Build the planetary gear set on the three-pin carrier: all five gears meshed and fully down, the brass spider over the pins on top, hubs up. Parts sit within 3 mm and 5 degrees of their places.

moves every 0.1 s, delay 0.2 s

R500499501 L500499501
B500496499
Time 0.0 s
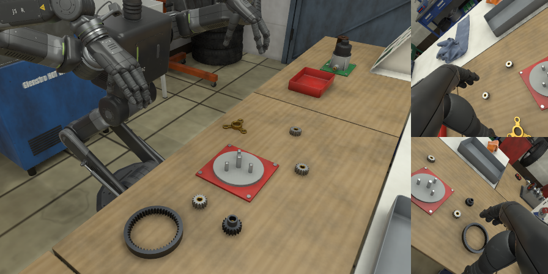C537 R454592415500600500586500449096t515488623i521606624m504606625r487607622l472604602e356556434 L531582476500600500414500551096t515512623i521394624m504394625r487393622l472396602e542573549

B499487495
R499499500 B499475490
B498464485
B498454481
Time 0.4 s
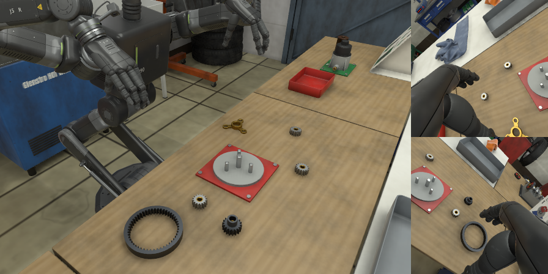C537 R451591411499600500585501448096t515488623i521606624m504606625r487607622l472604602e352556431 L528582471500600500415500552096t515512623i521394624m504394625r487393622l472396602e539573543

B497447479
B497445478
B497445478
B497449479
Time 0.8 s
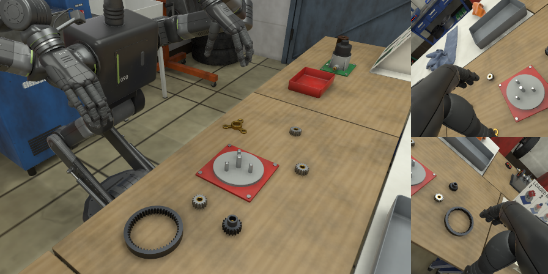C537 R430592391500600500582501443096t515488623i521606624m504606625r487607622l472604602e334556418 L511582446500600500418500557096t515512623i521394624m504394625r487393622l472396602e527573519

B497456482
B498466486
B499478491
B500490496
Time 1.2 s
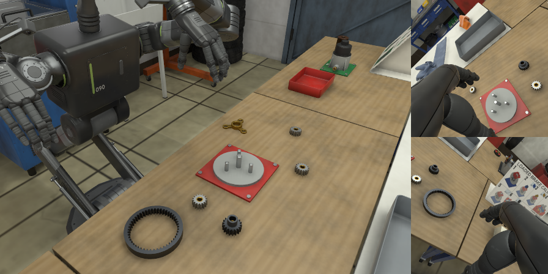C537 R411592375500600501579500438096t515488623i521606624m504606625r487607622l472604602e317556407 L494582426500600501421500562096t515512623i521394624m504394625r487393622l472396602e515573498

hold
hold
hold
hold
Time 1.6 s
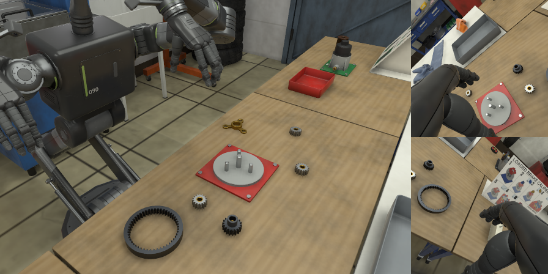C537 R410591375499600500578500438096t515488623i521606624m504606625r487607622l472604602e315556406 L494582424500600500422500562096t515512623i521394624m504394625r487393622l472396602e514573496

L497499499
hold
hold
hold
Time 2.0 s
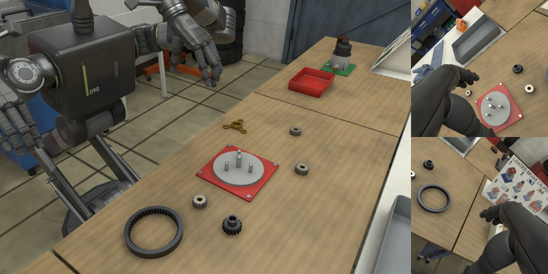C537 R409592374500600500578500438096t515488623i521606624m504606625r487607622l472604602e315556406 L493582423500600500422500562096t515512623i521394624m504394625r487393622l472396602e514573495

hold
hold
hold
Rr500499500
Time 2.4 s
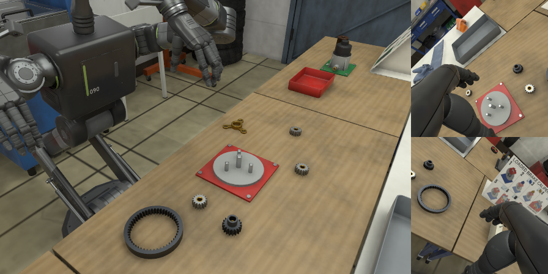C537 R409592374500600500578500438096t515488623i521606624m504606625r487607622l472604602e315556406 L493582424500600500422500562096t515512623i521394624m504394625r487393622l472396602e514573495

Ri501500500m501500500r500482501l500495503
Ri502500500r501452490l503467506
Ri502500500m502500500r502438461l507440489
Rr502458450l507444459
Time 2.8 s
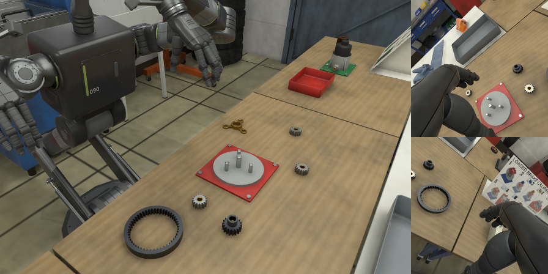C537 R409592374500600500578500438096t515488623i523605624m505606625r488569617l474581609e315556406 L493582424500600500422500562096t515512623i521394624m504394625r487393622l472396602e514573495

Rr501485463l502473455
Rr501499482l501496474
Rl500501493
Rr500500495l501500498
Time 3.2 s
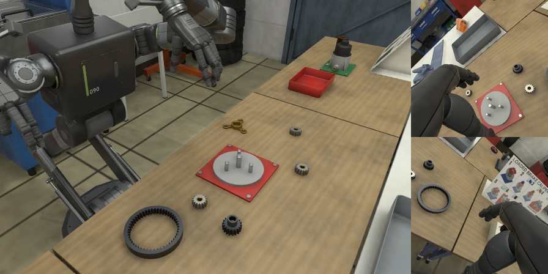C537 R409592374500600500578500438096t515488623i523606624m506606625r490540571l478539564e315556406 L493582424500600500422500562096t515512623i521394624m504394625r487393622l472396602e514573495

Rr500500498 Lr500501500
Rl501500498 Li501500500m501500500r500518501l500505503
Rl500500498 Li502500500r501547490l503533506
Li502500500m502500500r502562461l507560489
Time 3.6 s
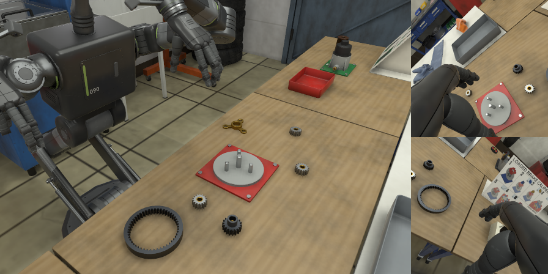C537 R409592374500600500578500438096t515488623i523606624m506606625r490540567l479539562e315556406 L493582424500600500422500562096t515512623i521394624m504394625r487399622l472397603e514573495

Lr502542450l507556459
Rl500500499 Lr501516459l502527455
Ll501505474
Ll500499493
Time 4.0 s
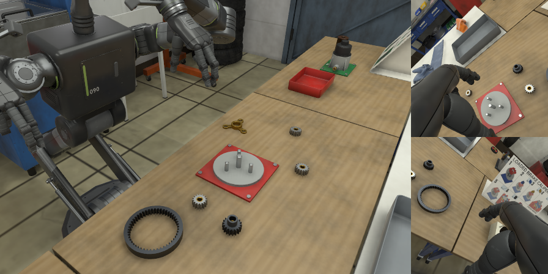C537 R409592374500600500578500438096t515488623i523606624m506606625r490540567l479539560e315556406 L493582424500600500422500562096t515512623i523394624m506394625r490459573l479463570e514573495

L500500501t500498501i500505501m500502500r501500498l501499495
L501509497500502500500t500493501i500511501m500508500e501500502
L502520492500504500500t500489501i501514501m500512500r500500499e504503506
L503533487500507500500t500488501i501512500m500512500e506503510
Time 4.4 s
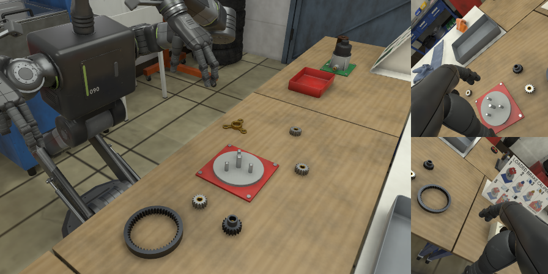C537 R409592374500600500578500438096t515488623i523606624m506606625r490540567l479539560e315556406 L493583423500600500422500563095t515509624i523401625m506397625r490460567l479461560e514573495

L504543483500509500500t500488500i500511500m500512500e507502513
L504549480500512500500t500488500i500510500m500512500e507511508
L504551479499515500500t500489500i500504500m500510500e507524501
L503552479499516501500t500495500i500503500m500505500e507533498
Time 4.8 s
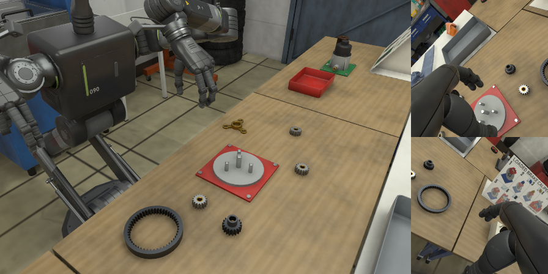C537 R409592374500600500578500438096t515488623i523606624m506606625r490540567l479539560e315556406 L494599416500600501430500572063t515494624i524416626m506413625r490460566l479460559e516574499

L504552479499517501500t500497500m500503500e506535498
L504552478499516500500t500495500i500505500m500503500r500500499e503534496
L504552478499516500500t499500500i500501500m500501500r501500500e502534497
L503552478499515500500t499500500r500500501e499533494
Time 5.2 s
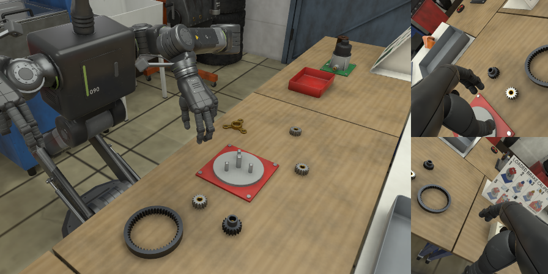C537 R409592374500600500578500438096t515488623i523606624m506606625r490540567l479539560e315556406 L496620407500600501448499585052t515487625i524420626m506420625r490460566l479460559e518587498

L504551478499513500500t500501500r500500501e497531493
L504548479499510500500
L504543481499507500500
L503534485
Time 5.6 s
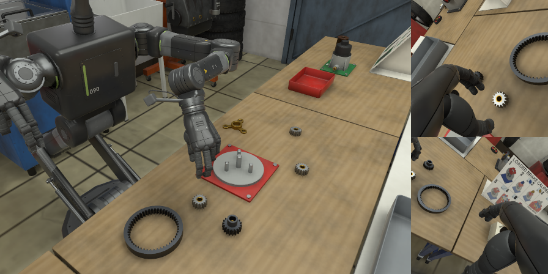C537 R409592374500600500578500438096t515488623i523606624m506606625r490540567l479539560e315556406 L497642397500600501465499594051t515487625i524420626m506420625r490460567l479460559e517599495

L501524488
L501512494
L500504498
hold
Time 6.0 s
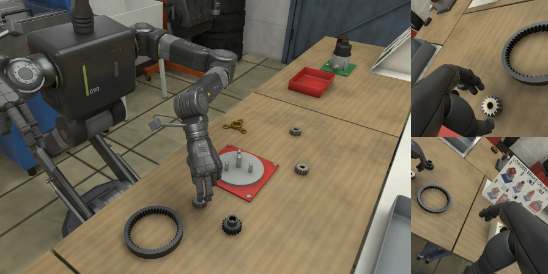C537 R409592374500600500578500438096t515488623i523606624m506606625r490540567l479539560e315556406 L498651393500600500467500594051t515487625i524420626m506420625r490460567l479460559e515606492

hold
hold
hold
L500498502
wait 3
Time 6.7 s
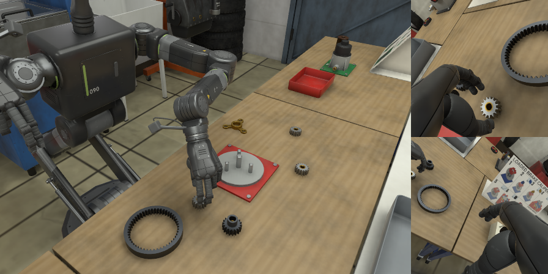C537 R409592374500600500578500438096t515488623i523606624m506606625r490540567l479539560e315556406 L498651393500600500467500594051t515487625i524420626m506420625r490460567l479460559e515606492

L501505501
L501513500
L501518501
L500517501
L500512501
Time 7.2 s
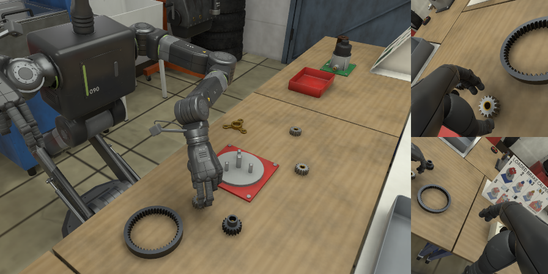C537 R409592374500600500578500438096t515488623i523606624m506606625r490540567l479539560e315556406 L498656393500600500467500594051t515487625i524420626m506420625r490460567l479460559e515608492

L500507501
hold
hold
hold
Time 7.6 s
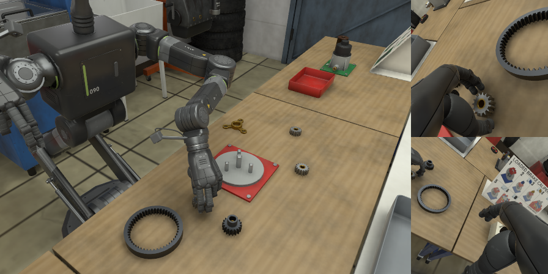C537 R409592374500600500578500438096t515488623i523606624m506606625r490540567l479539560e315556406 L498659393500600500467500594051t515487625i524420626m506420625r490460567l479460559e514611492

Lt500497500i500503500m500503500
Lt500491500i500509500m500509500
Lt500488500i500512500m500512500
Lt500492500i500508500m500508500
Lt500495499i500501499m500502499r500500499
Lt501487497i499504499m500504498r500500497l500500498
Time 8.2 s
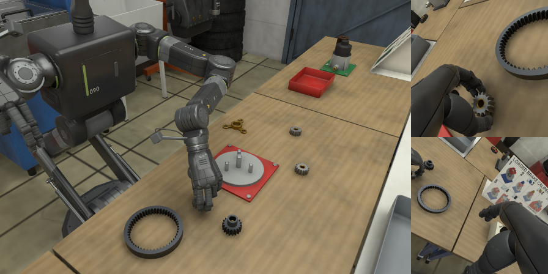C537 R409592374500600500578500438096t515488623i523606624m506606625r490540567l479539560e315556406 L498659393500600500467500594036t515480625i524429626m506428626r490460567l479460559e514611492

Lt502480495i499508498m500508497
Lm500509497r500500497l501500497
L500497501t501480495i499512497m500512496r500500497
L500486501i498513497m500511497r500500497l501500498e501489498
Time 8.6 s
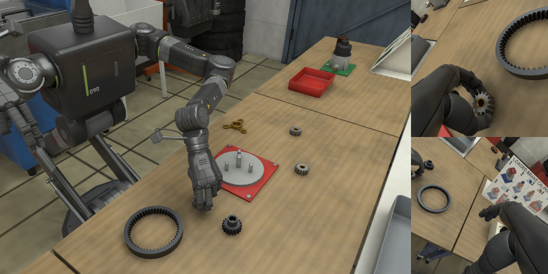C537 R409592374500600500578500438096t515488623i523606624m506606625r490540567l479539560e315556406 L498659393500600500467500594033t515477624i524428626m506428625r490460564l479460557e514611492

L501472502m500509497r500500497l500500498
L506458505500501499500t502481495m500508498r500500497l500500498
L512452511500502500500
L525458520500503500500r500499497l500499498
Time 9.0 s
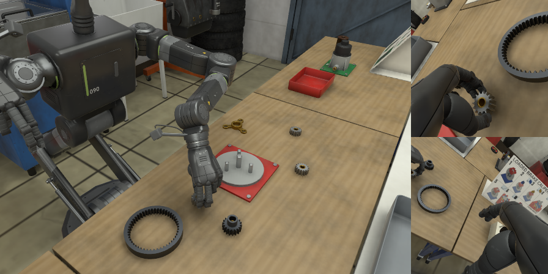C537 R409592374500600500578500438096t515488623i523606624m506606625r490540567l479539560e315556406 L499653393500600500467500594031t515477624i524429625m506431625r490460560l479460554e516605493

L538471529500503500500
L546485535500503500500e516493537
L548493537500504500500r499499499l500499499e515497540
L548497537500504500500e512500539
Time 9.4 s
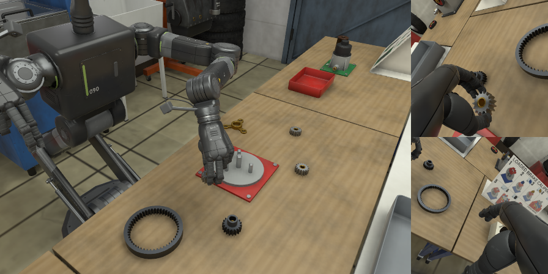C537 R410592374500600500578500438096t515488623i523606624m506606625r490540567l479539560e315556406 L512639403500600500471500596031t515477624i524429625m506431625r491459557l479459552e521600504

L546499536500503501500e509503536
L541503532t503481495r500498499
L534510527501501500500
L521514517
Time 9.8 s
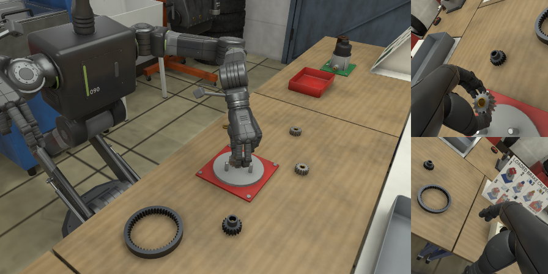C537 R410592374500600500578500438096t515488623i523606624m506606625r490540567l479539560e315557406 L529638415500600500475500597031t515477624i524429625m506431625r490459557l478458552e525601518

L510515508
L501511502
hold
hold
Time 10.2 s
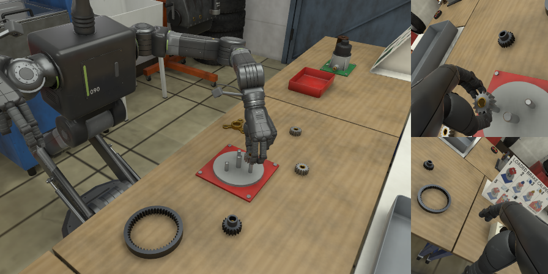C537 R410592374500600500578500438096t515488623i523606624m506606625r490540567l479539560e315557406 L536645421500600501475499597031t515477624i524429625m506431625r490457556l478458551e525604522

hold
hold
L500499502499502500500
L500501503499504500500
L501503504499505500500
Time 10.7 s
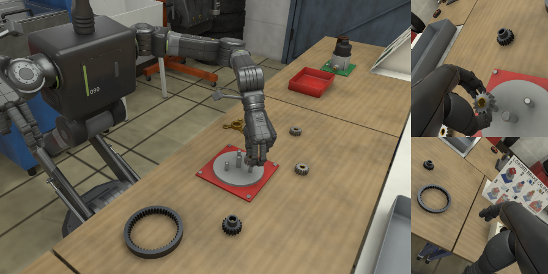C537 R410592374500600500578500438096t515488623i523606624m506606625r490540567l479539560e315556406 L536645421500600500476500597031t515477624i524429625m506431625r490457556l478458551e525604522

L501504503
L501505502
L500505501
L499505501
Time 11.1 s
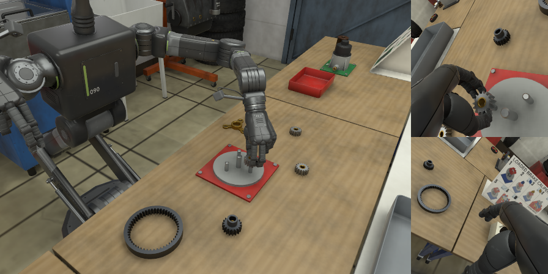C537 R410592374500600500578501438096t515488623i523606624m506606625r490540567l479539560e315556406 L536647421500600500481500598031t515477624i524429625m506431625r490457556l478458551e525606523

L499505501
L499505501
L499505501
L499505501
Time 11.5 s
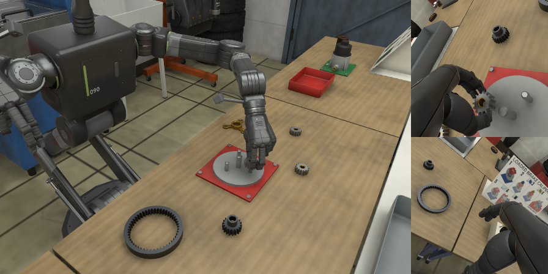C537 R410592374500600500578501438096t515488623i523606624m506606625r490540567l479539560e315556406 L536650421500600500480500598031t515477624i524429625m506431625r490457556l478458551e525607523

L499504501
L500504501
L500505501
L499506501
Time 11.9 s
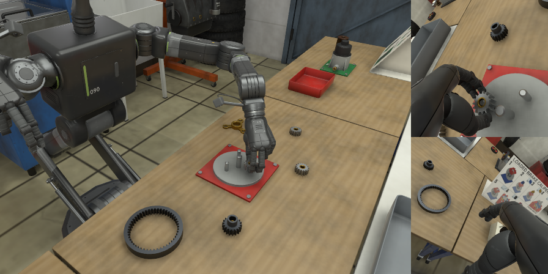C537 R410592374500600500578500438096t515488623i523606624m506606625r490540567l479539560e315557406 L536652421500600500480500598031t515477624i524429625m506431625r490457556l478458551e525608523

L499505501
L499504501
L499503501
hold
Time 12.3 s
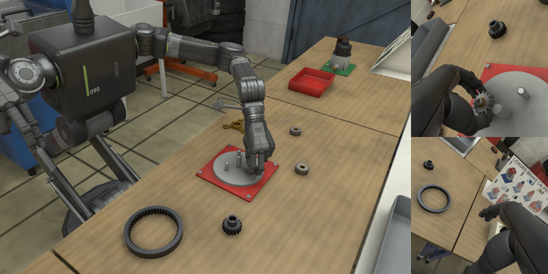C537 R410592374500600500578500438096t515488623i523606624m506606625r490540567l479539560e315556406 L536655421500600500480500598031t515477624i524429625m506431625r490457556l478458551e525610523

hold
L500501501
hold
Lt501484496i498510498m501506498
L500500501t500493499i499504499m500503499
L500499501t500501500i500499500m500499500
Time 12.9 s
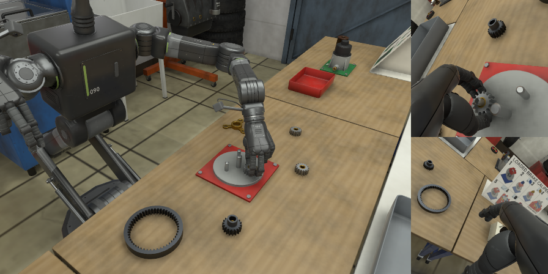C537 R409592374500600500578501438096t515488623i523606624m506606625r490540567l479539560e315556406 L536655421500600500480500598035t515479624i524428625m505429625r490457556l478458551e525610523

L500498501t500501500i500499500m500499500
L500497501t500501500i500498500m500498500
L499489501t500502500i500498500m500498500e501492501
L500478501t500504500i500496500m500495500
L505466502500498500500t500509500i500493500m501491500r500502503l500502504
L512460503500494500500t500507500i499494500m501493500r500502506l500501503
L526468505500489500500t500504500r500502506l501503504
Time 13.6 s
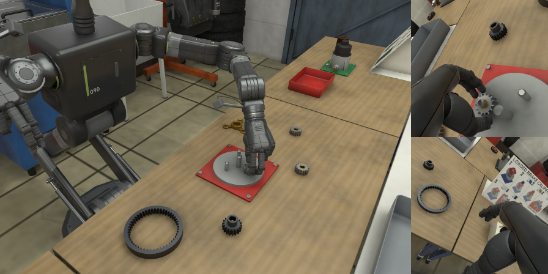C537 R410592374500600500578500438096t515488623i523606624m506606625r490540567l479539560e315556406 L536650421500600500480500598041t515482624i524424625m505425625r490457556l478459551e525606523

L539483506500485500500r500500502l501502503
L546497508500482500500r500500502l501501503
L546501507500481500500r500500502
L546506507500482500500e499496492
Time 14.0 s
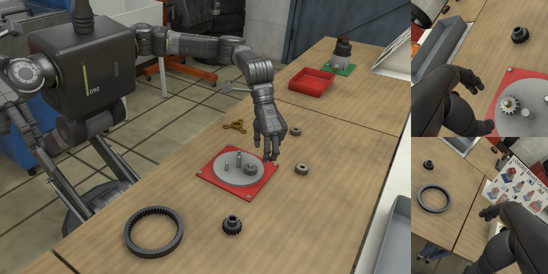C537 R409592374500600500578500438096t515488623i523606624m506606625r490540567l479539560e315556406 L548640423500600500465500594052t515487624i524420625m506420625r490459562l479462557e526602522

L547509507500482500500r500500502l500500501
L544514508500485499500r500500502l500500501
L536518506500489499500r500500502l500500501
L526521505500494499500l500499501
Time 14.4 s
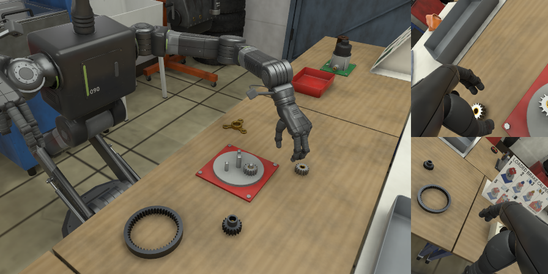C537 R410592374500600500578500438096t515488623i523606624m506606625r490540567l479539560e315556406 L567643425499600500443500582052t515487624i523420625m506420625r490460565l479462558e525601518

L517519503
L509512502
hold
hold
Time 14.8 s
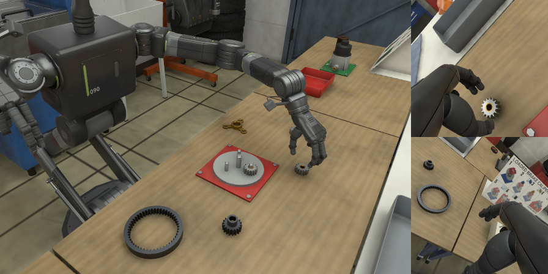C537 R410592374500600500578500438096t515488623i523606624m506606625r490540567l479539560e315556406 L576651427500600500437500577052t515487624i523420625m506420625r490460566l479461559e524604514

hold
hold
L499506501
L499514501500499500500
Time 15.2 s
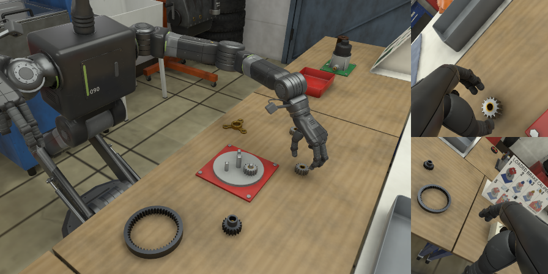C537 R410592374500600500578500438096t515488623i523606624m506606625r490540567l479539560e315556406 L577651426500600500437500578052t515487624i523420625m506420625r490460566l479461559e524605514

L499518501
L499516501
L499512501
L500507501
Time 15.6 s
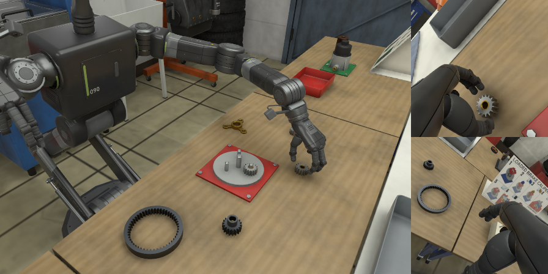C537 R410592374500600500578500438096t515488623i523606624m506606625r490540567l479539560e315556406 L576658427500600500436500577052t515487624i523420625m506420625r490460566l479461559e524608514

L500502501
hold
hold
hold
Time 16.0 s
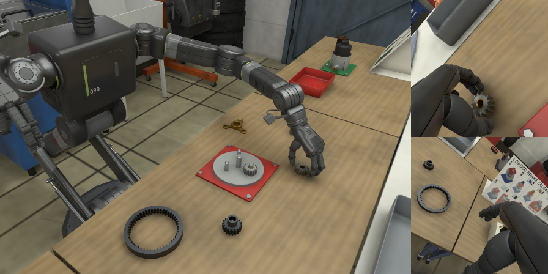C537 R410592374500600500578500438096t515488623i523606624m506606625r490540567l479539560e315556406 L576660426500600500436500577052t515487624i523420625m506420625r490460566l479461559e523609514

Lt500494500i500506500m500505500
Lt500489500i500511500m500511500
Lt500488500i500512500m500512500
Lt500490500i500506500m500505500
Lt501498499i500502499m500501499
Lt502490498i499505499m500504498r500500498l500500498
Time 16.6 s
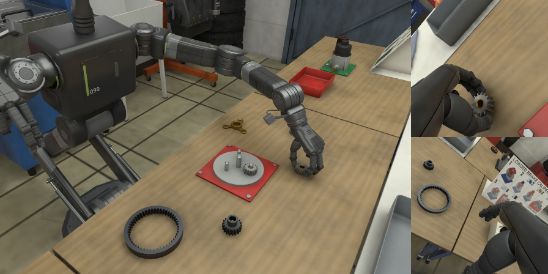C537 R410592374500600500578500438096t515488623i523606624m506606625r490540567l479539560e315556406 L576660427500600500436500577036t514480625i524429626m506428626r490460566l479461559e523609514

Lt502482496i499509498m500509497r500500497
Lt502480495i499510498r500500497l501500497
L500493501t502479495i499511497m499510497r500500497
L500483501i499512497m499510497r500500497l501499498
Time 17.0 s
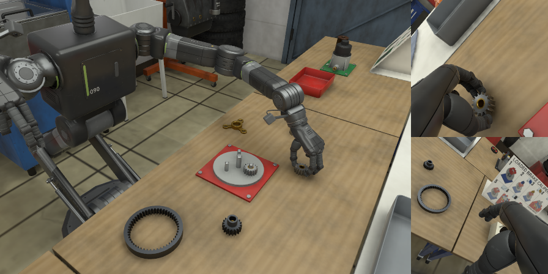C537 R410592374500600500578500438096t515488623i523606624m506606625r490540567l479539560e315556406 L576660427500600500436500577033t515478624i524430626m507429625r490460563l479461557e523609514

L498469501500499500500t501480495r500500497l501499498
L494457502500497500500r500500497l500500498e504478505
L483455504500494500500l500500498e504477513
L469462508500492500500r500499497l500500498e505481520
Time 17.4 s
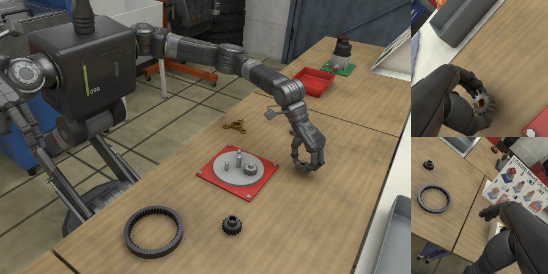C537 R410592374500600500578501438096t515488623i523606624m506606625r490540567l479539560e315556406 L576650427500600500435500576031t514477624i524430625m505431625r490460560l479460554e524604515

L457474511500491500500e504488524
L451486512500489500500l500499498e503492523
L448494512500488501500r499499499
L446498512500488501500
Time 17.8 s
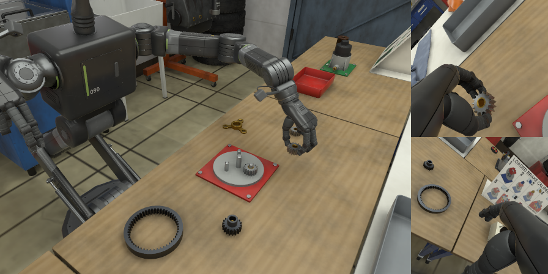C537 R409592374500600500578500438096t515488623i523606624m506606625r490540567l479539560e315556406 L564639430501600500427500569031t514477624i525430625m505431625r490459557l479460552e526598524

L447498513500490501500
L447499513501491500500t503481495m501507498r500499499l500499500
L453503511501493501500
L461509509500495501500e499502497
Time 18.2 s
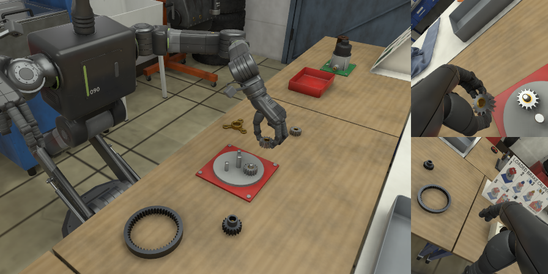C537 R410592374500600500578501438096t515488623i523606624m506606625r490540567l479539560e315557406 L540638435501600500417501556031t514477624i525430625m506431625r490458556l478459551e526598528

L473514506e500504500
L486515504
L496513502
L499506501
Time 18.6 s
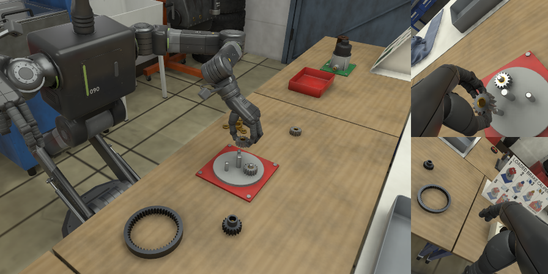C537 R409592374500600500578501438096t515488623i523606624m506606625r490540567l479539560e315557406 L529643437500600500415500552031t515477624i525430625m506431625r490457556l478458551e526600528

L500501501
hold
hold
L500500501500499500500
L500502502500498499500
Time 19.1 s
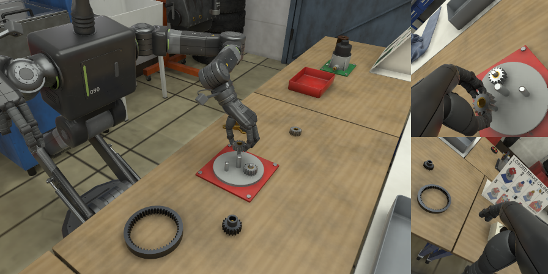C537 R409592374500600500578500438096t515488623i523606624m506606625r490540567l479539560e315557406 L528645437500600500415500552031t515477624i525430625m506431625r490457556l478458551e526601528

L500504503500497498500
L500505503
L500505502
L500505501
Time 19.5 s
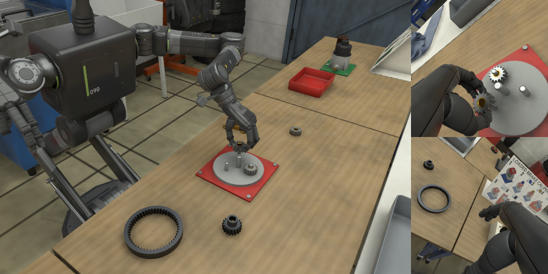C537 R409592374500600500578500438096t515488623i523606624m506606625r490540567l479539560e315557406 L529647438501600500413501549031t515477624i525430625m506431625r490457556l478458551e526602528

L500505501
L499505501
L499505501
L499505501i497513497
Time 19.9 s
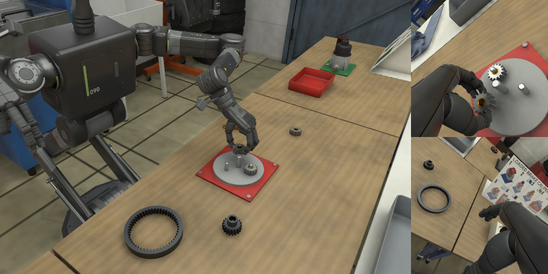C537 R410592374500600500578500438096t515488623i523606624m506606625r490540567l479539560e315557406 L529649438502600500413501549031t515477624i525430625m506431625r490457556l478458551e526603528

L500505501
L500505501
L500505501
L499505501
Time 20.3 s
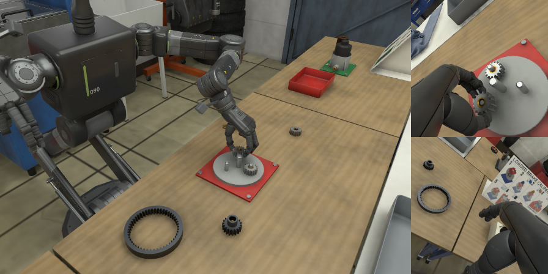C537 R410592374500600500578500438096t515488623i523606624m506606625r490540567l479539560e315557406 L529652438501600500413501549031t515477624i524430626m506431625r490457556l478458551e526604528

L499505501
L500505501
L500505501
L500504501
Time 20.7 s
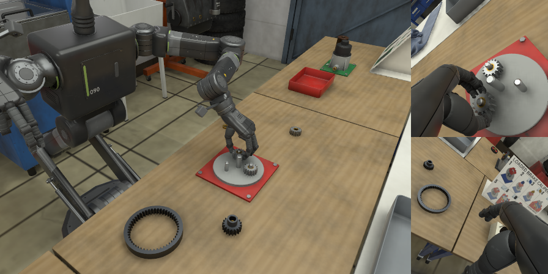C537 R410592374500600500578500438096t515488623i523606624m506606625r490540567l479539560e315557406 L529654438501600500413501549031t515477624i524430626m506431625r490457556l478458551e526606528

L499501501500500500500
hold
hold
L500500501t501484496i498511497m501506498
L500499501t501493499i499505499m500503499
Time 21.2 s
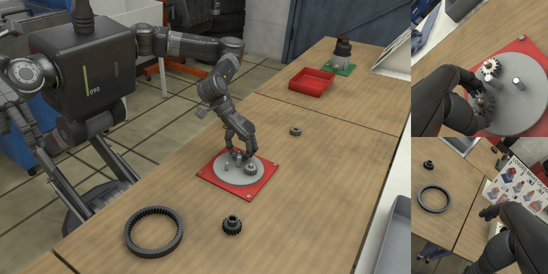C537 R409592374500600500578500438096t515488623i523606624m506606625r490540567l479539560e315557406 L529655438502600500413501549031t515477624i524430626m506430625r490457556l478458551e526606528

L500498501t500501500i500499500m500499500
L500496501t500501500i500499500m500499500
L500486501t500501500i500498500m500498500e501489500
L501475501t500502500i500498500m500498500e501485500
L505463505500501500500t500504500i499496500m500496500r500500501e501481505
L513460511500502500500t500508500i499492500m500492500r500502503l500500503
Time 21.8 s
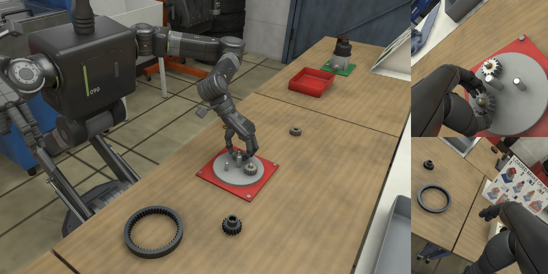C537 R410591374500600500578500438096t515488623i523606624m506606625r490540567l479539560e315556406 L529651438501600500413501549037t515479624i525427626m506428625r490457556l478458551e526603528

L526469521500504500500t500506500i499494500r500502506l501502505
L538485529500506500500r500501504l501503504
L544497534500509501500l501502504
L546501535500510501500r500500502l500501503
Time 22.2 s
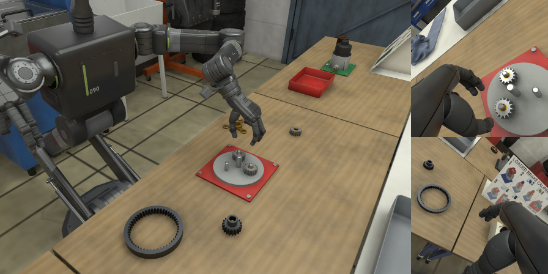C537 R409592374500600500578500438096t515488623i523606624m506606625r490540567l479539560e315556406 L535640443502600500415501553050t515486624i524420626m506420625r490459561l478459555e526598537

L545502534500511500500l500500502e494499537
L545503534500511500500r500500502l500500502
L545502534499511500500r500500502
L545503534499511500500r500500502
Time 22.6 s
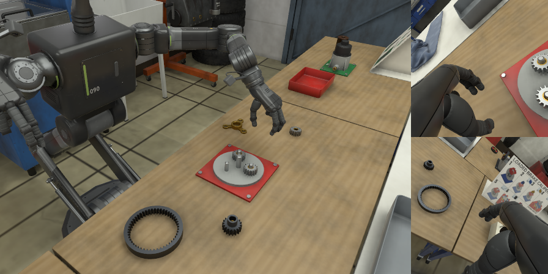C537 R410592374500600500578500438096t515488623i523606624m506606625r490540567l479539560e315557406 L556640458501600501424500566051t515486624i523420626m506420625r490459563l478461558e524599552

L545505534500510500500r500500502
L544508533500508500500
L538513528500506500500
L531519524500504500500e499505502
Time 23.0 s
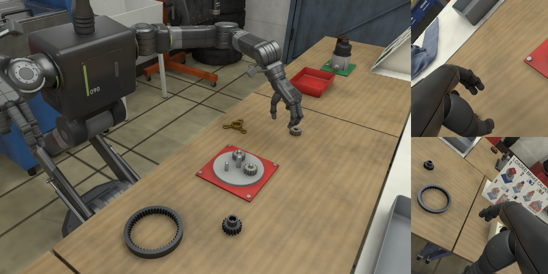C537 R410591374500600500578500438096t515488623i523606624m506606625r490540567l479539560e315557406 L572642469500600500433500574051t515486624i523420626m506420625r490459566l478461559e522600559

L521520516e499504501
L513518511
L505511505
hold
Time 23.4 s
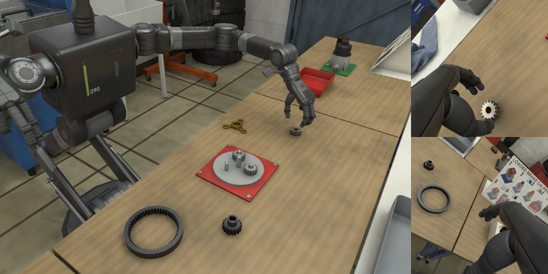C537 R410591374500600500578500438096t515488623i523606624m506606625r490540567l479539560e315556406 L583649478499600500437500577051t515486624i523420626m506420625r490459566l478461559e522602559

L500499500
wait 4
L499499499
hold
L499499499
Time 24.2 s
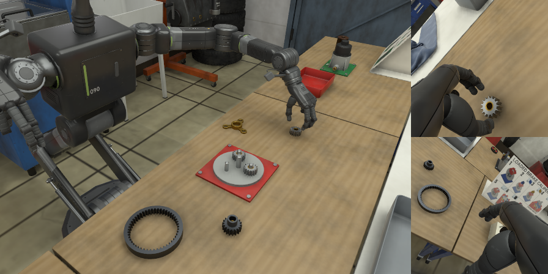C537 R410591374500600500578500438096t515488623i523606624m506606625r490540567l479539560e315556406 L584651478500600500437500577051t515486624i523420626m506420625r490459566l478461559e522603559

hold
hold
L500506501
L500513501
L500517501
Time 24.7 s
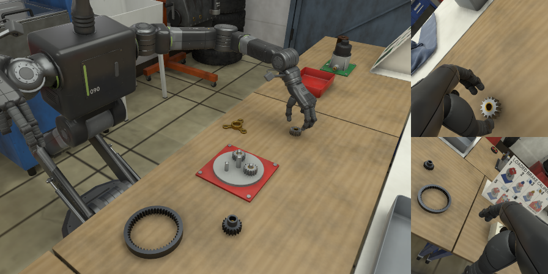C537 R410591374500600500578500438096t515488623i523606624m506606625r490540567l479539560e315556406 L584652478500600500437500577051t515486624i523420626m506420625r490459566l478461559e522603559

L500516500
L499512500
L499507500
hold
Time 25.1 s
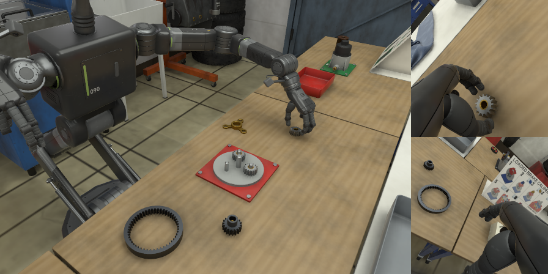C537 R410591374500600500578500438096t515488623i523606624m506606625r490540567l479539560e315556406 L584658478500600500437500577051t515486624i523420626m506420625r490459566l478461559e521605558

L500500500
hold
hold
hold
Lt500494500i500505500m501505500
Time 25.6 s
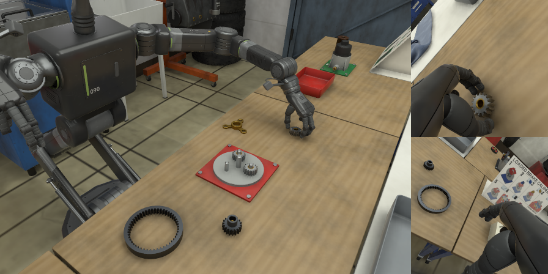C537 R410591374500600500578500438096t515488623i523606624m506606625r490540567l479539560e315556406 L584660478500600500437500577051t515486624i523420626m506420625r490459566l478461559e521606558

Lt500489500i500511500m501511500
Lt500488500i500512500m500512500
Lt500499500i500502500m500501500
Lt501494499i500502499m500500499r500500499l501500499
Lt501486497i499505498m500504498r500500497l501500497
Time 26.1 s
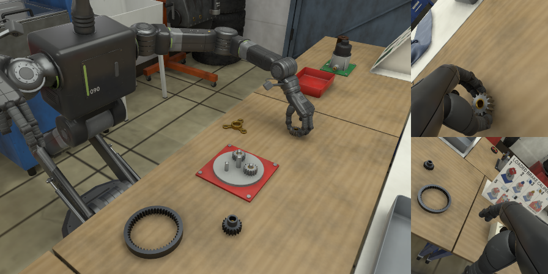C537 R410591374500600500578500438096t515488623i523606624m506606625r490540567l479539560e315556406 L584660478500600500437500577036t515479625i524428626m506427625r490459566l479461559e521606558

Lt502481495i499509497m499507497
Lt501484496r500500497l501500497
L499492501t501482496i499512498m500510498r500500497
L499481501l500500498
L498467498t501486497i499508499m501509498r500500497l500500498
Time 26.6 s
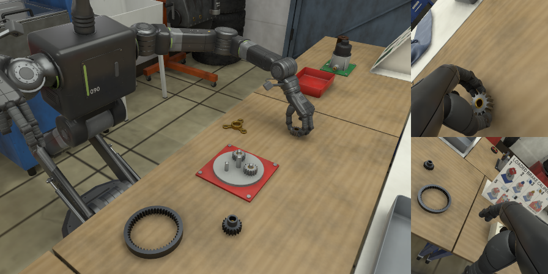C537 R410591374500600500578500438096t515488623i523606624m506606625r490540567l479539560e315556406 L584660478500600500437500577032t515476624i524429625m505428624r490460562l479461556e521606559

L494456495t501488497i499506499m500507498l500500498
L485455488500502499500t501486497m500508498r500499497l500499498
L473463478500503500500t501483496i498508498m500509497l500499498e502485497
L463476469500504500500t501481495i498509498r500499498
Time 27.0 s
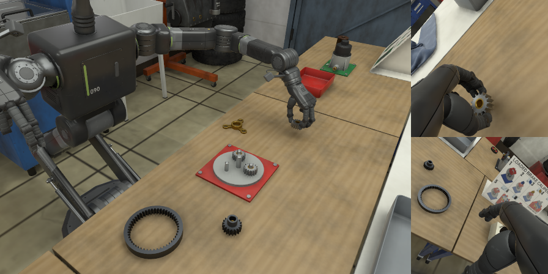C537 R410591374500600500578500438096t515488623i523606624m506606625r490540567l479539560e315556406 L583647477500600500437500577032t515477624i525430625m506429625r490460559l479461553e522601559

L458487465500505500500l500499499
L457495464500506500500r499499499
L456498464500506501500m500510497l500499499
L456499464500506501500
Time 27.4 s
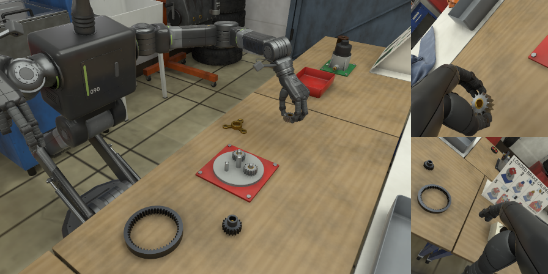C537 R410592374500600500578500438096t515488623i523606624m506606625r490540567l479539560e315557406 L569639465501600500441501581032t515476624i524430625m506429625r490459557l478459552e523599556

L456499464500506500500r500499499e505497479
L456499464500506500500
L456498464500506500500
L456499464500505500500
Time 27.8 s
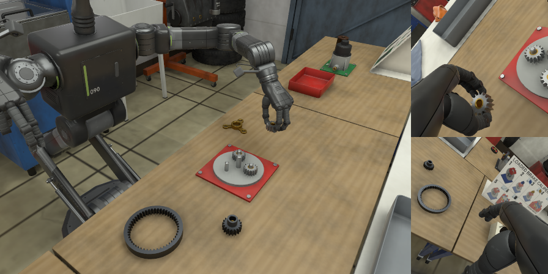C537 R410591374500600500578500438096t515488623i523606624m506606625r490540567l479539560e315556406 L549638449500600500449500586031t515476624i524430625m505429625r490457556l478458551e525598548

L456498464500505500500
L457498464500505500500e503498465
L457498464500504500500e501496463
L461502468500503500500e499498464
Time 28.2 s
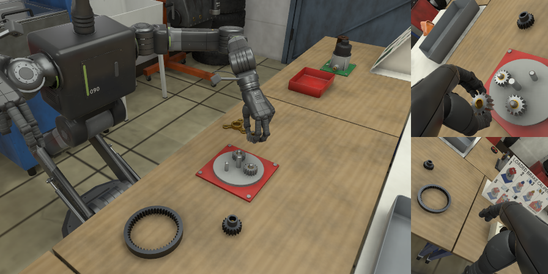C537 R410592374500600500578501438096t515488623i523606624m506606625r490540567l479539560e315556406 L534638436500600500455500589031t515476624i524430625m505429625r490457556l478458551e526598535

L468507474e498503471
L477514483e498507479
L488516491e499508489
L496512498
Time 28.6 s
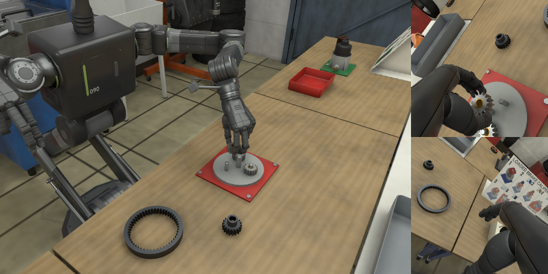C537 R409592374500600500578500438096t515488623i523606624m506606625r490540567l479539560e315556406 L520641424500600501458500591031t515476624i524430625m505429625r490457556l478458551e526599523

hold
L500500502499500500500
L500498501
hold
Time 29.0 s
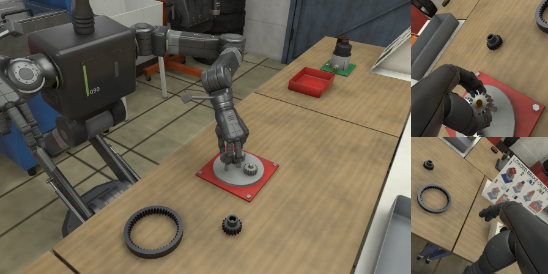C537 R410592374500600500578500438096t515488623i523606624m506606625r490540567l479539560e315556406 L518645423500600500458500591031t515476624i524430625m505429625r490457556l478458551e526601522

hold
hold
L500498502
L501498502
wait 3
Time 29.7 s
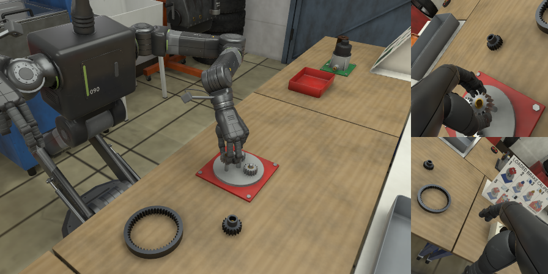C537 R409592374500600500578500438096t515488623i523606624m506606625r490540567l479539560e315556406 L518645423500600500458500591031t515476624i524430625m505429625r490457556l478458551e526601522

L499500502
L499502502
L498504502499501500500
L499505502
L499505502
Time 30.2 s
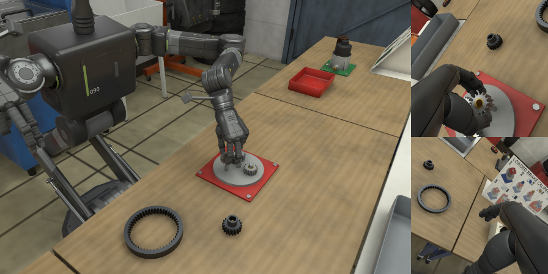C537 R409592374500600500578500438096t515488623i523606624m506606625r490540567l479539560e315556406 L518646423500600500458500591031t515476624i524430625m505429625r490457556l478458551e526602523

L500505501
L500505501
L500506501
L500505501
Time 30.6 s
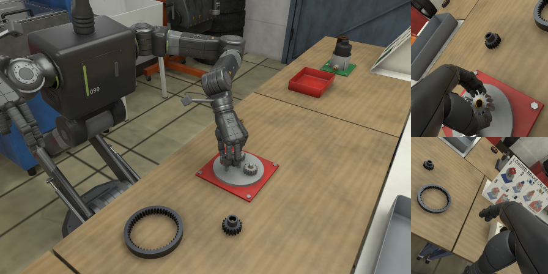C537 R409592374500600500578500438096t515488623i523606624m506606625r490540567l479539560e315556406 L518649423500600499458501591031t515476624i524430625m505429625r490457556l478458551e526603523

L499505501
L499504502
L500504502t500482495m501510496
L500505502
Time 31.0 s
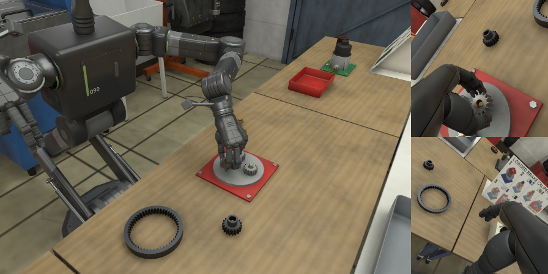C537 R410592374500600500578500438096t515488623i523606624m506606625r490540567l479539560e315556406 L517651423500600499458501591031t515476624i524430625m505429625r490457556l478458551e526604523

L500506501
L500505501
L500505501
L500504501
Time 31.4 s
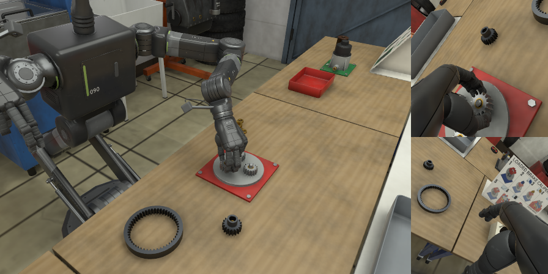C537 R409592374500600500578500438096t515488623i523606624m506606625r490540567l479539560e315556406 L517654423500600499458501591031t514476624i524430625m506428625r490457556l478458551e525606523

L500504501
L500502502
hold
hold
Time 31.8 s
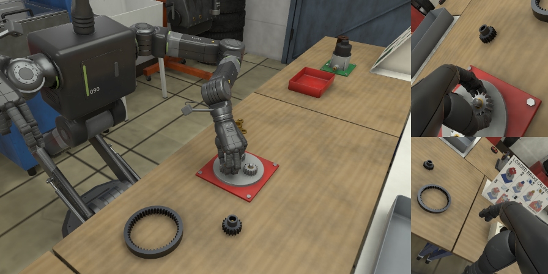C537 R409592374500600500578500438096t515488623i523606624m506606625r490540567l479539560e315556406 L517655423500600499458501591031t514476624i524431625m506428625r490457556l478458551e525607523

Lt501487497i498507498m501508498
L500499501t500495499i499502499m500503499
L500498501t500501500i500499500m500499500
L500496501t500501500i500499500m500499500
L500486501t500502500i500499500m500498500
L500474500t500502500i500498500m500498500
L500462493500498500500t500506500i500494500m500495500r500501501l500501501e501478490
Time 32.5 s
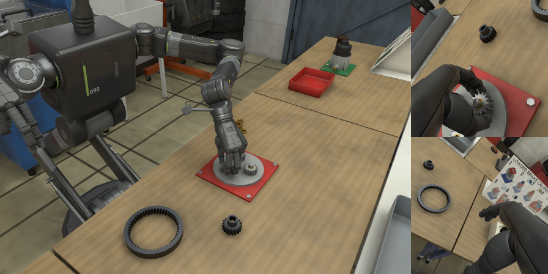C537 R410592374500600500578501438096t515488623i523606624m506606625r490540567l479539560e315556406 L517654423500600499458501591036t514478624i525428625m506426625r490457556l478458551e525606523

L500460484500497500500t501507500i499493500m500495500r500503503
L501470467500494500500m500497500r500502506l501502505
L501486453500492500500l501501504
L501498445501490500500r500500503
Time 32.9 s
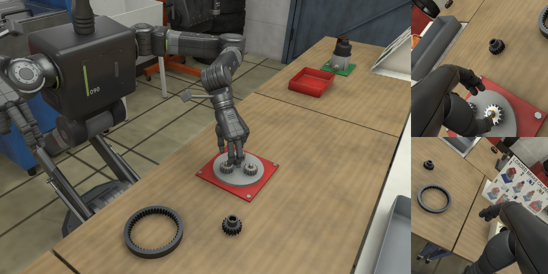C537 R409591374500600500578500438096t515488623i523606624m506606625r490540567l479539560e315557406 L518640417500600499455501589048t515485624i524421625m506421625r490460559l478460553e525599516

L501503444500490500500r500500502l500500502
L501505443500490500500r500500502
L501506445499490499500r500500502l500500502e468498443
L501507449499492499500r500500502e465498448
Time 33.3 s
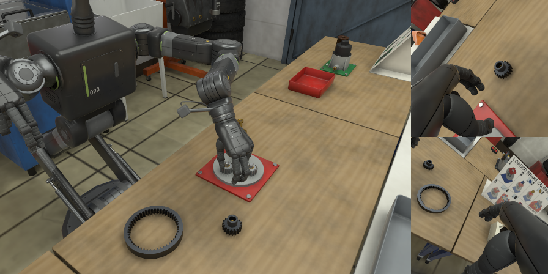C537 R409592374500600500578500438096t515488623i523606624m506606625r490540567l479539560e315556406 L518641394499600501443499582050t515486624i524421625m506421625r490460563l478461557e517598493

L502509456499495499500r500500502l500500502
L502512467r500500502
L501512478499499499500l501500501
L501508489l501500501
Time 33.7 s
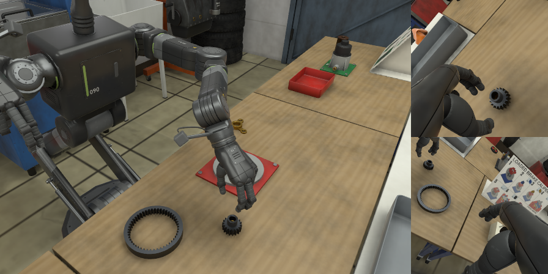C537 R409592374500600500578500438096t515488623i523606624m506606625r490540567l479539560e315556406 L518644376499600501437499578050t515486624i524421625m506421625r490460566l478461559e503598475

hold
hold
hold
hold
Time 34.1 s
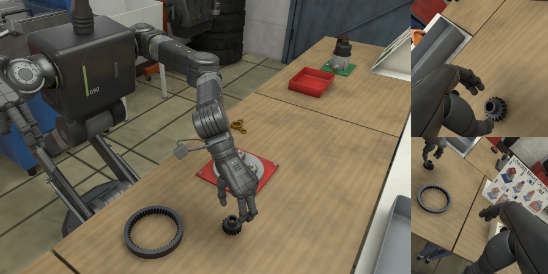C537 R410592374500600500578500438096t515488623i523606624m506606625r490540567l479539560e315556406 L519647373500600500437500577050t515486624i524421625m506421625r490460566l479461560e500600472

L500506501t500495500i500505500m500505500
L500513501
L500518501t500495500i500505500m500505500
L500516501i500501500m500501500
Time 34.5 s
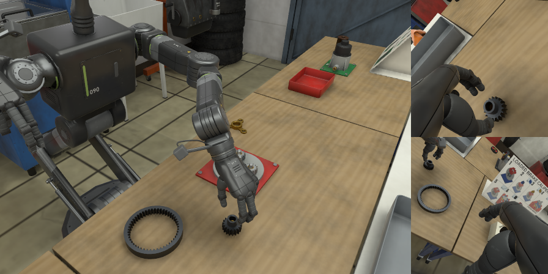C537 R409592374500600500578500438096t515488623i523606624m506606625r490540567l479539560e315556406 L519650373500600500437500577041t515482624i524425625m506425625r490460566l479461560e500601472

L500512501t500491499i500504499m500504499r500500498l500500498
L499507501t500501500i500501500m500501500r500500499l500501500
Lt500494500i500504500m500504500r500500499l500500499
L500500502t500503501i500499501m500498501r500500501l500500501
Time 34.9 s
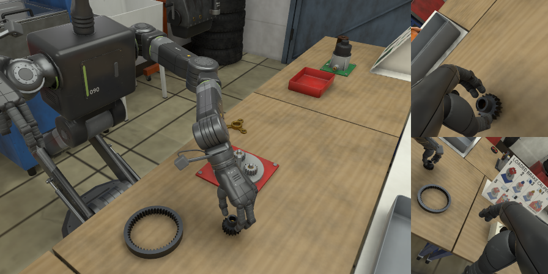C537 R409592374500600500578500438096t515488623i523606624m506606625r490540567l479539560e315556406 L519655373500600500437500577033t515477624i524428625m506428625r490460565l479461559e499604471

hold
L500499502500499500500
L500498501i500499500
hold
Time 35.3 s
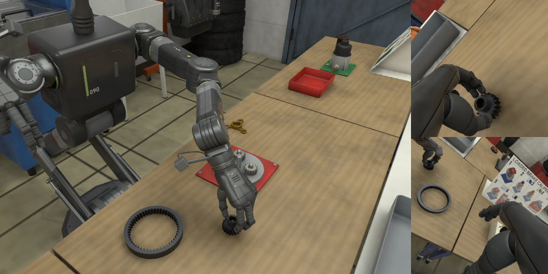C537 R409592374500600500578500438096t515488623i523606624m506606625r490540567l479539560e315556406 L519655373500600500436500577037t515479625i524427626m506427626r490460566l479461559e499604472

hold
Lt500493500i500507500m500506500
Lt500488500i500513500m500512500
Lt500488500m500512500
Lt500494499i499503499m500503499
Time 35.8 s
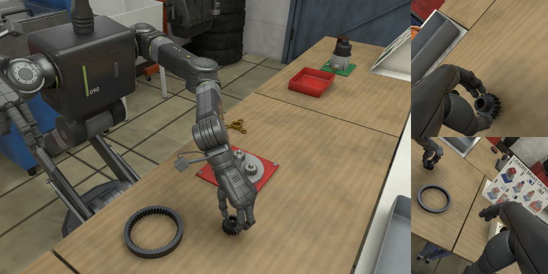C537 R409592374500600500578500438096t515488623i523606624m506606625r490540567l479539560e315556406 L519655373500600500436500577025t515473625i524434626m506432626r490460566l479461559e499604471

Lt501489496i499504498m500503497r500500497l500500498
Lt502481493i498508497m500506496l501500497
L500492501i499509497m500508497r500500497
L500481501t502482494i499511497m500509497r500500497l501499497
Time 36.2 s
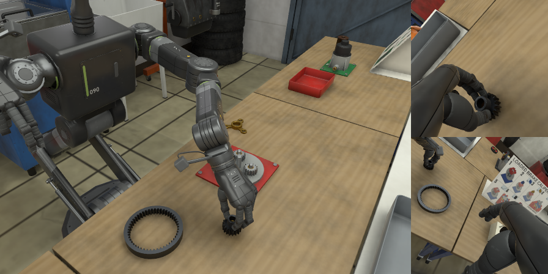C537 R409592374500600500578500438096t515488623i523606624m506606625r490540567l479539560e315556406 L519655373500600500436500577019t515470624i524436625m506435625r490460564l478461558e499604471

L500467504500502500500r500500497
L500455509500505500500m499510496r500500497l500500498e510477508
L502453520500508500500r500500497l500500498e521477521
L505461535500512500500e532483536
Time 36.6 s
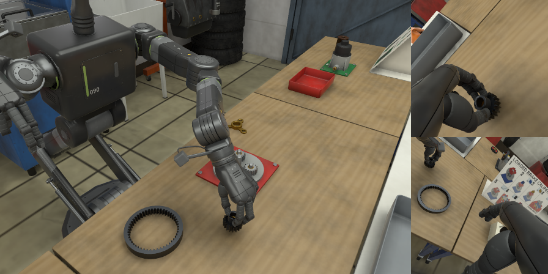C537 R409592374500600500578501438096t515488623i523606624m506606625r490540567l479539560e315556406 L519645374500600500438500579017t515469624i525437626m506436625r490460560l479460555e501599473

L508477549500514501500r500499498l500499498e538494549
L509487556500516501500
L508495558500516501500
L508498557500516501500m500508497r500499499l500499499
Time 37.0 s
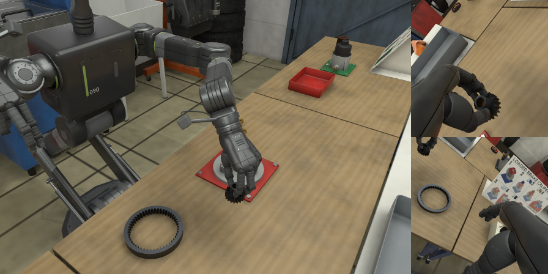C537 R410591374500600500578500438096t515488623i523606624m506606625r490540567l479539560e315556406 L521634387500600500451500587017t515469624i525437626m506436625r490460558l479460552e515595491

L508499557501515500500
L508499556501514500500e516504555
L507500552500511501500r499499499e511503551
L507501547500507501500
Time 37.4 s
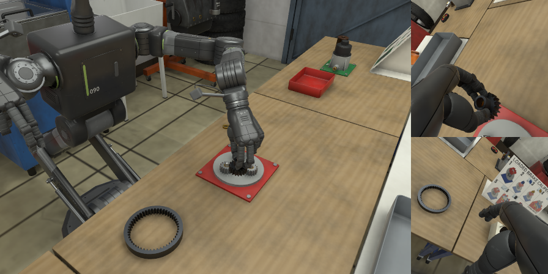C537 R410592374500600500578501438096t515488623i523606624m506606625r490540567l479539560e315556406 L525634412501600500472500596017t515469624i525437626m506436625r490459557l478458551e524598513

L505504536
L503510522
L501510510
hold
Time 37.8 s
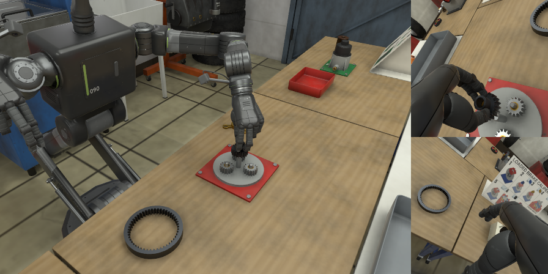C537 R410592374500600500578500438096t515488623i523606624m506606625r490540567l479539560e315556406 L527635426500600500478500598017t515469624i525437626m506436625r490458556l478458551e526600528

hold
L500498501500501500500
hold
hold
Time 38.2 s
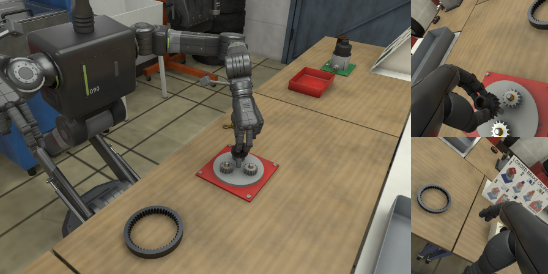C537 R410592374500600500578500438096t515488623i523606624m506606625r490540567l479539560e315556406 L527638427500600500478500598017t515469624i525437626m506436625r490458556l478458551e526601528

L499499501500499500500
L499501502498496499500
L499503503497493498500
L500504504497493498500i497511496r500499499
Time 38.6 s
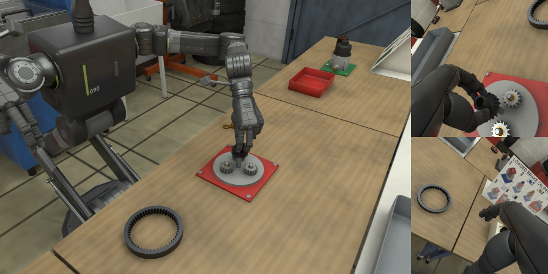C537 R410592374500600500578501438096t515488623i523606624m506606625r490540567l479539560e315556406 L527638427500600499477501597017t515469624i525437626m506436625r490458556l478458551e526601529

L499504502
L500504501
L500504501
L500504501
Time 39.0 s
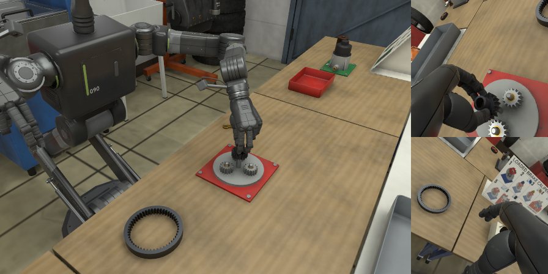C537 R410592374500600500578500438096t515488623i523606624m506606625r490540567l479539560e315556406 L527641427502600497471504596017t515469624i523437625m506436625r490457556l478458551e526603530

L500505501
L499505501
L500504501
L500504501
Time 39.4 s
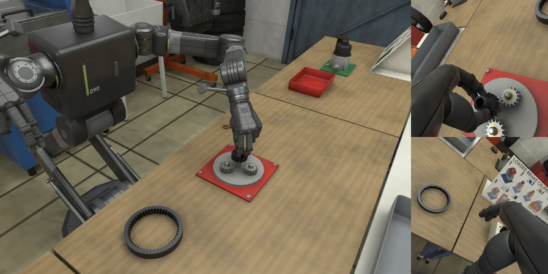C537 R410592374500600500578500438096t515488623i523606624m506606625r490540567l479539560e315556406 L527643427502600497471503596017t515469624i523437625m506436625r490457556l478458551e526604530

L500504501
L499505501
L499505501
L500505502
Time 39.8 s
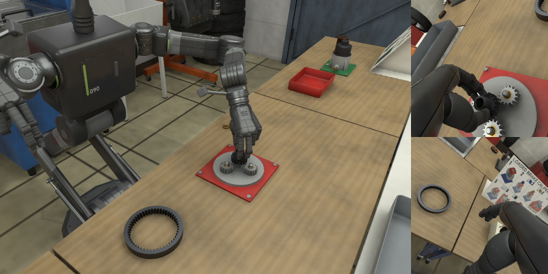C537 R410592374500600500578500438096t515488623i523606624m506606625r490540567l479539560e315556406 L527646427502600497471504596017t515469624i523437625m506436625r490457556l478458551e526605531

L500504502
L500504501
L500505501
L500505501
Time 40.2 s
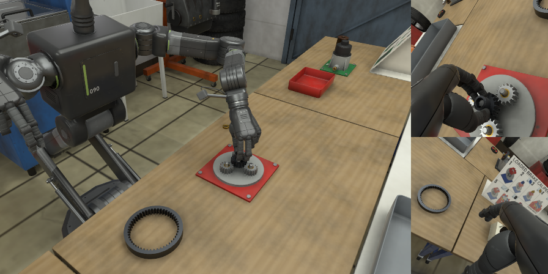C537 R410592374500600500578500438096t515488623i523606624m506606625r490540567l479539560e315556406 L527648427502600497471504596017t515469624i523437625m506436625r490457556l478458551e526606531

L500505501
L500504501
L499504502
hold
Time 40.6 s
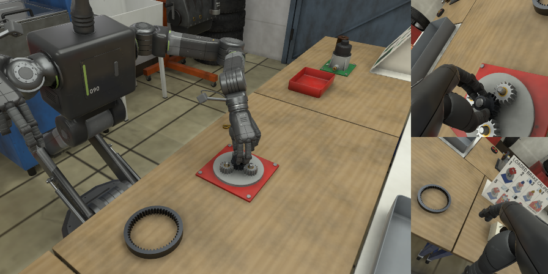C537 R410592374500600500578500438096t515488623i523606624m506606625r490540567l479539560e315556406 L527651427502600497471504596017t515469624i523437625m506436625r490457556l478458551e525608531

L500501502
L500501501
hold
hold
hold
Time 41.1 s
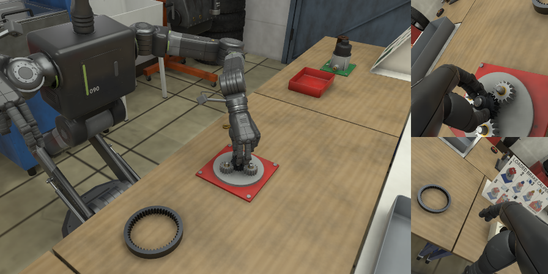C537 R409592374500600500578500438096t515488623i523606624m506606625r490540567l479539560e315556406 L527651427502600497471504596017t515469624i523437625m505436625r490457556l478458551e525608531

R500500498501501499500
R499501494502503498500e499510494
R497504489503505497500e498516490 Le501497501
R497507484504507496500e497522486
R497511480506508495500e498526483
R499516477508509495500e500532478
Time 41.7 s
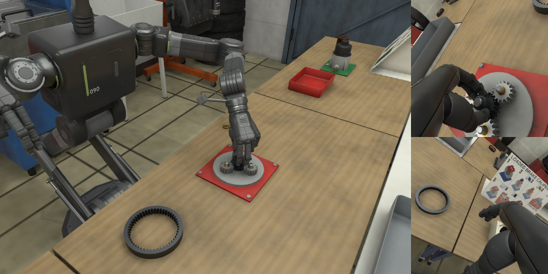C537 R409593371503600503575500434096t515488623i523606624m506606625r490540567l479539560e314562402 L527651427502600497471504596017t515469624i523437625m505436625r490457556l478458551e526607531

R502521474509510495500e503537475
R506526473509511495500e508540472
R512531474510512496500e513542470
R519534476510511498500e521542467
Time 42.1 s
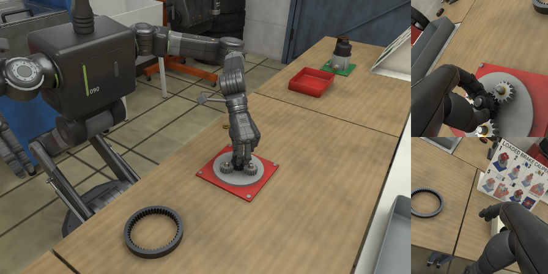C537 R409602360513598515565503424096t515488623i523606624m506606625r490540567l479539560e315576393 L527651427502600497471504596017t515469624i523437625m505436625r490457556l478458551e526607531

R526538479510510500500e529542465
R534539482509510501500
R541539487508509503500e542537466
R546537492505508505500e549531469
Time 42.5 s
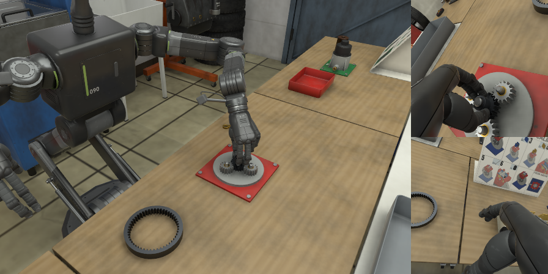C537 R417614352517595526555512417096t515488623i523606624m506606625r490540567l479539560e325592380 L527651427502600497471504596017t515469624i523437625m505436625r490457556l478458551e526607531

R551532497502507506500e554523472
R553528501499506507500e557517476
R553523504497505508500e558510480 Lt501483494
R551517507494505508500e557505485
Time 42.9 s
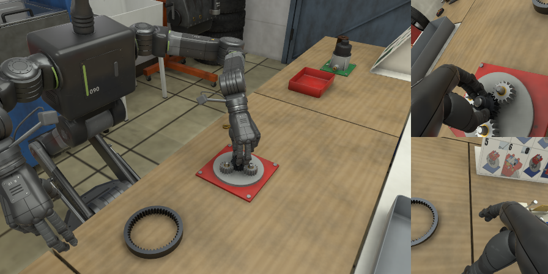C537 R436629349514594531545522413096t515488623i523606624m506606625r490540567l479539560e346602368 L527651427502600497471504596017t515469624i523437625m505436625r490457556l478458551e526607531

R549511508491505507500e557500489
R545505509489504506500e553494493
R541501509488504505500e548491496
R535497508488503504500e543490499
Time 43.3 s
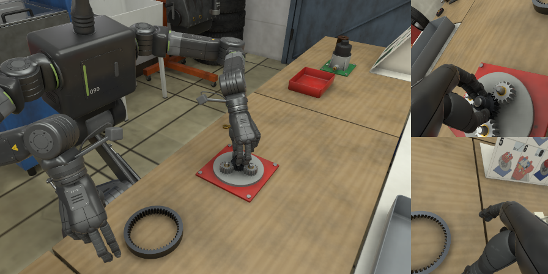C537 R457636351505598520536517408096t515488623i523606624m506606625r490540567l479539560e368602363 L527651427502600497471504596017t514469624i523437625m505436625r490457556l478458551e526607531

R529495507489503503500e536490501
R523495506490502502500e530491502
R518495505492502501500e523492502
R512496503494501500500
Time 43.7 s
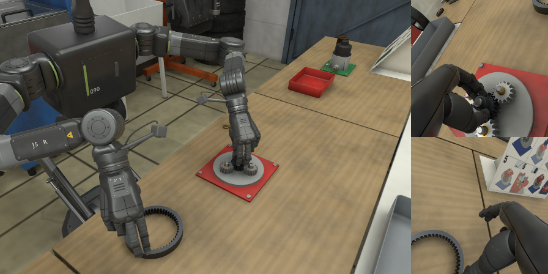C537 R468635352501600507532506405096t515488623i523606624m506606625r490540567l479539560e383598363 L527651427502600497471504596017t514469623i523437625m505436625r490457556l478458551e526607531

R506497502
hold
hold
hold
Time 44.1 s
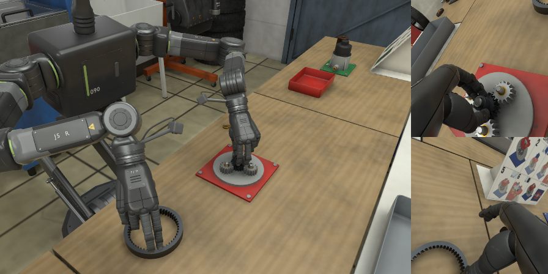C537 R473634353500600500531500405096t515488623i523606624m506606625r490540567l479539560e387597364 L527651427502600497471504596017t514469623i523437625m505436625r490457556l478458551e526607531

hold
R499498502
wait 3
R499500501t500505501i500492501m500495500 Lt501490497i499506498m500504498
R499502501t500510501i500486501m500489500 L500499502t500499500i500501500m500501500
R500504501t500511501i500486500m500488500 L500498501t500501500i500499500m500499500
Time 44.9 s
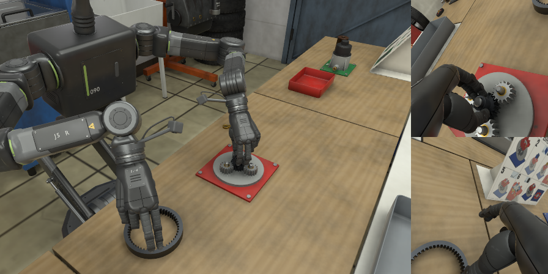C537 R473634353500600500531500405096t515488623i523605624m506606625r490540567l479539560e387597364 L527651427502600497471504596017t514469623i523437625m505436625r490457556l478458551e526607531

R500505501t500513500i501489500m500488500 L500496501t500502500i500499500m500499500
R500506501t500512500i501488500m500488500 L499486501t500502500i500498500m500498500
R499507501t500512500i500487500m500488500 L497474499t500502500i500498500m500497500
R499508501t500513500i500488500m500488500 L485468490t500504500i500495500m500495500r500501502l500501501
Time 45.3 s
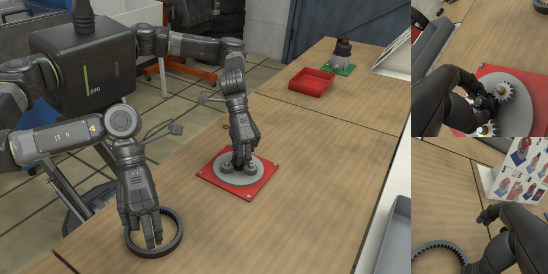C537 R473636353500600500531500405071t515503624i524587625m506591625r490540567l479539560e387598363 L527650427502600497471503596022t514472624i524435625m505434625r490457556l478458551e526606531

R499509501500500501500t500511500i500488500m500488500 L470472481t501504500r500502506l500501503
R500510500t500510500i500495500m500488500 L458484472m501498500r500500505
R500510500t500509500i500495500m500495500 L453495469501500501500t501502501r500501503l501501506e495494459
R500510501t500503500m500495500 L451501467r500500502
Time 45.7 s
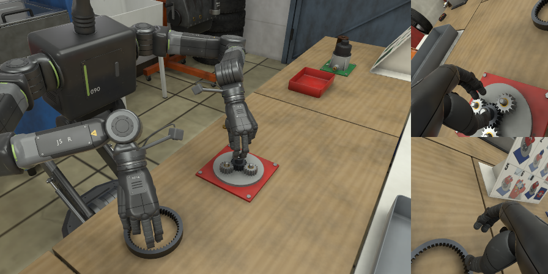C537 R473640353500600500531500405040t515518624i524571625m506575625r490540567l479539560e387600364 L520640423502600497471504596031t515476624i524430626m505429625r490459560l478459553e526602523

R499509501t500503500i500498500 L452501467501499500500r500500502
R499509501t500503499i500498499m500497499r500500499 L451502468r500500502
R500508501t501510498i499495499m500495498r500500497l500501498 L451502468500499501500r500500502l500500501
R500507501t500501500i500501500m501500500r500500499l501500500 L451502468r500500502e480498453
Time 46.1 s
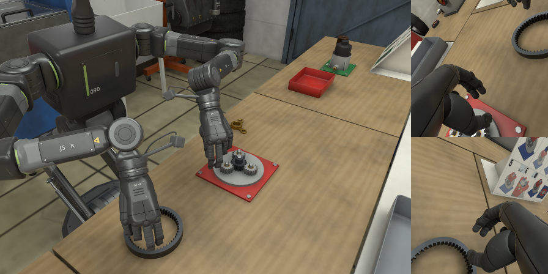C537 R473644353499600500531500405030t515524624i524568625m506569625r490540566l479539560e387602364 L501640409501600498470502595032t515477625i524429626m506429625r490459563l479460558e521601505

R500507502m500501501r500500501 L451502467501500501500r500500502l500501501
R499506502l500500501 L452503468501500500500
R500505502e500499500 L453507469r500501501
R500505501 L457513473500499500500
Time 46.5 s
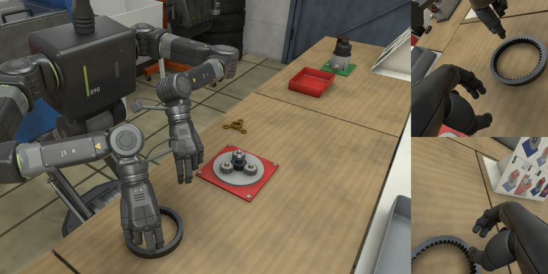C537 R473648353499600500531500405026t515526624i524568625m506568625r490540566l479539560e387603364 L482641396500600500470500595032t515477625i524429626m506429625r490459565l478461559e512601486

R500504501 L464518477
R500503502 L475520484
R500502502 L485518491
L493511497
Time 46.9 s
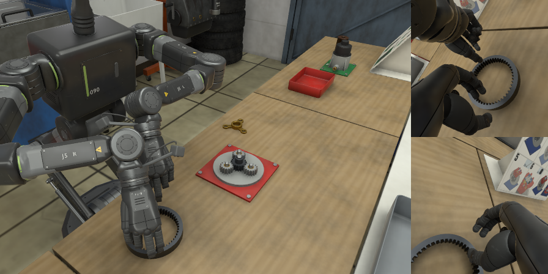C537 R473650353499600500531500405028t515526624i524569625m506568625r490540566l478539560e387603364 L465647385500600501469499595032t515477625i524429626m506429625r490460566l478461560e502604474

hold
R500499501
hold
hold
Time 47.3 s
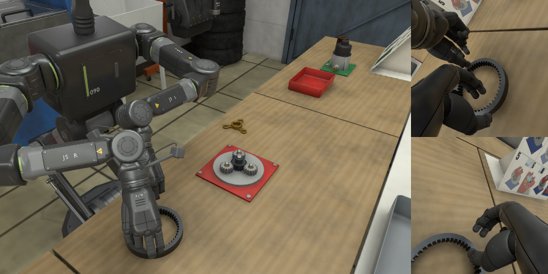C537 R473651353499600500531500405028t515526624i524569625m506568625r490540566l478539560e387604364 L463651383500600500469500595032t515477625i524429626m506429625r490460566l478461560e500606473

R500503501 L500504501t500497500i500501500m500501500
R500508501 L500509501t500491498i500504499m500503499r500500499l501500499e500503501
R499513501 L500513502500501501500t500497500i500502500m500501500r500500501l501500500e500505501
R500513501 L500512501t500501500i500501500m500501500r500500501
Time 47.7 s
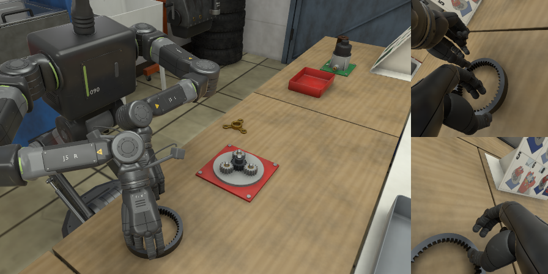C537 R473653353499600500531500405028t515526624i524569625m506568625r490540566l478539560e387604364 L463654383500600500469500595025t515472624i524432625m506431625r490460566l479461559e500607473

R500512501 L499511501
R500510502 L499510501
R499507501499500499500 L500507502
R500504501 L500504502
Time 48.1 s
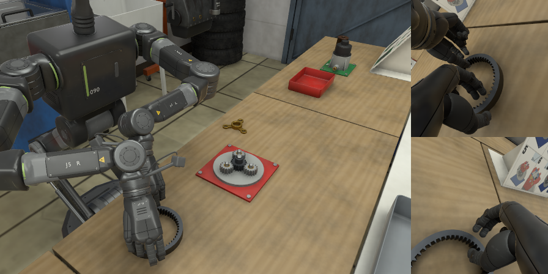C537 R473658353499600500531500405028t515526624i524569625m506568625r490540566l478539560e387607364 L462658383499600500470499595028t515474624i524432625m506431625r490460567l479461560e500609473

L500501501
hold
hold
hold
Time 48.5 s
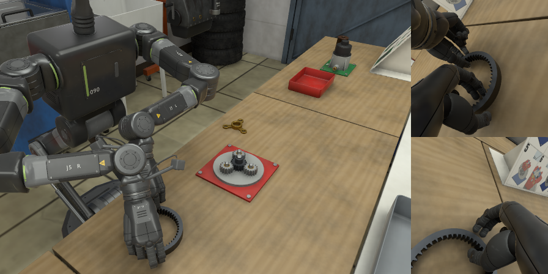C537 R473659353500600500531500405028t515526624i524569625m506568625r490540566l478539560e386607364 L462660383499600500470500595028t515474624i524432625m506431625r490460567l479461560e500610473

Rt500505500i500496500m500495500 Lt500495500i500505500m500504500
hold
Rt500505500i500496500m500495500 Li500505500m500504500
Rt500504500i500496500m500495500 Lt500496500i500505500m500504500
Rt500503500i500496500m500495500 Lt500496500i500505500m500504500
Rt500504500i500496500m500495500 Lt500496500i500500499m500504500
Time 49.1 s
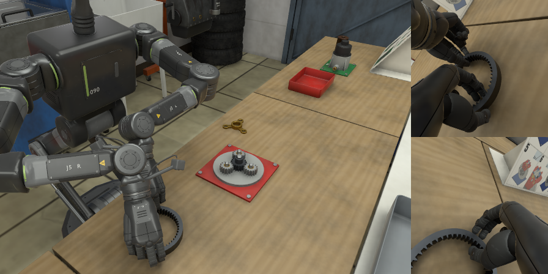C537 R473659353500600500531500405016t515531624i524564625m506562625r490540566l478539560e386607364 L462660383499600500470500595017t515469624i524437626m506436625r490460567l479461560e500610473

Rt500499500i500496500m500495500 Lt500496500i500499499m500504500
Ri500495500m500494500 Lt500501500m500504501
Rt500508498i499497499m500496498 Lm500505500
Rt502523492i498491496m499490494r500500497l501500498 Lt501491497i499503499m500503498r500500499
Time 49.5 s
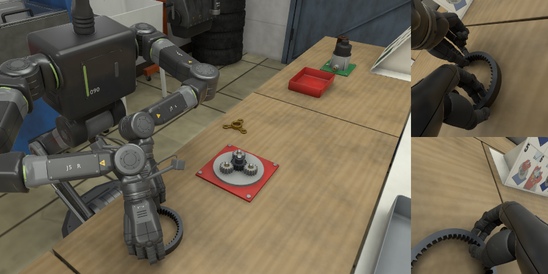C537 R473659353500600500531500405012t515532625i524560626m506557626r490540566l478539560e386607364 L462660383499600500470500595013t515467625i524436625m506441625r490460567l479461560e500610473

Rt504536484i497485493m499485490 Lt502476491i498510497m499509494r500500497l500500498
R499499502t504537481i497483492m499483489r500500497l501500497 Lt504464483i497516494m499515491
R499493501i497482492m498482489r500500497 L500493501t505463481i498517493m499517490r500500497l501500497
R500484501m498482490r500500497l501500497 L500484501t504464482r500500497
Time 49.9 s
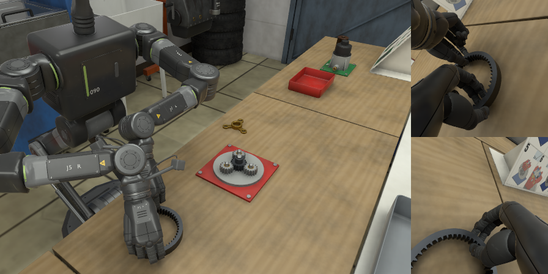C537 R473659353500600500531500405007t516535624i524558625m507556625r490540563l479539557e386607364 L462660383499600500470499595009t515464624i523438624m507442625r490460564l479461558e500610473

R501471501r500500497 L500471501m496517491r500500497l501499497
R501461503r500500497l500500498 L500461502i497516494r500500497
R505456507500499500500l500500498e507482500 L504457507r500500497l500500498e506472502
R513460514r500501497l500500498e516482502 L511460514500499499500r500499497l500500498e512470509
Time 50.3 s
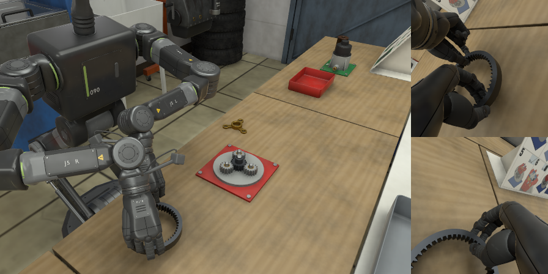C537 R473651353500600500531499405007t515535624i525558625m504556625r490540560l479539554e386604364 L463651383499600500469500595008t517464624i525439624m510442625r490460561l479460555e501606473

R522469522500498500500e525487504 L520469522500498499500e518478517
R528481529500498499500e531494507 L526481528500498499500e521489523
R531490532501497499500r499501499l500501499e533498509 L529491531501498499500r500499498l500499499e522496527
R532495533501497499500e533499510 L529495531501497499500e521498528
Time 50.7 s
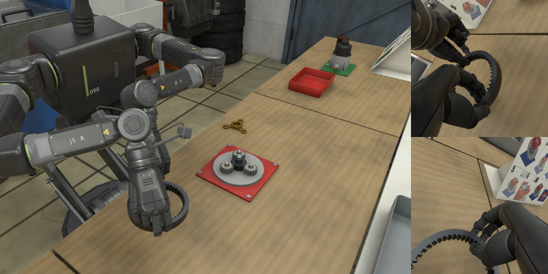C537 R482639362501600500533500406007t515535624i525558625m504556625r490541557l479539552e395599365 L471639392501600500467500594008t517464624i524439625m510442625r490459558l479460553e507597479

R532497534501496498500e534500512 L528497532501497499500e520499529
R532498534501496498500r500502499l500501499e533501514 L528497531501496498500r499499499l500499499e519499530
R532497534501496498500e533500515 L528497531501496498500e517499531
R532498534501496498500e533500517 L528498531501496498500e516500532
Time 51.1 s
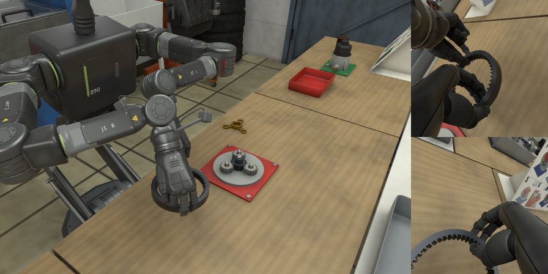C537 R495638374502600502538501407007t515535624i525558625m504556625r490543556l478541551e408599370 L483639404502600501462500593008t517464624i524439625m510442625r490458556l478459551e516597491

R533498534501496498500e532500519 L529498531501496499500e515500533
R533498534501496498500e532500521 L530498531501496498500e513499534
R532499534501496498500e532501522 L529498532501496498500e512499534
R532499534500496498500e531500524 L529498531501496498500e511500535
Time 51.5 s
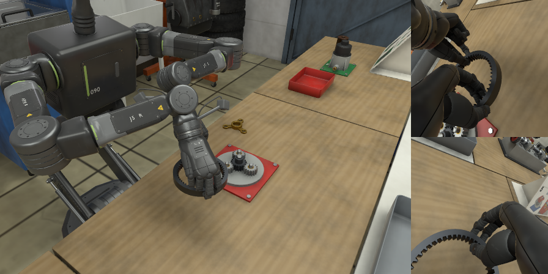C537 R507639386504600503542501409007t515535624i525558625m504556625r490543556l478541551e421599377 L493639415504600502458499591008t517464624i524439625m510442625r490458556l478459551e521597504

R532498533500496498500e530500525 L529498531501497499500e509500535
R532497533501496498500e529499528 L529498530501497499500e508500536
R531498533501497498500i495481491l500501500e528499529 L529498531501497498500e505500536
R531498533501497498500e528498532 L529498531501497498500e504500536
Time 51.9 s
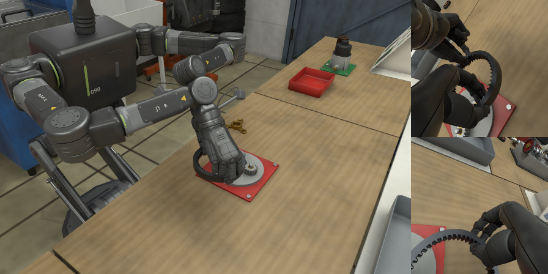C537 R522639400506600504547501412007t515535624i525558625m504556625r490543556l478541551e433599386 L506639428505600504453499588008t517464624i524439625m510442625r490458556l478459551e525597518

R527502529 L525501527e502502532
R521508523500498499500 L520508521e501505526
R513514514e511501516 L512514513500499499500
R505516507e505500508 L505516506
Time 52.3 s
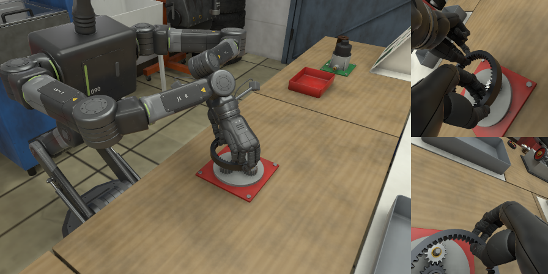C537 R532640410507600505550501413007t515535624i522559625m504556625r490543556l478542551e442599398 L515640438507600504451499587008t517464624i524439625m510442625r490458556l478459551e526597532

R500511501t504535482e501500502 L500511501
Re500502501
L498500500
Lm495518490r500499500
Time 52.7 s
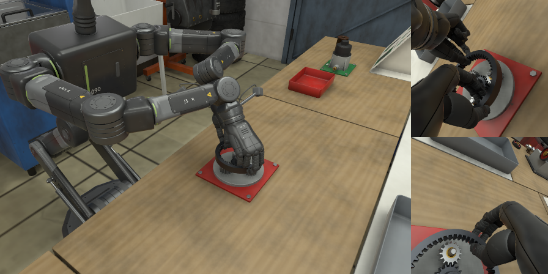C537 R533646411507600505550501413007t514535624i522559625m504556625r490543556l478542551e444599400 L517646439507600505450499587008t517464624i524439625m510442625r490458556l478459551e526600534

hold
hold
hold
R498497499 L498497499
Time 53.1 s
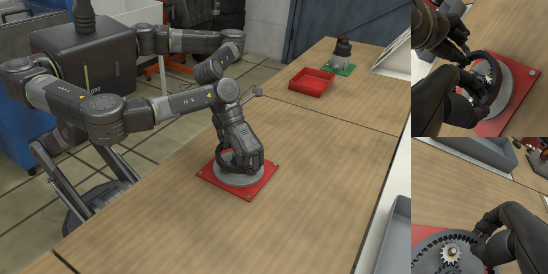C537 R533646412507600505550500413007t514535624i522559625m504556625r490543556l478542551e444599400 L517646440507600505450500587008t516464624i524439625m508442625r490457556l478459551e526600534

R497497499t503535482 L497497498
hold
hold
hold
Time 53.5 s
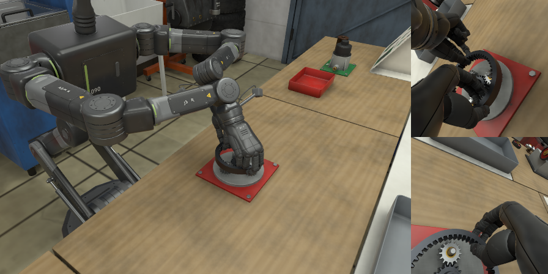C537 R533646411507600505550500413007t514535624i522559625m504556625r490543556l478542551e443599399 L517646439507600505450500587008t516464624i524439625m508442625r490457556l478459551e526600533

hold
R499499501 L499500500
R500501501 L499502501
R500503502499499500500 L499504501499500500500
R500503502 L499504501
R499503501 L499504501499500500500
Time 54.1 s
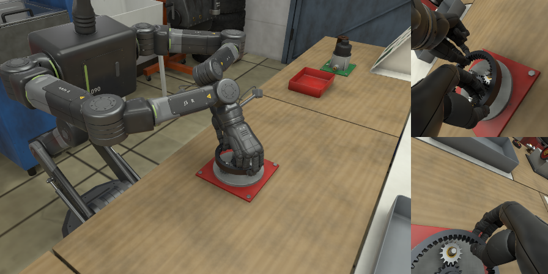C537 R533647412507600504550500414007t514535624i522559625m504556625r490543556l478542551e444600400 L517647439507600504450500587008t516464624i524439625m508442625r490457556l478459551e526601534

R498503500500500500500 L499504500
R498503500 L498504500i497516494m497517491
R498503500 L498504500
R499504500t502535482m501482491 L499503500500500500500m500515492
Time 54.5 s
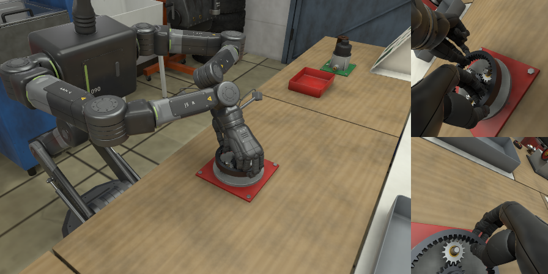C537 R534650412507600504551500414007t514535624i522559625m504556625r490543556l478542551e444601400 L517650439507600503450501587008t515464624i524439625m502443625r490457556l478459551e526602535

R498504500 L499504500t505464481m504513494
R498504500 L499504500
R498503500m497484492 L499505500t503465481i497517493m501514492
R498503500 L499504500
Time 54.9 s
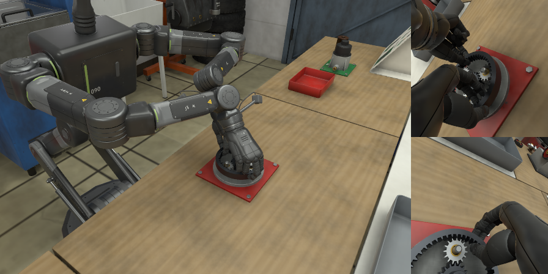C537 R534652412507600503550500414007t515535624i523559625m509557626r490543556l478542551e444602400 L517652439506600503450500587008t515464624i524438625m504442625r490457556l478459551e526604535

R498503500 L499504500
R498504500m501482490 L499504500
R498504500 L499503500
L499502500
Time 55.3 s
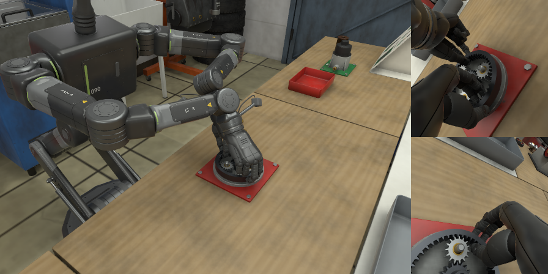C537 R534655412507600503550500414007t513536624i522559625m505557626r490543556l478542551e444604401 L517655440506600503450501586008t516463624i524438625m506442625r490457556l478459551e526605535

hold
hold
R499501500t501521492i499489496m500490496 L499501500t500480492i498510497m500508497
R499500499t500502500i500499500m500499500 L498500501t500498500i500501500m500501500
R500499499t500499500i500501500m500501500 L498499501t500501500i500499500m500499500
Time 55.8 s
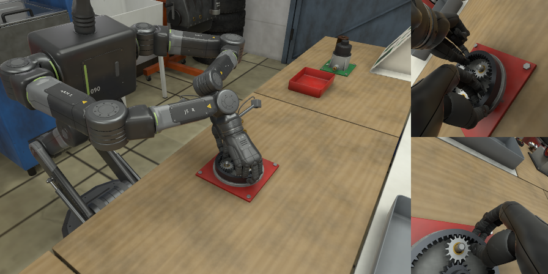C537 R533655412507600503550499414008t514535624i522559625m506557625r490543556l478542551e444604401 L517655439507600503450501587008t516464624i524438625m506442625r490457556l478459551e526605535

R500497499t500499500i500502500m499502500 L498497501t500501500i500499500m500499500
R499491499t500499499i500502500m500502500 L498491501t500502499i500499499m500498499
R499483499t500499499i500503500m500503500 L498483501i500498500m500498500
R498472499t500496499i500505500m500507499r500499502l500499501e501483499 L498472501t500506500i500496500m500496500r500502502l500501502
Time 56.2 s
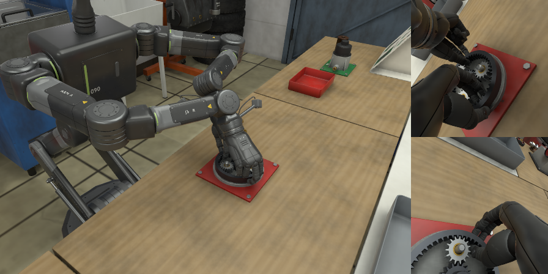C537 R534654412507600504551500414013t514532624i522561625m506559626r490543556l478542551e444604401 L517655440506600503450500587013t516466624i524435625m506439625r490457556l478459551e526605535

R498465499t501496500i501504500r500498506l501497503 L498466503i500495500m500496500r500501504l501502505
R495462495t501497501i501501500m500504500r500499504l501498506 L502466514t499504501i500498500r500503505l500501504
R492466490500499500500i501500500r500497504l501499504 L507473528500502500500i500502500r500501506e498485531
R486470482499497501500r500498504 L512485543500507501500i500504500l500500502e493491552
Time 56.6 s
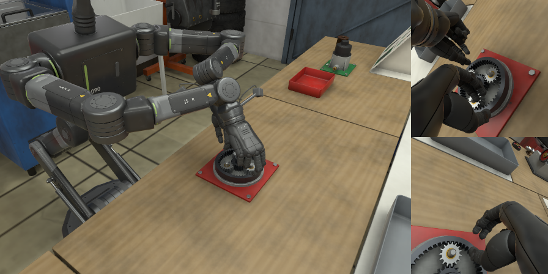C537 R533642411507600504551500414022t515528624i523565625m506565625r490542560l478540554e444597400 L517643442507600503450501587023t516471624i524431625m506435625r490459560l478460555e526600537

R481474476499494502500t500501500l500500502 L514496551500513502500r500499503e486498564
R478476472498492503500 L515502554500517503500r500500502e480501568
R477478471498491503500r500500502l500500502 L515504553499519503500r500500502l500500502
R478481471498491503500 L515506552499519503500
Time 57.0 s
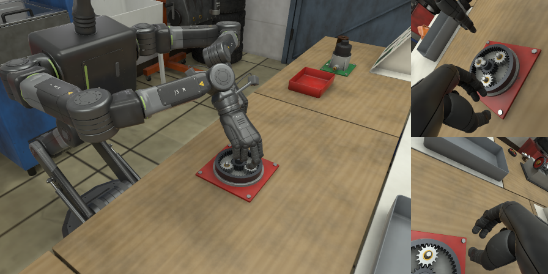C537 R527632402504600502557499418022t515528624i524565625m506566625r490539564l478540557e437592391 L523640461505600502463500593022t515472625i524435625m506435625r490460565l478460557e521598560

R479483471499492503500r500501501l501500501e478490480 L516508552499519503500
R480488474499494503500r500501501l501500501 L513515547500516503500l501500501
R482491478499496502500 L511520539500512502500
R486498483 L507523527
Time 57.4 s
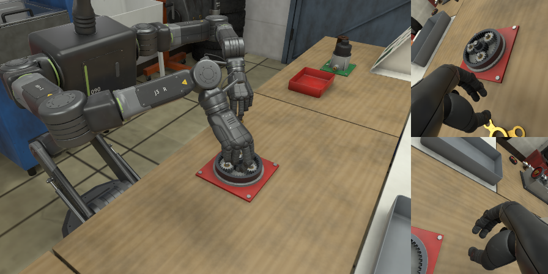C537 R518625390500600500566500425022t515528624i524565625m506566625r490540566l479540559e428588383 L529645482500600500489500599022t515472625i524435625m506435625r490460566l478460559e510598581

R489502487 L505520517500503500500
R493502493 L501512508l500501500
R497500497
hold
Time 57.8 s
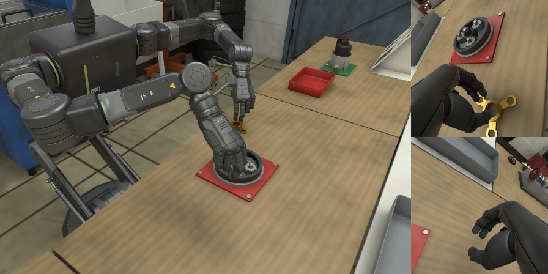C537 R515626386499600500566500425022t515528624i524565625m506566625r490540566l479540559e424589379 L531652489500600500493500600022t515472625i524435625m506435625r490460566l479461559e506598586

L499499500
hold
Lt500501500i500498501
Lt500509502i499488503m500507496
Lt500523502i496474502m499520476
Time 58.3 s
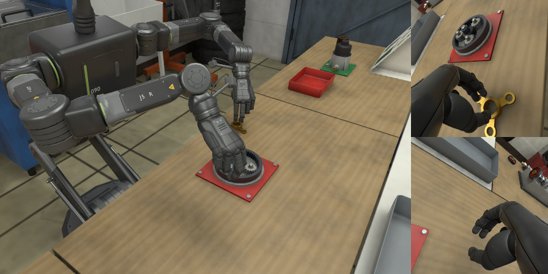C537 R515626386499600500566500425022t515528624i524565625m506566625r490540566l479540559e424589379 L531652489500600500493500600022t515472625i524434625m506435625r490460566l479461559e506598586

Lt500533499i493467498m500522459
Lt500530497i493473496m500511463
R498499500 Li495486496m501500477
Lm501499490
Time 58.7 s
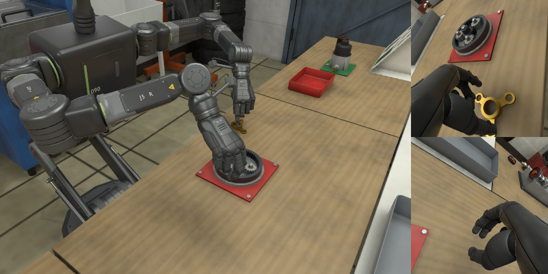C537 R515626386499600500566500425022t515528624i524565625m506566625r490540566l479540559e424589379 L531652489500600500493500600060t515504625i518399625m505458585r490460566l479461559e506598586

Lm501500495
hold
Lt500501500i500499500m500500499
hold
hold
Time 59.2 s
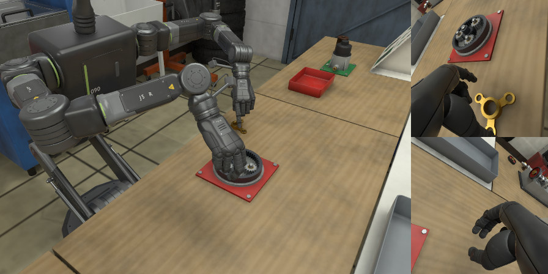C537 R515626386499600500566500425022t515528624i524565625m506566625r490540566l479540559e424589379 L531652489500600500493500600072t515513623i515394623m506456575r490460566l479461559e506598586

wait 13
L499502500t500492502i500509502
L499505500t500487502i500515502
L499508500t500484501i500517501
L499509500t500489500i500512500
L499509500t500491500i500505500
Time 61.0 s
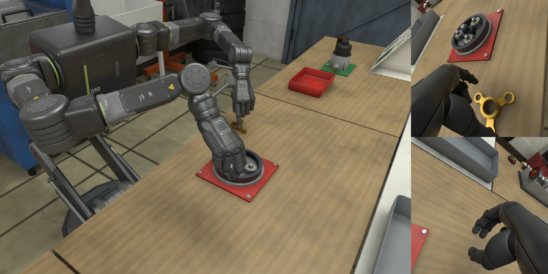C537 R515626386499600500566500425022t515528624i524565625m506566625r490540566l479540559e424589379 L532654489500600500493500600052t515500625i515409625m506456575r490460566l479461559e506599586

L499509500t500495500i500506500
L499508500t500495500
L499507500
L499505500t500497500
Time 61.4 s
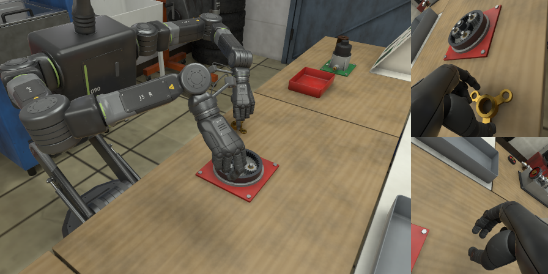C537 R515626386499600500566500425022t515528624i524565625m506566625r490540566l479540559e424589379 L532658489500600500493500600039t515491625i515418625m506456575r490460566l479461559e506599586

L499503500t500499500i500503500
Lt500491499i500511499m500500498r500500498l500499499
Lt500500499i500501500m500500499r500500499l501500500
Lt500501500i500496500r500500501l500500501
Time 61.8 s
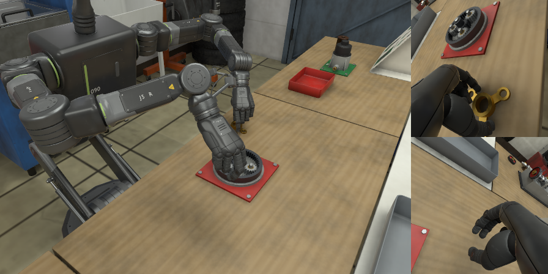C537 R515626386499600500566500425022t515528624i524565625m506566625r490540566l479540559e424589379 L532660489500600500493500600035t515488625i515420625m506456575r490460566l479461559e507600585

Lm500500501r500500501
hold
Lt500494500i500507500
L499499500t500488500i500512500
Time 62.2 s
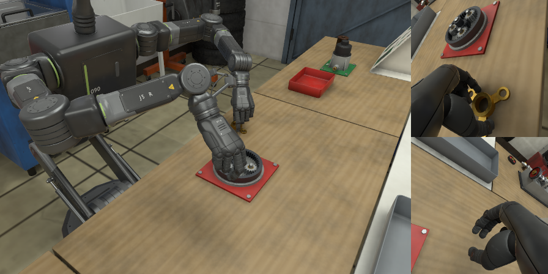C537 R515626386499600500566500425022t515528624i524565625m506566625r490540566l479540559e424589379 L532660489500600500493500600035t515488624i515419625m506456574r490460566l478461560e507600585

Lt500488500i500511500
Lt500496500i500502500l501500499
Lt500493499i500506499m500500497r500500497l501500498
Lt500489498i501510498l501500497
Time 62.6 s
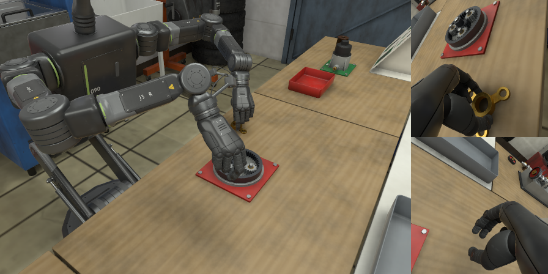C537 R515626386499600500566500425022t515528624i524565625m506566625r490540566l479540559e424589379 L532660489500600500493500600023t515480625i515427626m506456574r490460566l479461559e507600585

L499493500i501511498m500500497r500500497
L499483500t501487497i502514497m500500497r500500497l501500497
L499469497500499500500t501488498i501512498m500500497r500500497
L498457494500498500500t501493499i501507499m500500497r500500497l500500498
L497455483500496500500t501492498i501509498m500500497r500500497l500500498
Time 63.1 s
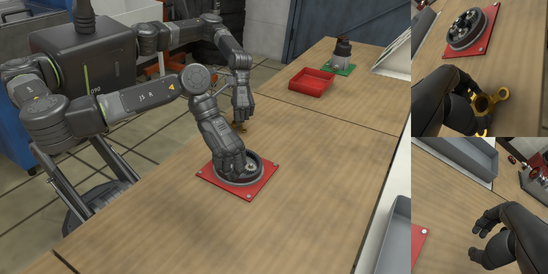C537 R515626386499600500566500425022t515528624i524565625m506566625r490540566l479540559e424589379 L532657489500600500493500600021t515479624i515428625m506456570r490460562l479461556e506599586

L496463469501493500500t501490498i501511498m500500497l500499498
L496475456501492500500t501488498i501512498m500500497r500499497l500499498e526497465
L496485449500491500500t500486497i501513497m500500497
L496492447500490500500t501485497i502514497m500499498l500499499
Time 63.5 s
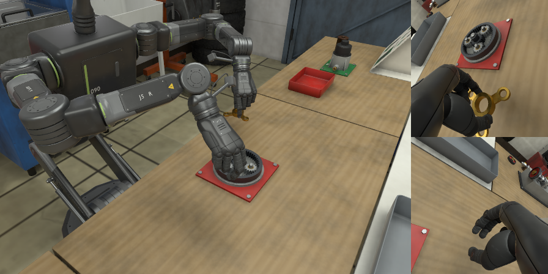C537 R514625386499600500566500425022t515528624i524565625m506566625r490540566l479540559e423589379 L531642481500600500486499599022t515479624i515428625m506456566r490460559l479460553e513598578

L495497446500489500500t501485497m500499498r500499499l500499499
L495498446499489499500
L495498446499490499500r499499499l500499499
L495498446500491499500e514497445
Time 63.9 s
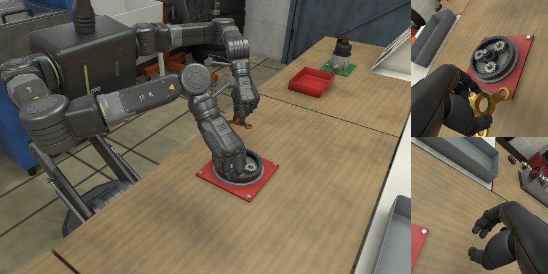C537 R515626386499600500566500425022t515528624i524565625m506566625r490540566l479540559e424589379 L530639460499600501473499596022t515479624i516428625m506455563r490459557l478459551e522598558

L495498448500492499500
L495499451500494499500
L495501458
L497504469
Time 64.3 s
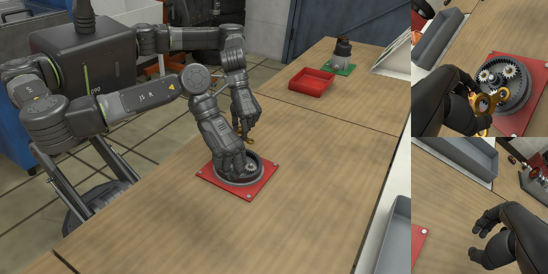C537 R515626386499600500566500425022t515528624i524565625m506566625r490540566l479540559e424589379 L528639438500600501461499592022t515479624i516428625m506455563r490458556l478458551e526597537

L498508482499499500500
L498509492
hold
hold
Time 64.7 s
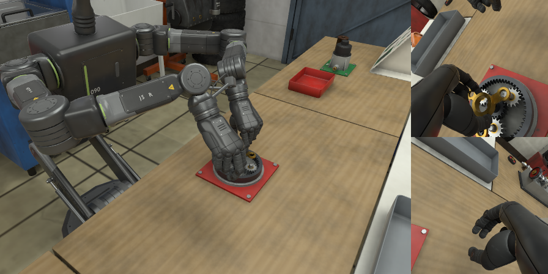C537 R515626386499600500566500425022t515528624i524565625m506566625r490540566l479540559e424589379 L527642427499600501459499591022t515479624i516428625m506455563r490458556l478458551e526599528

L499498501
hold
hold
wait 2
L500498501
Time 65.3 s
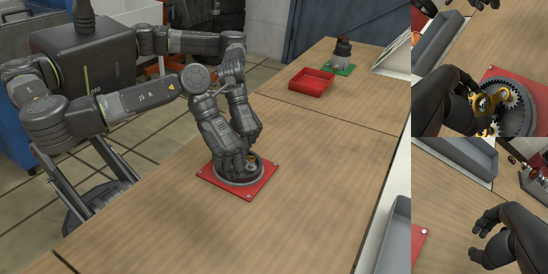C537 R515626386499600500566500425022t515528624i524565625m506566625r490540566l479540559e424589379 L527643427500600500459500591022t515479624i516428625m506455563r490458556l478458551e526599528

hold
hold
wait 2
L498501500500500499500
L498503499500499498500
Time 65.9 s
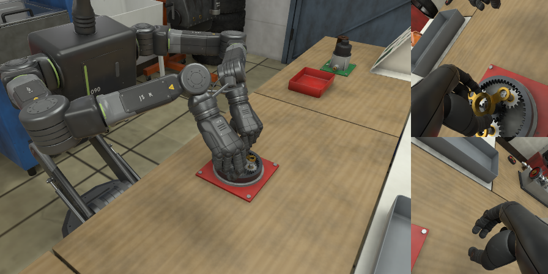C537 R515626386499600500566500425022t515528624i524565625m506566625r490540566l479540559e424589379 L528643427499600500459500591022t515479624i516428625m506455563r490458556l478458551e526599528

L498505499500499498500
L498504499500499498500
L498505500500499499500t503485497r500499500
L499504500
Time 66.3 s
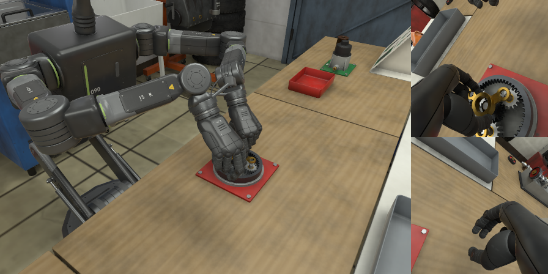C537 R515626386499600500566500425022t515528624i524565625m506566625r490540566l479540559e424589379 L527645427502600500458501591022t515479624i516428625m506455563r490458556l478458551e526600528

L499505501
L499505501
L499505500
L499504500e500500499
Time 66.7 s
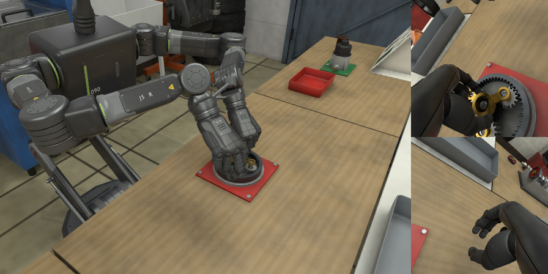C537 R515626386499600500566500425022t515528624i524565625m506566625r490540566l479540559e424589379 L527648427502600500457501590022t516479624i516428625m506455563r490457556l478458551e526602528

L499505500e500500499
L499505500
L499505500
L498503500
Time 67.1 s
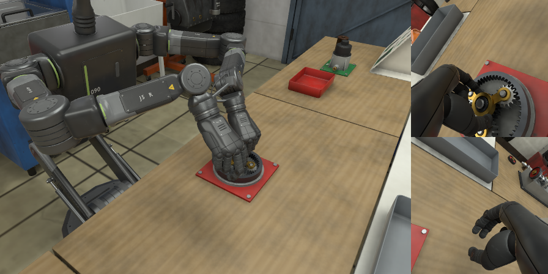C537 R515626386499600500566500425022t515528624i524565625m506566625r490540566l479540559e424589379 L528650427502600500458501591022t516479624i516428625m506455563r490457556l478458551e526602528

L498501500
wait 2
Lt501492499i500507499
L499499500t500499500i500500501
Lt500501500i500499500
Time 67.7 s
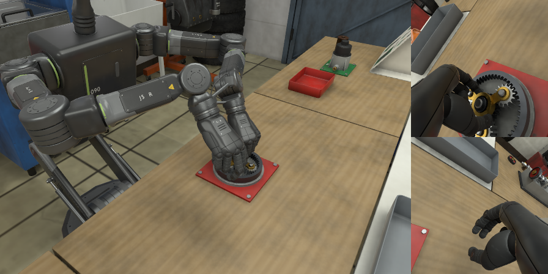C537 R515626386499600500566500425022t515528624i524565625m506566625r490540566l479540559e424589379 L527651427502600500458501591023t515480625i515427626m506455563r490457556l478458551e526602528

L499496500t500502500i500499500
L499488500t500502500i500498500
L499477501t500502500i500497500
L498465503t500506500i500494500m500501504r500501502l500501503
L496456507t500505500m500501506r500502506
L492453514m500500506l501502506e500477509
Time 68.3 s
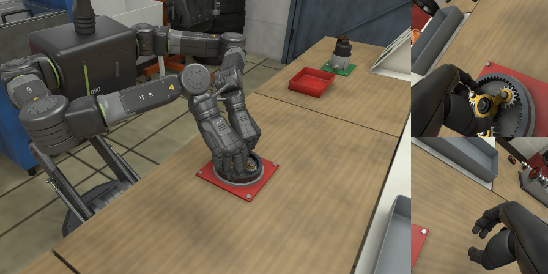C537 R515626386499600500566500425022t515528624i524565625m506566625r490540566l479540559e424589379 L527643427502600500457501590029t515483625i515423626m506456563r490458557l478458551e526599528

L489455521m500500506l501501503e500478516
L486460527m500500506r500500502l500500503e499480520
L486467529r500500502l500500502
L487473525r500500502
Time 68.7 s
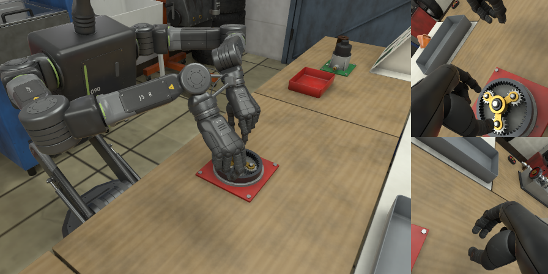C537 R514626386499600500566501425022t515528624i524565625m506566625r490540566l479540559e424589379 L524626434502600500457501590033t515487625i515420626m506456572r490459562l478460556e526591534

L489480520r500500502
L493488511r500500502l501500501
hold
hold
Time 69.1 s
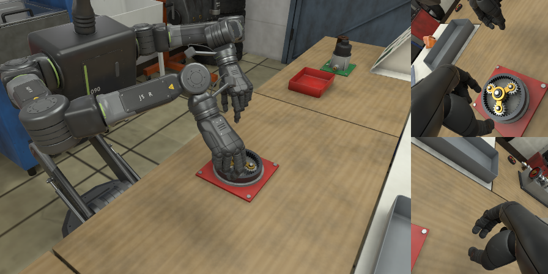C537 R515626386499600500566500425022t515528624i524565625m506566625r490540566l479540559e424589379 L520618442502600500457501590033t515487625i515420626m506456574r490459565l478460558e526587540

Ll500501501
hold
hold
hold
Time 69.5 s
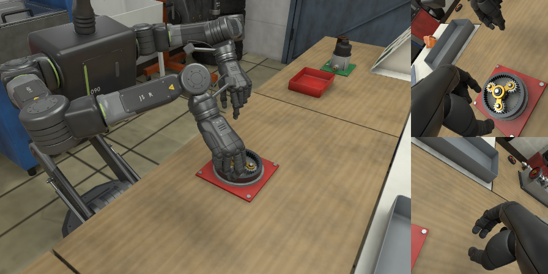C537 R515626386499600500566500425022t515528624i524565625m506566625r490540566l479540559e424589379 L520618443502600500457501590033t515487625i515420626m506456574r490459566l479461559e526587540

hold
hold
hold
hold
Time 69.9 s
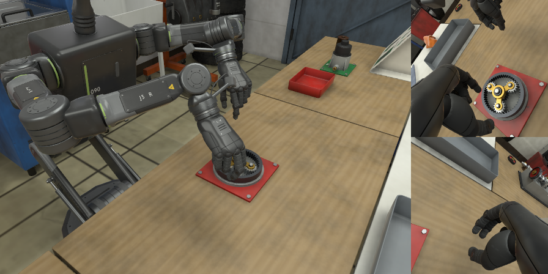C537 R515626386499600500566500425022t515528624i524565625m506566625r490540566l479540559e424589379 L520618443502600500457501590033t515487625i515420626m506456574r490460566l478461560e526587540

hold
hold
hold
hold
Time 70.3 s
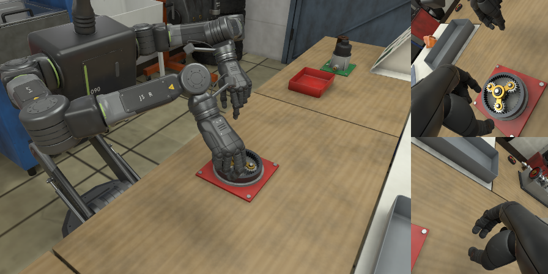C537 R515626386499600500566500425022t515528624i524565625m506566625r490540566l479540559e424589379 L520618443502600500457501590033t515487625i515420626m506456574r490460566l478461560e526587540

done
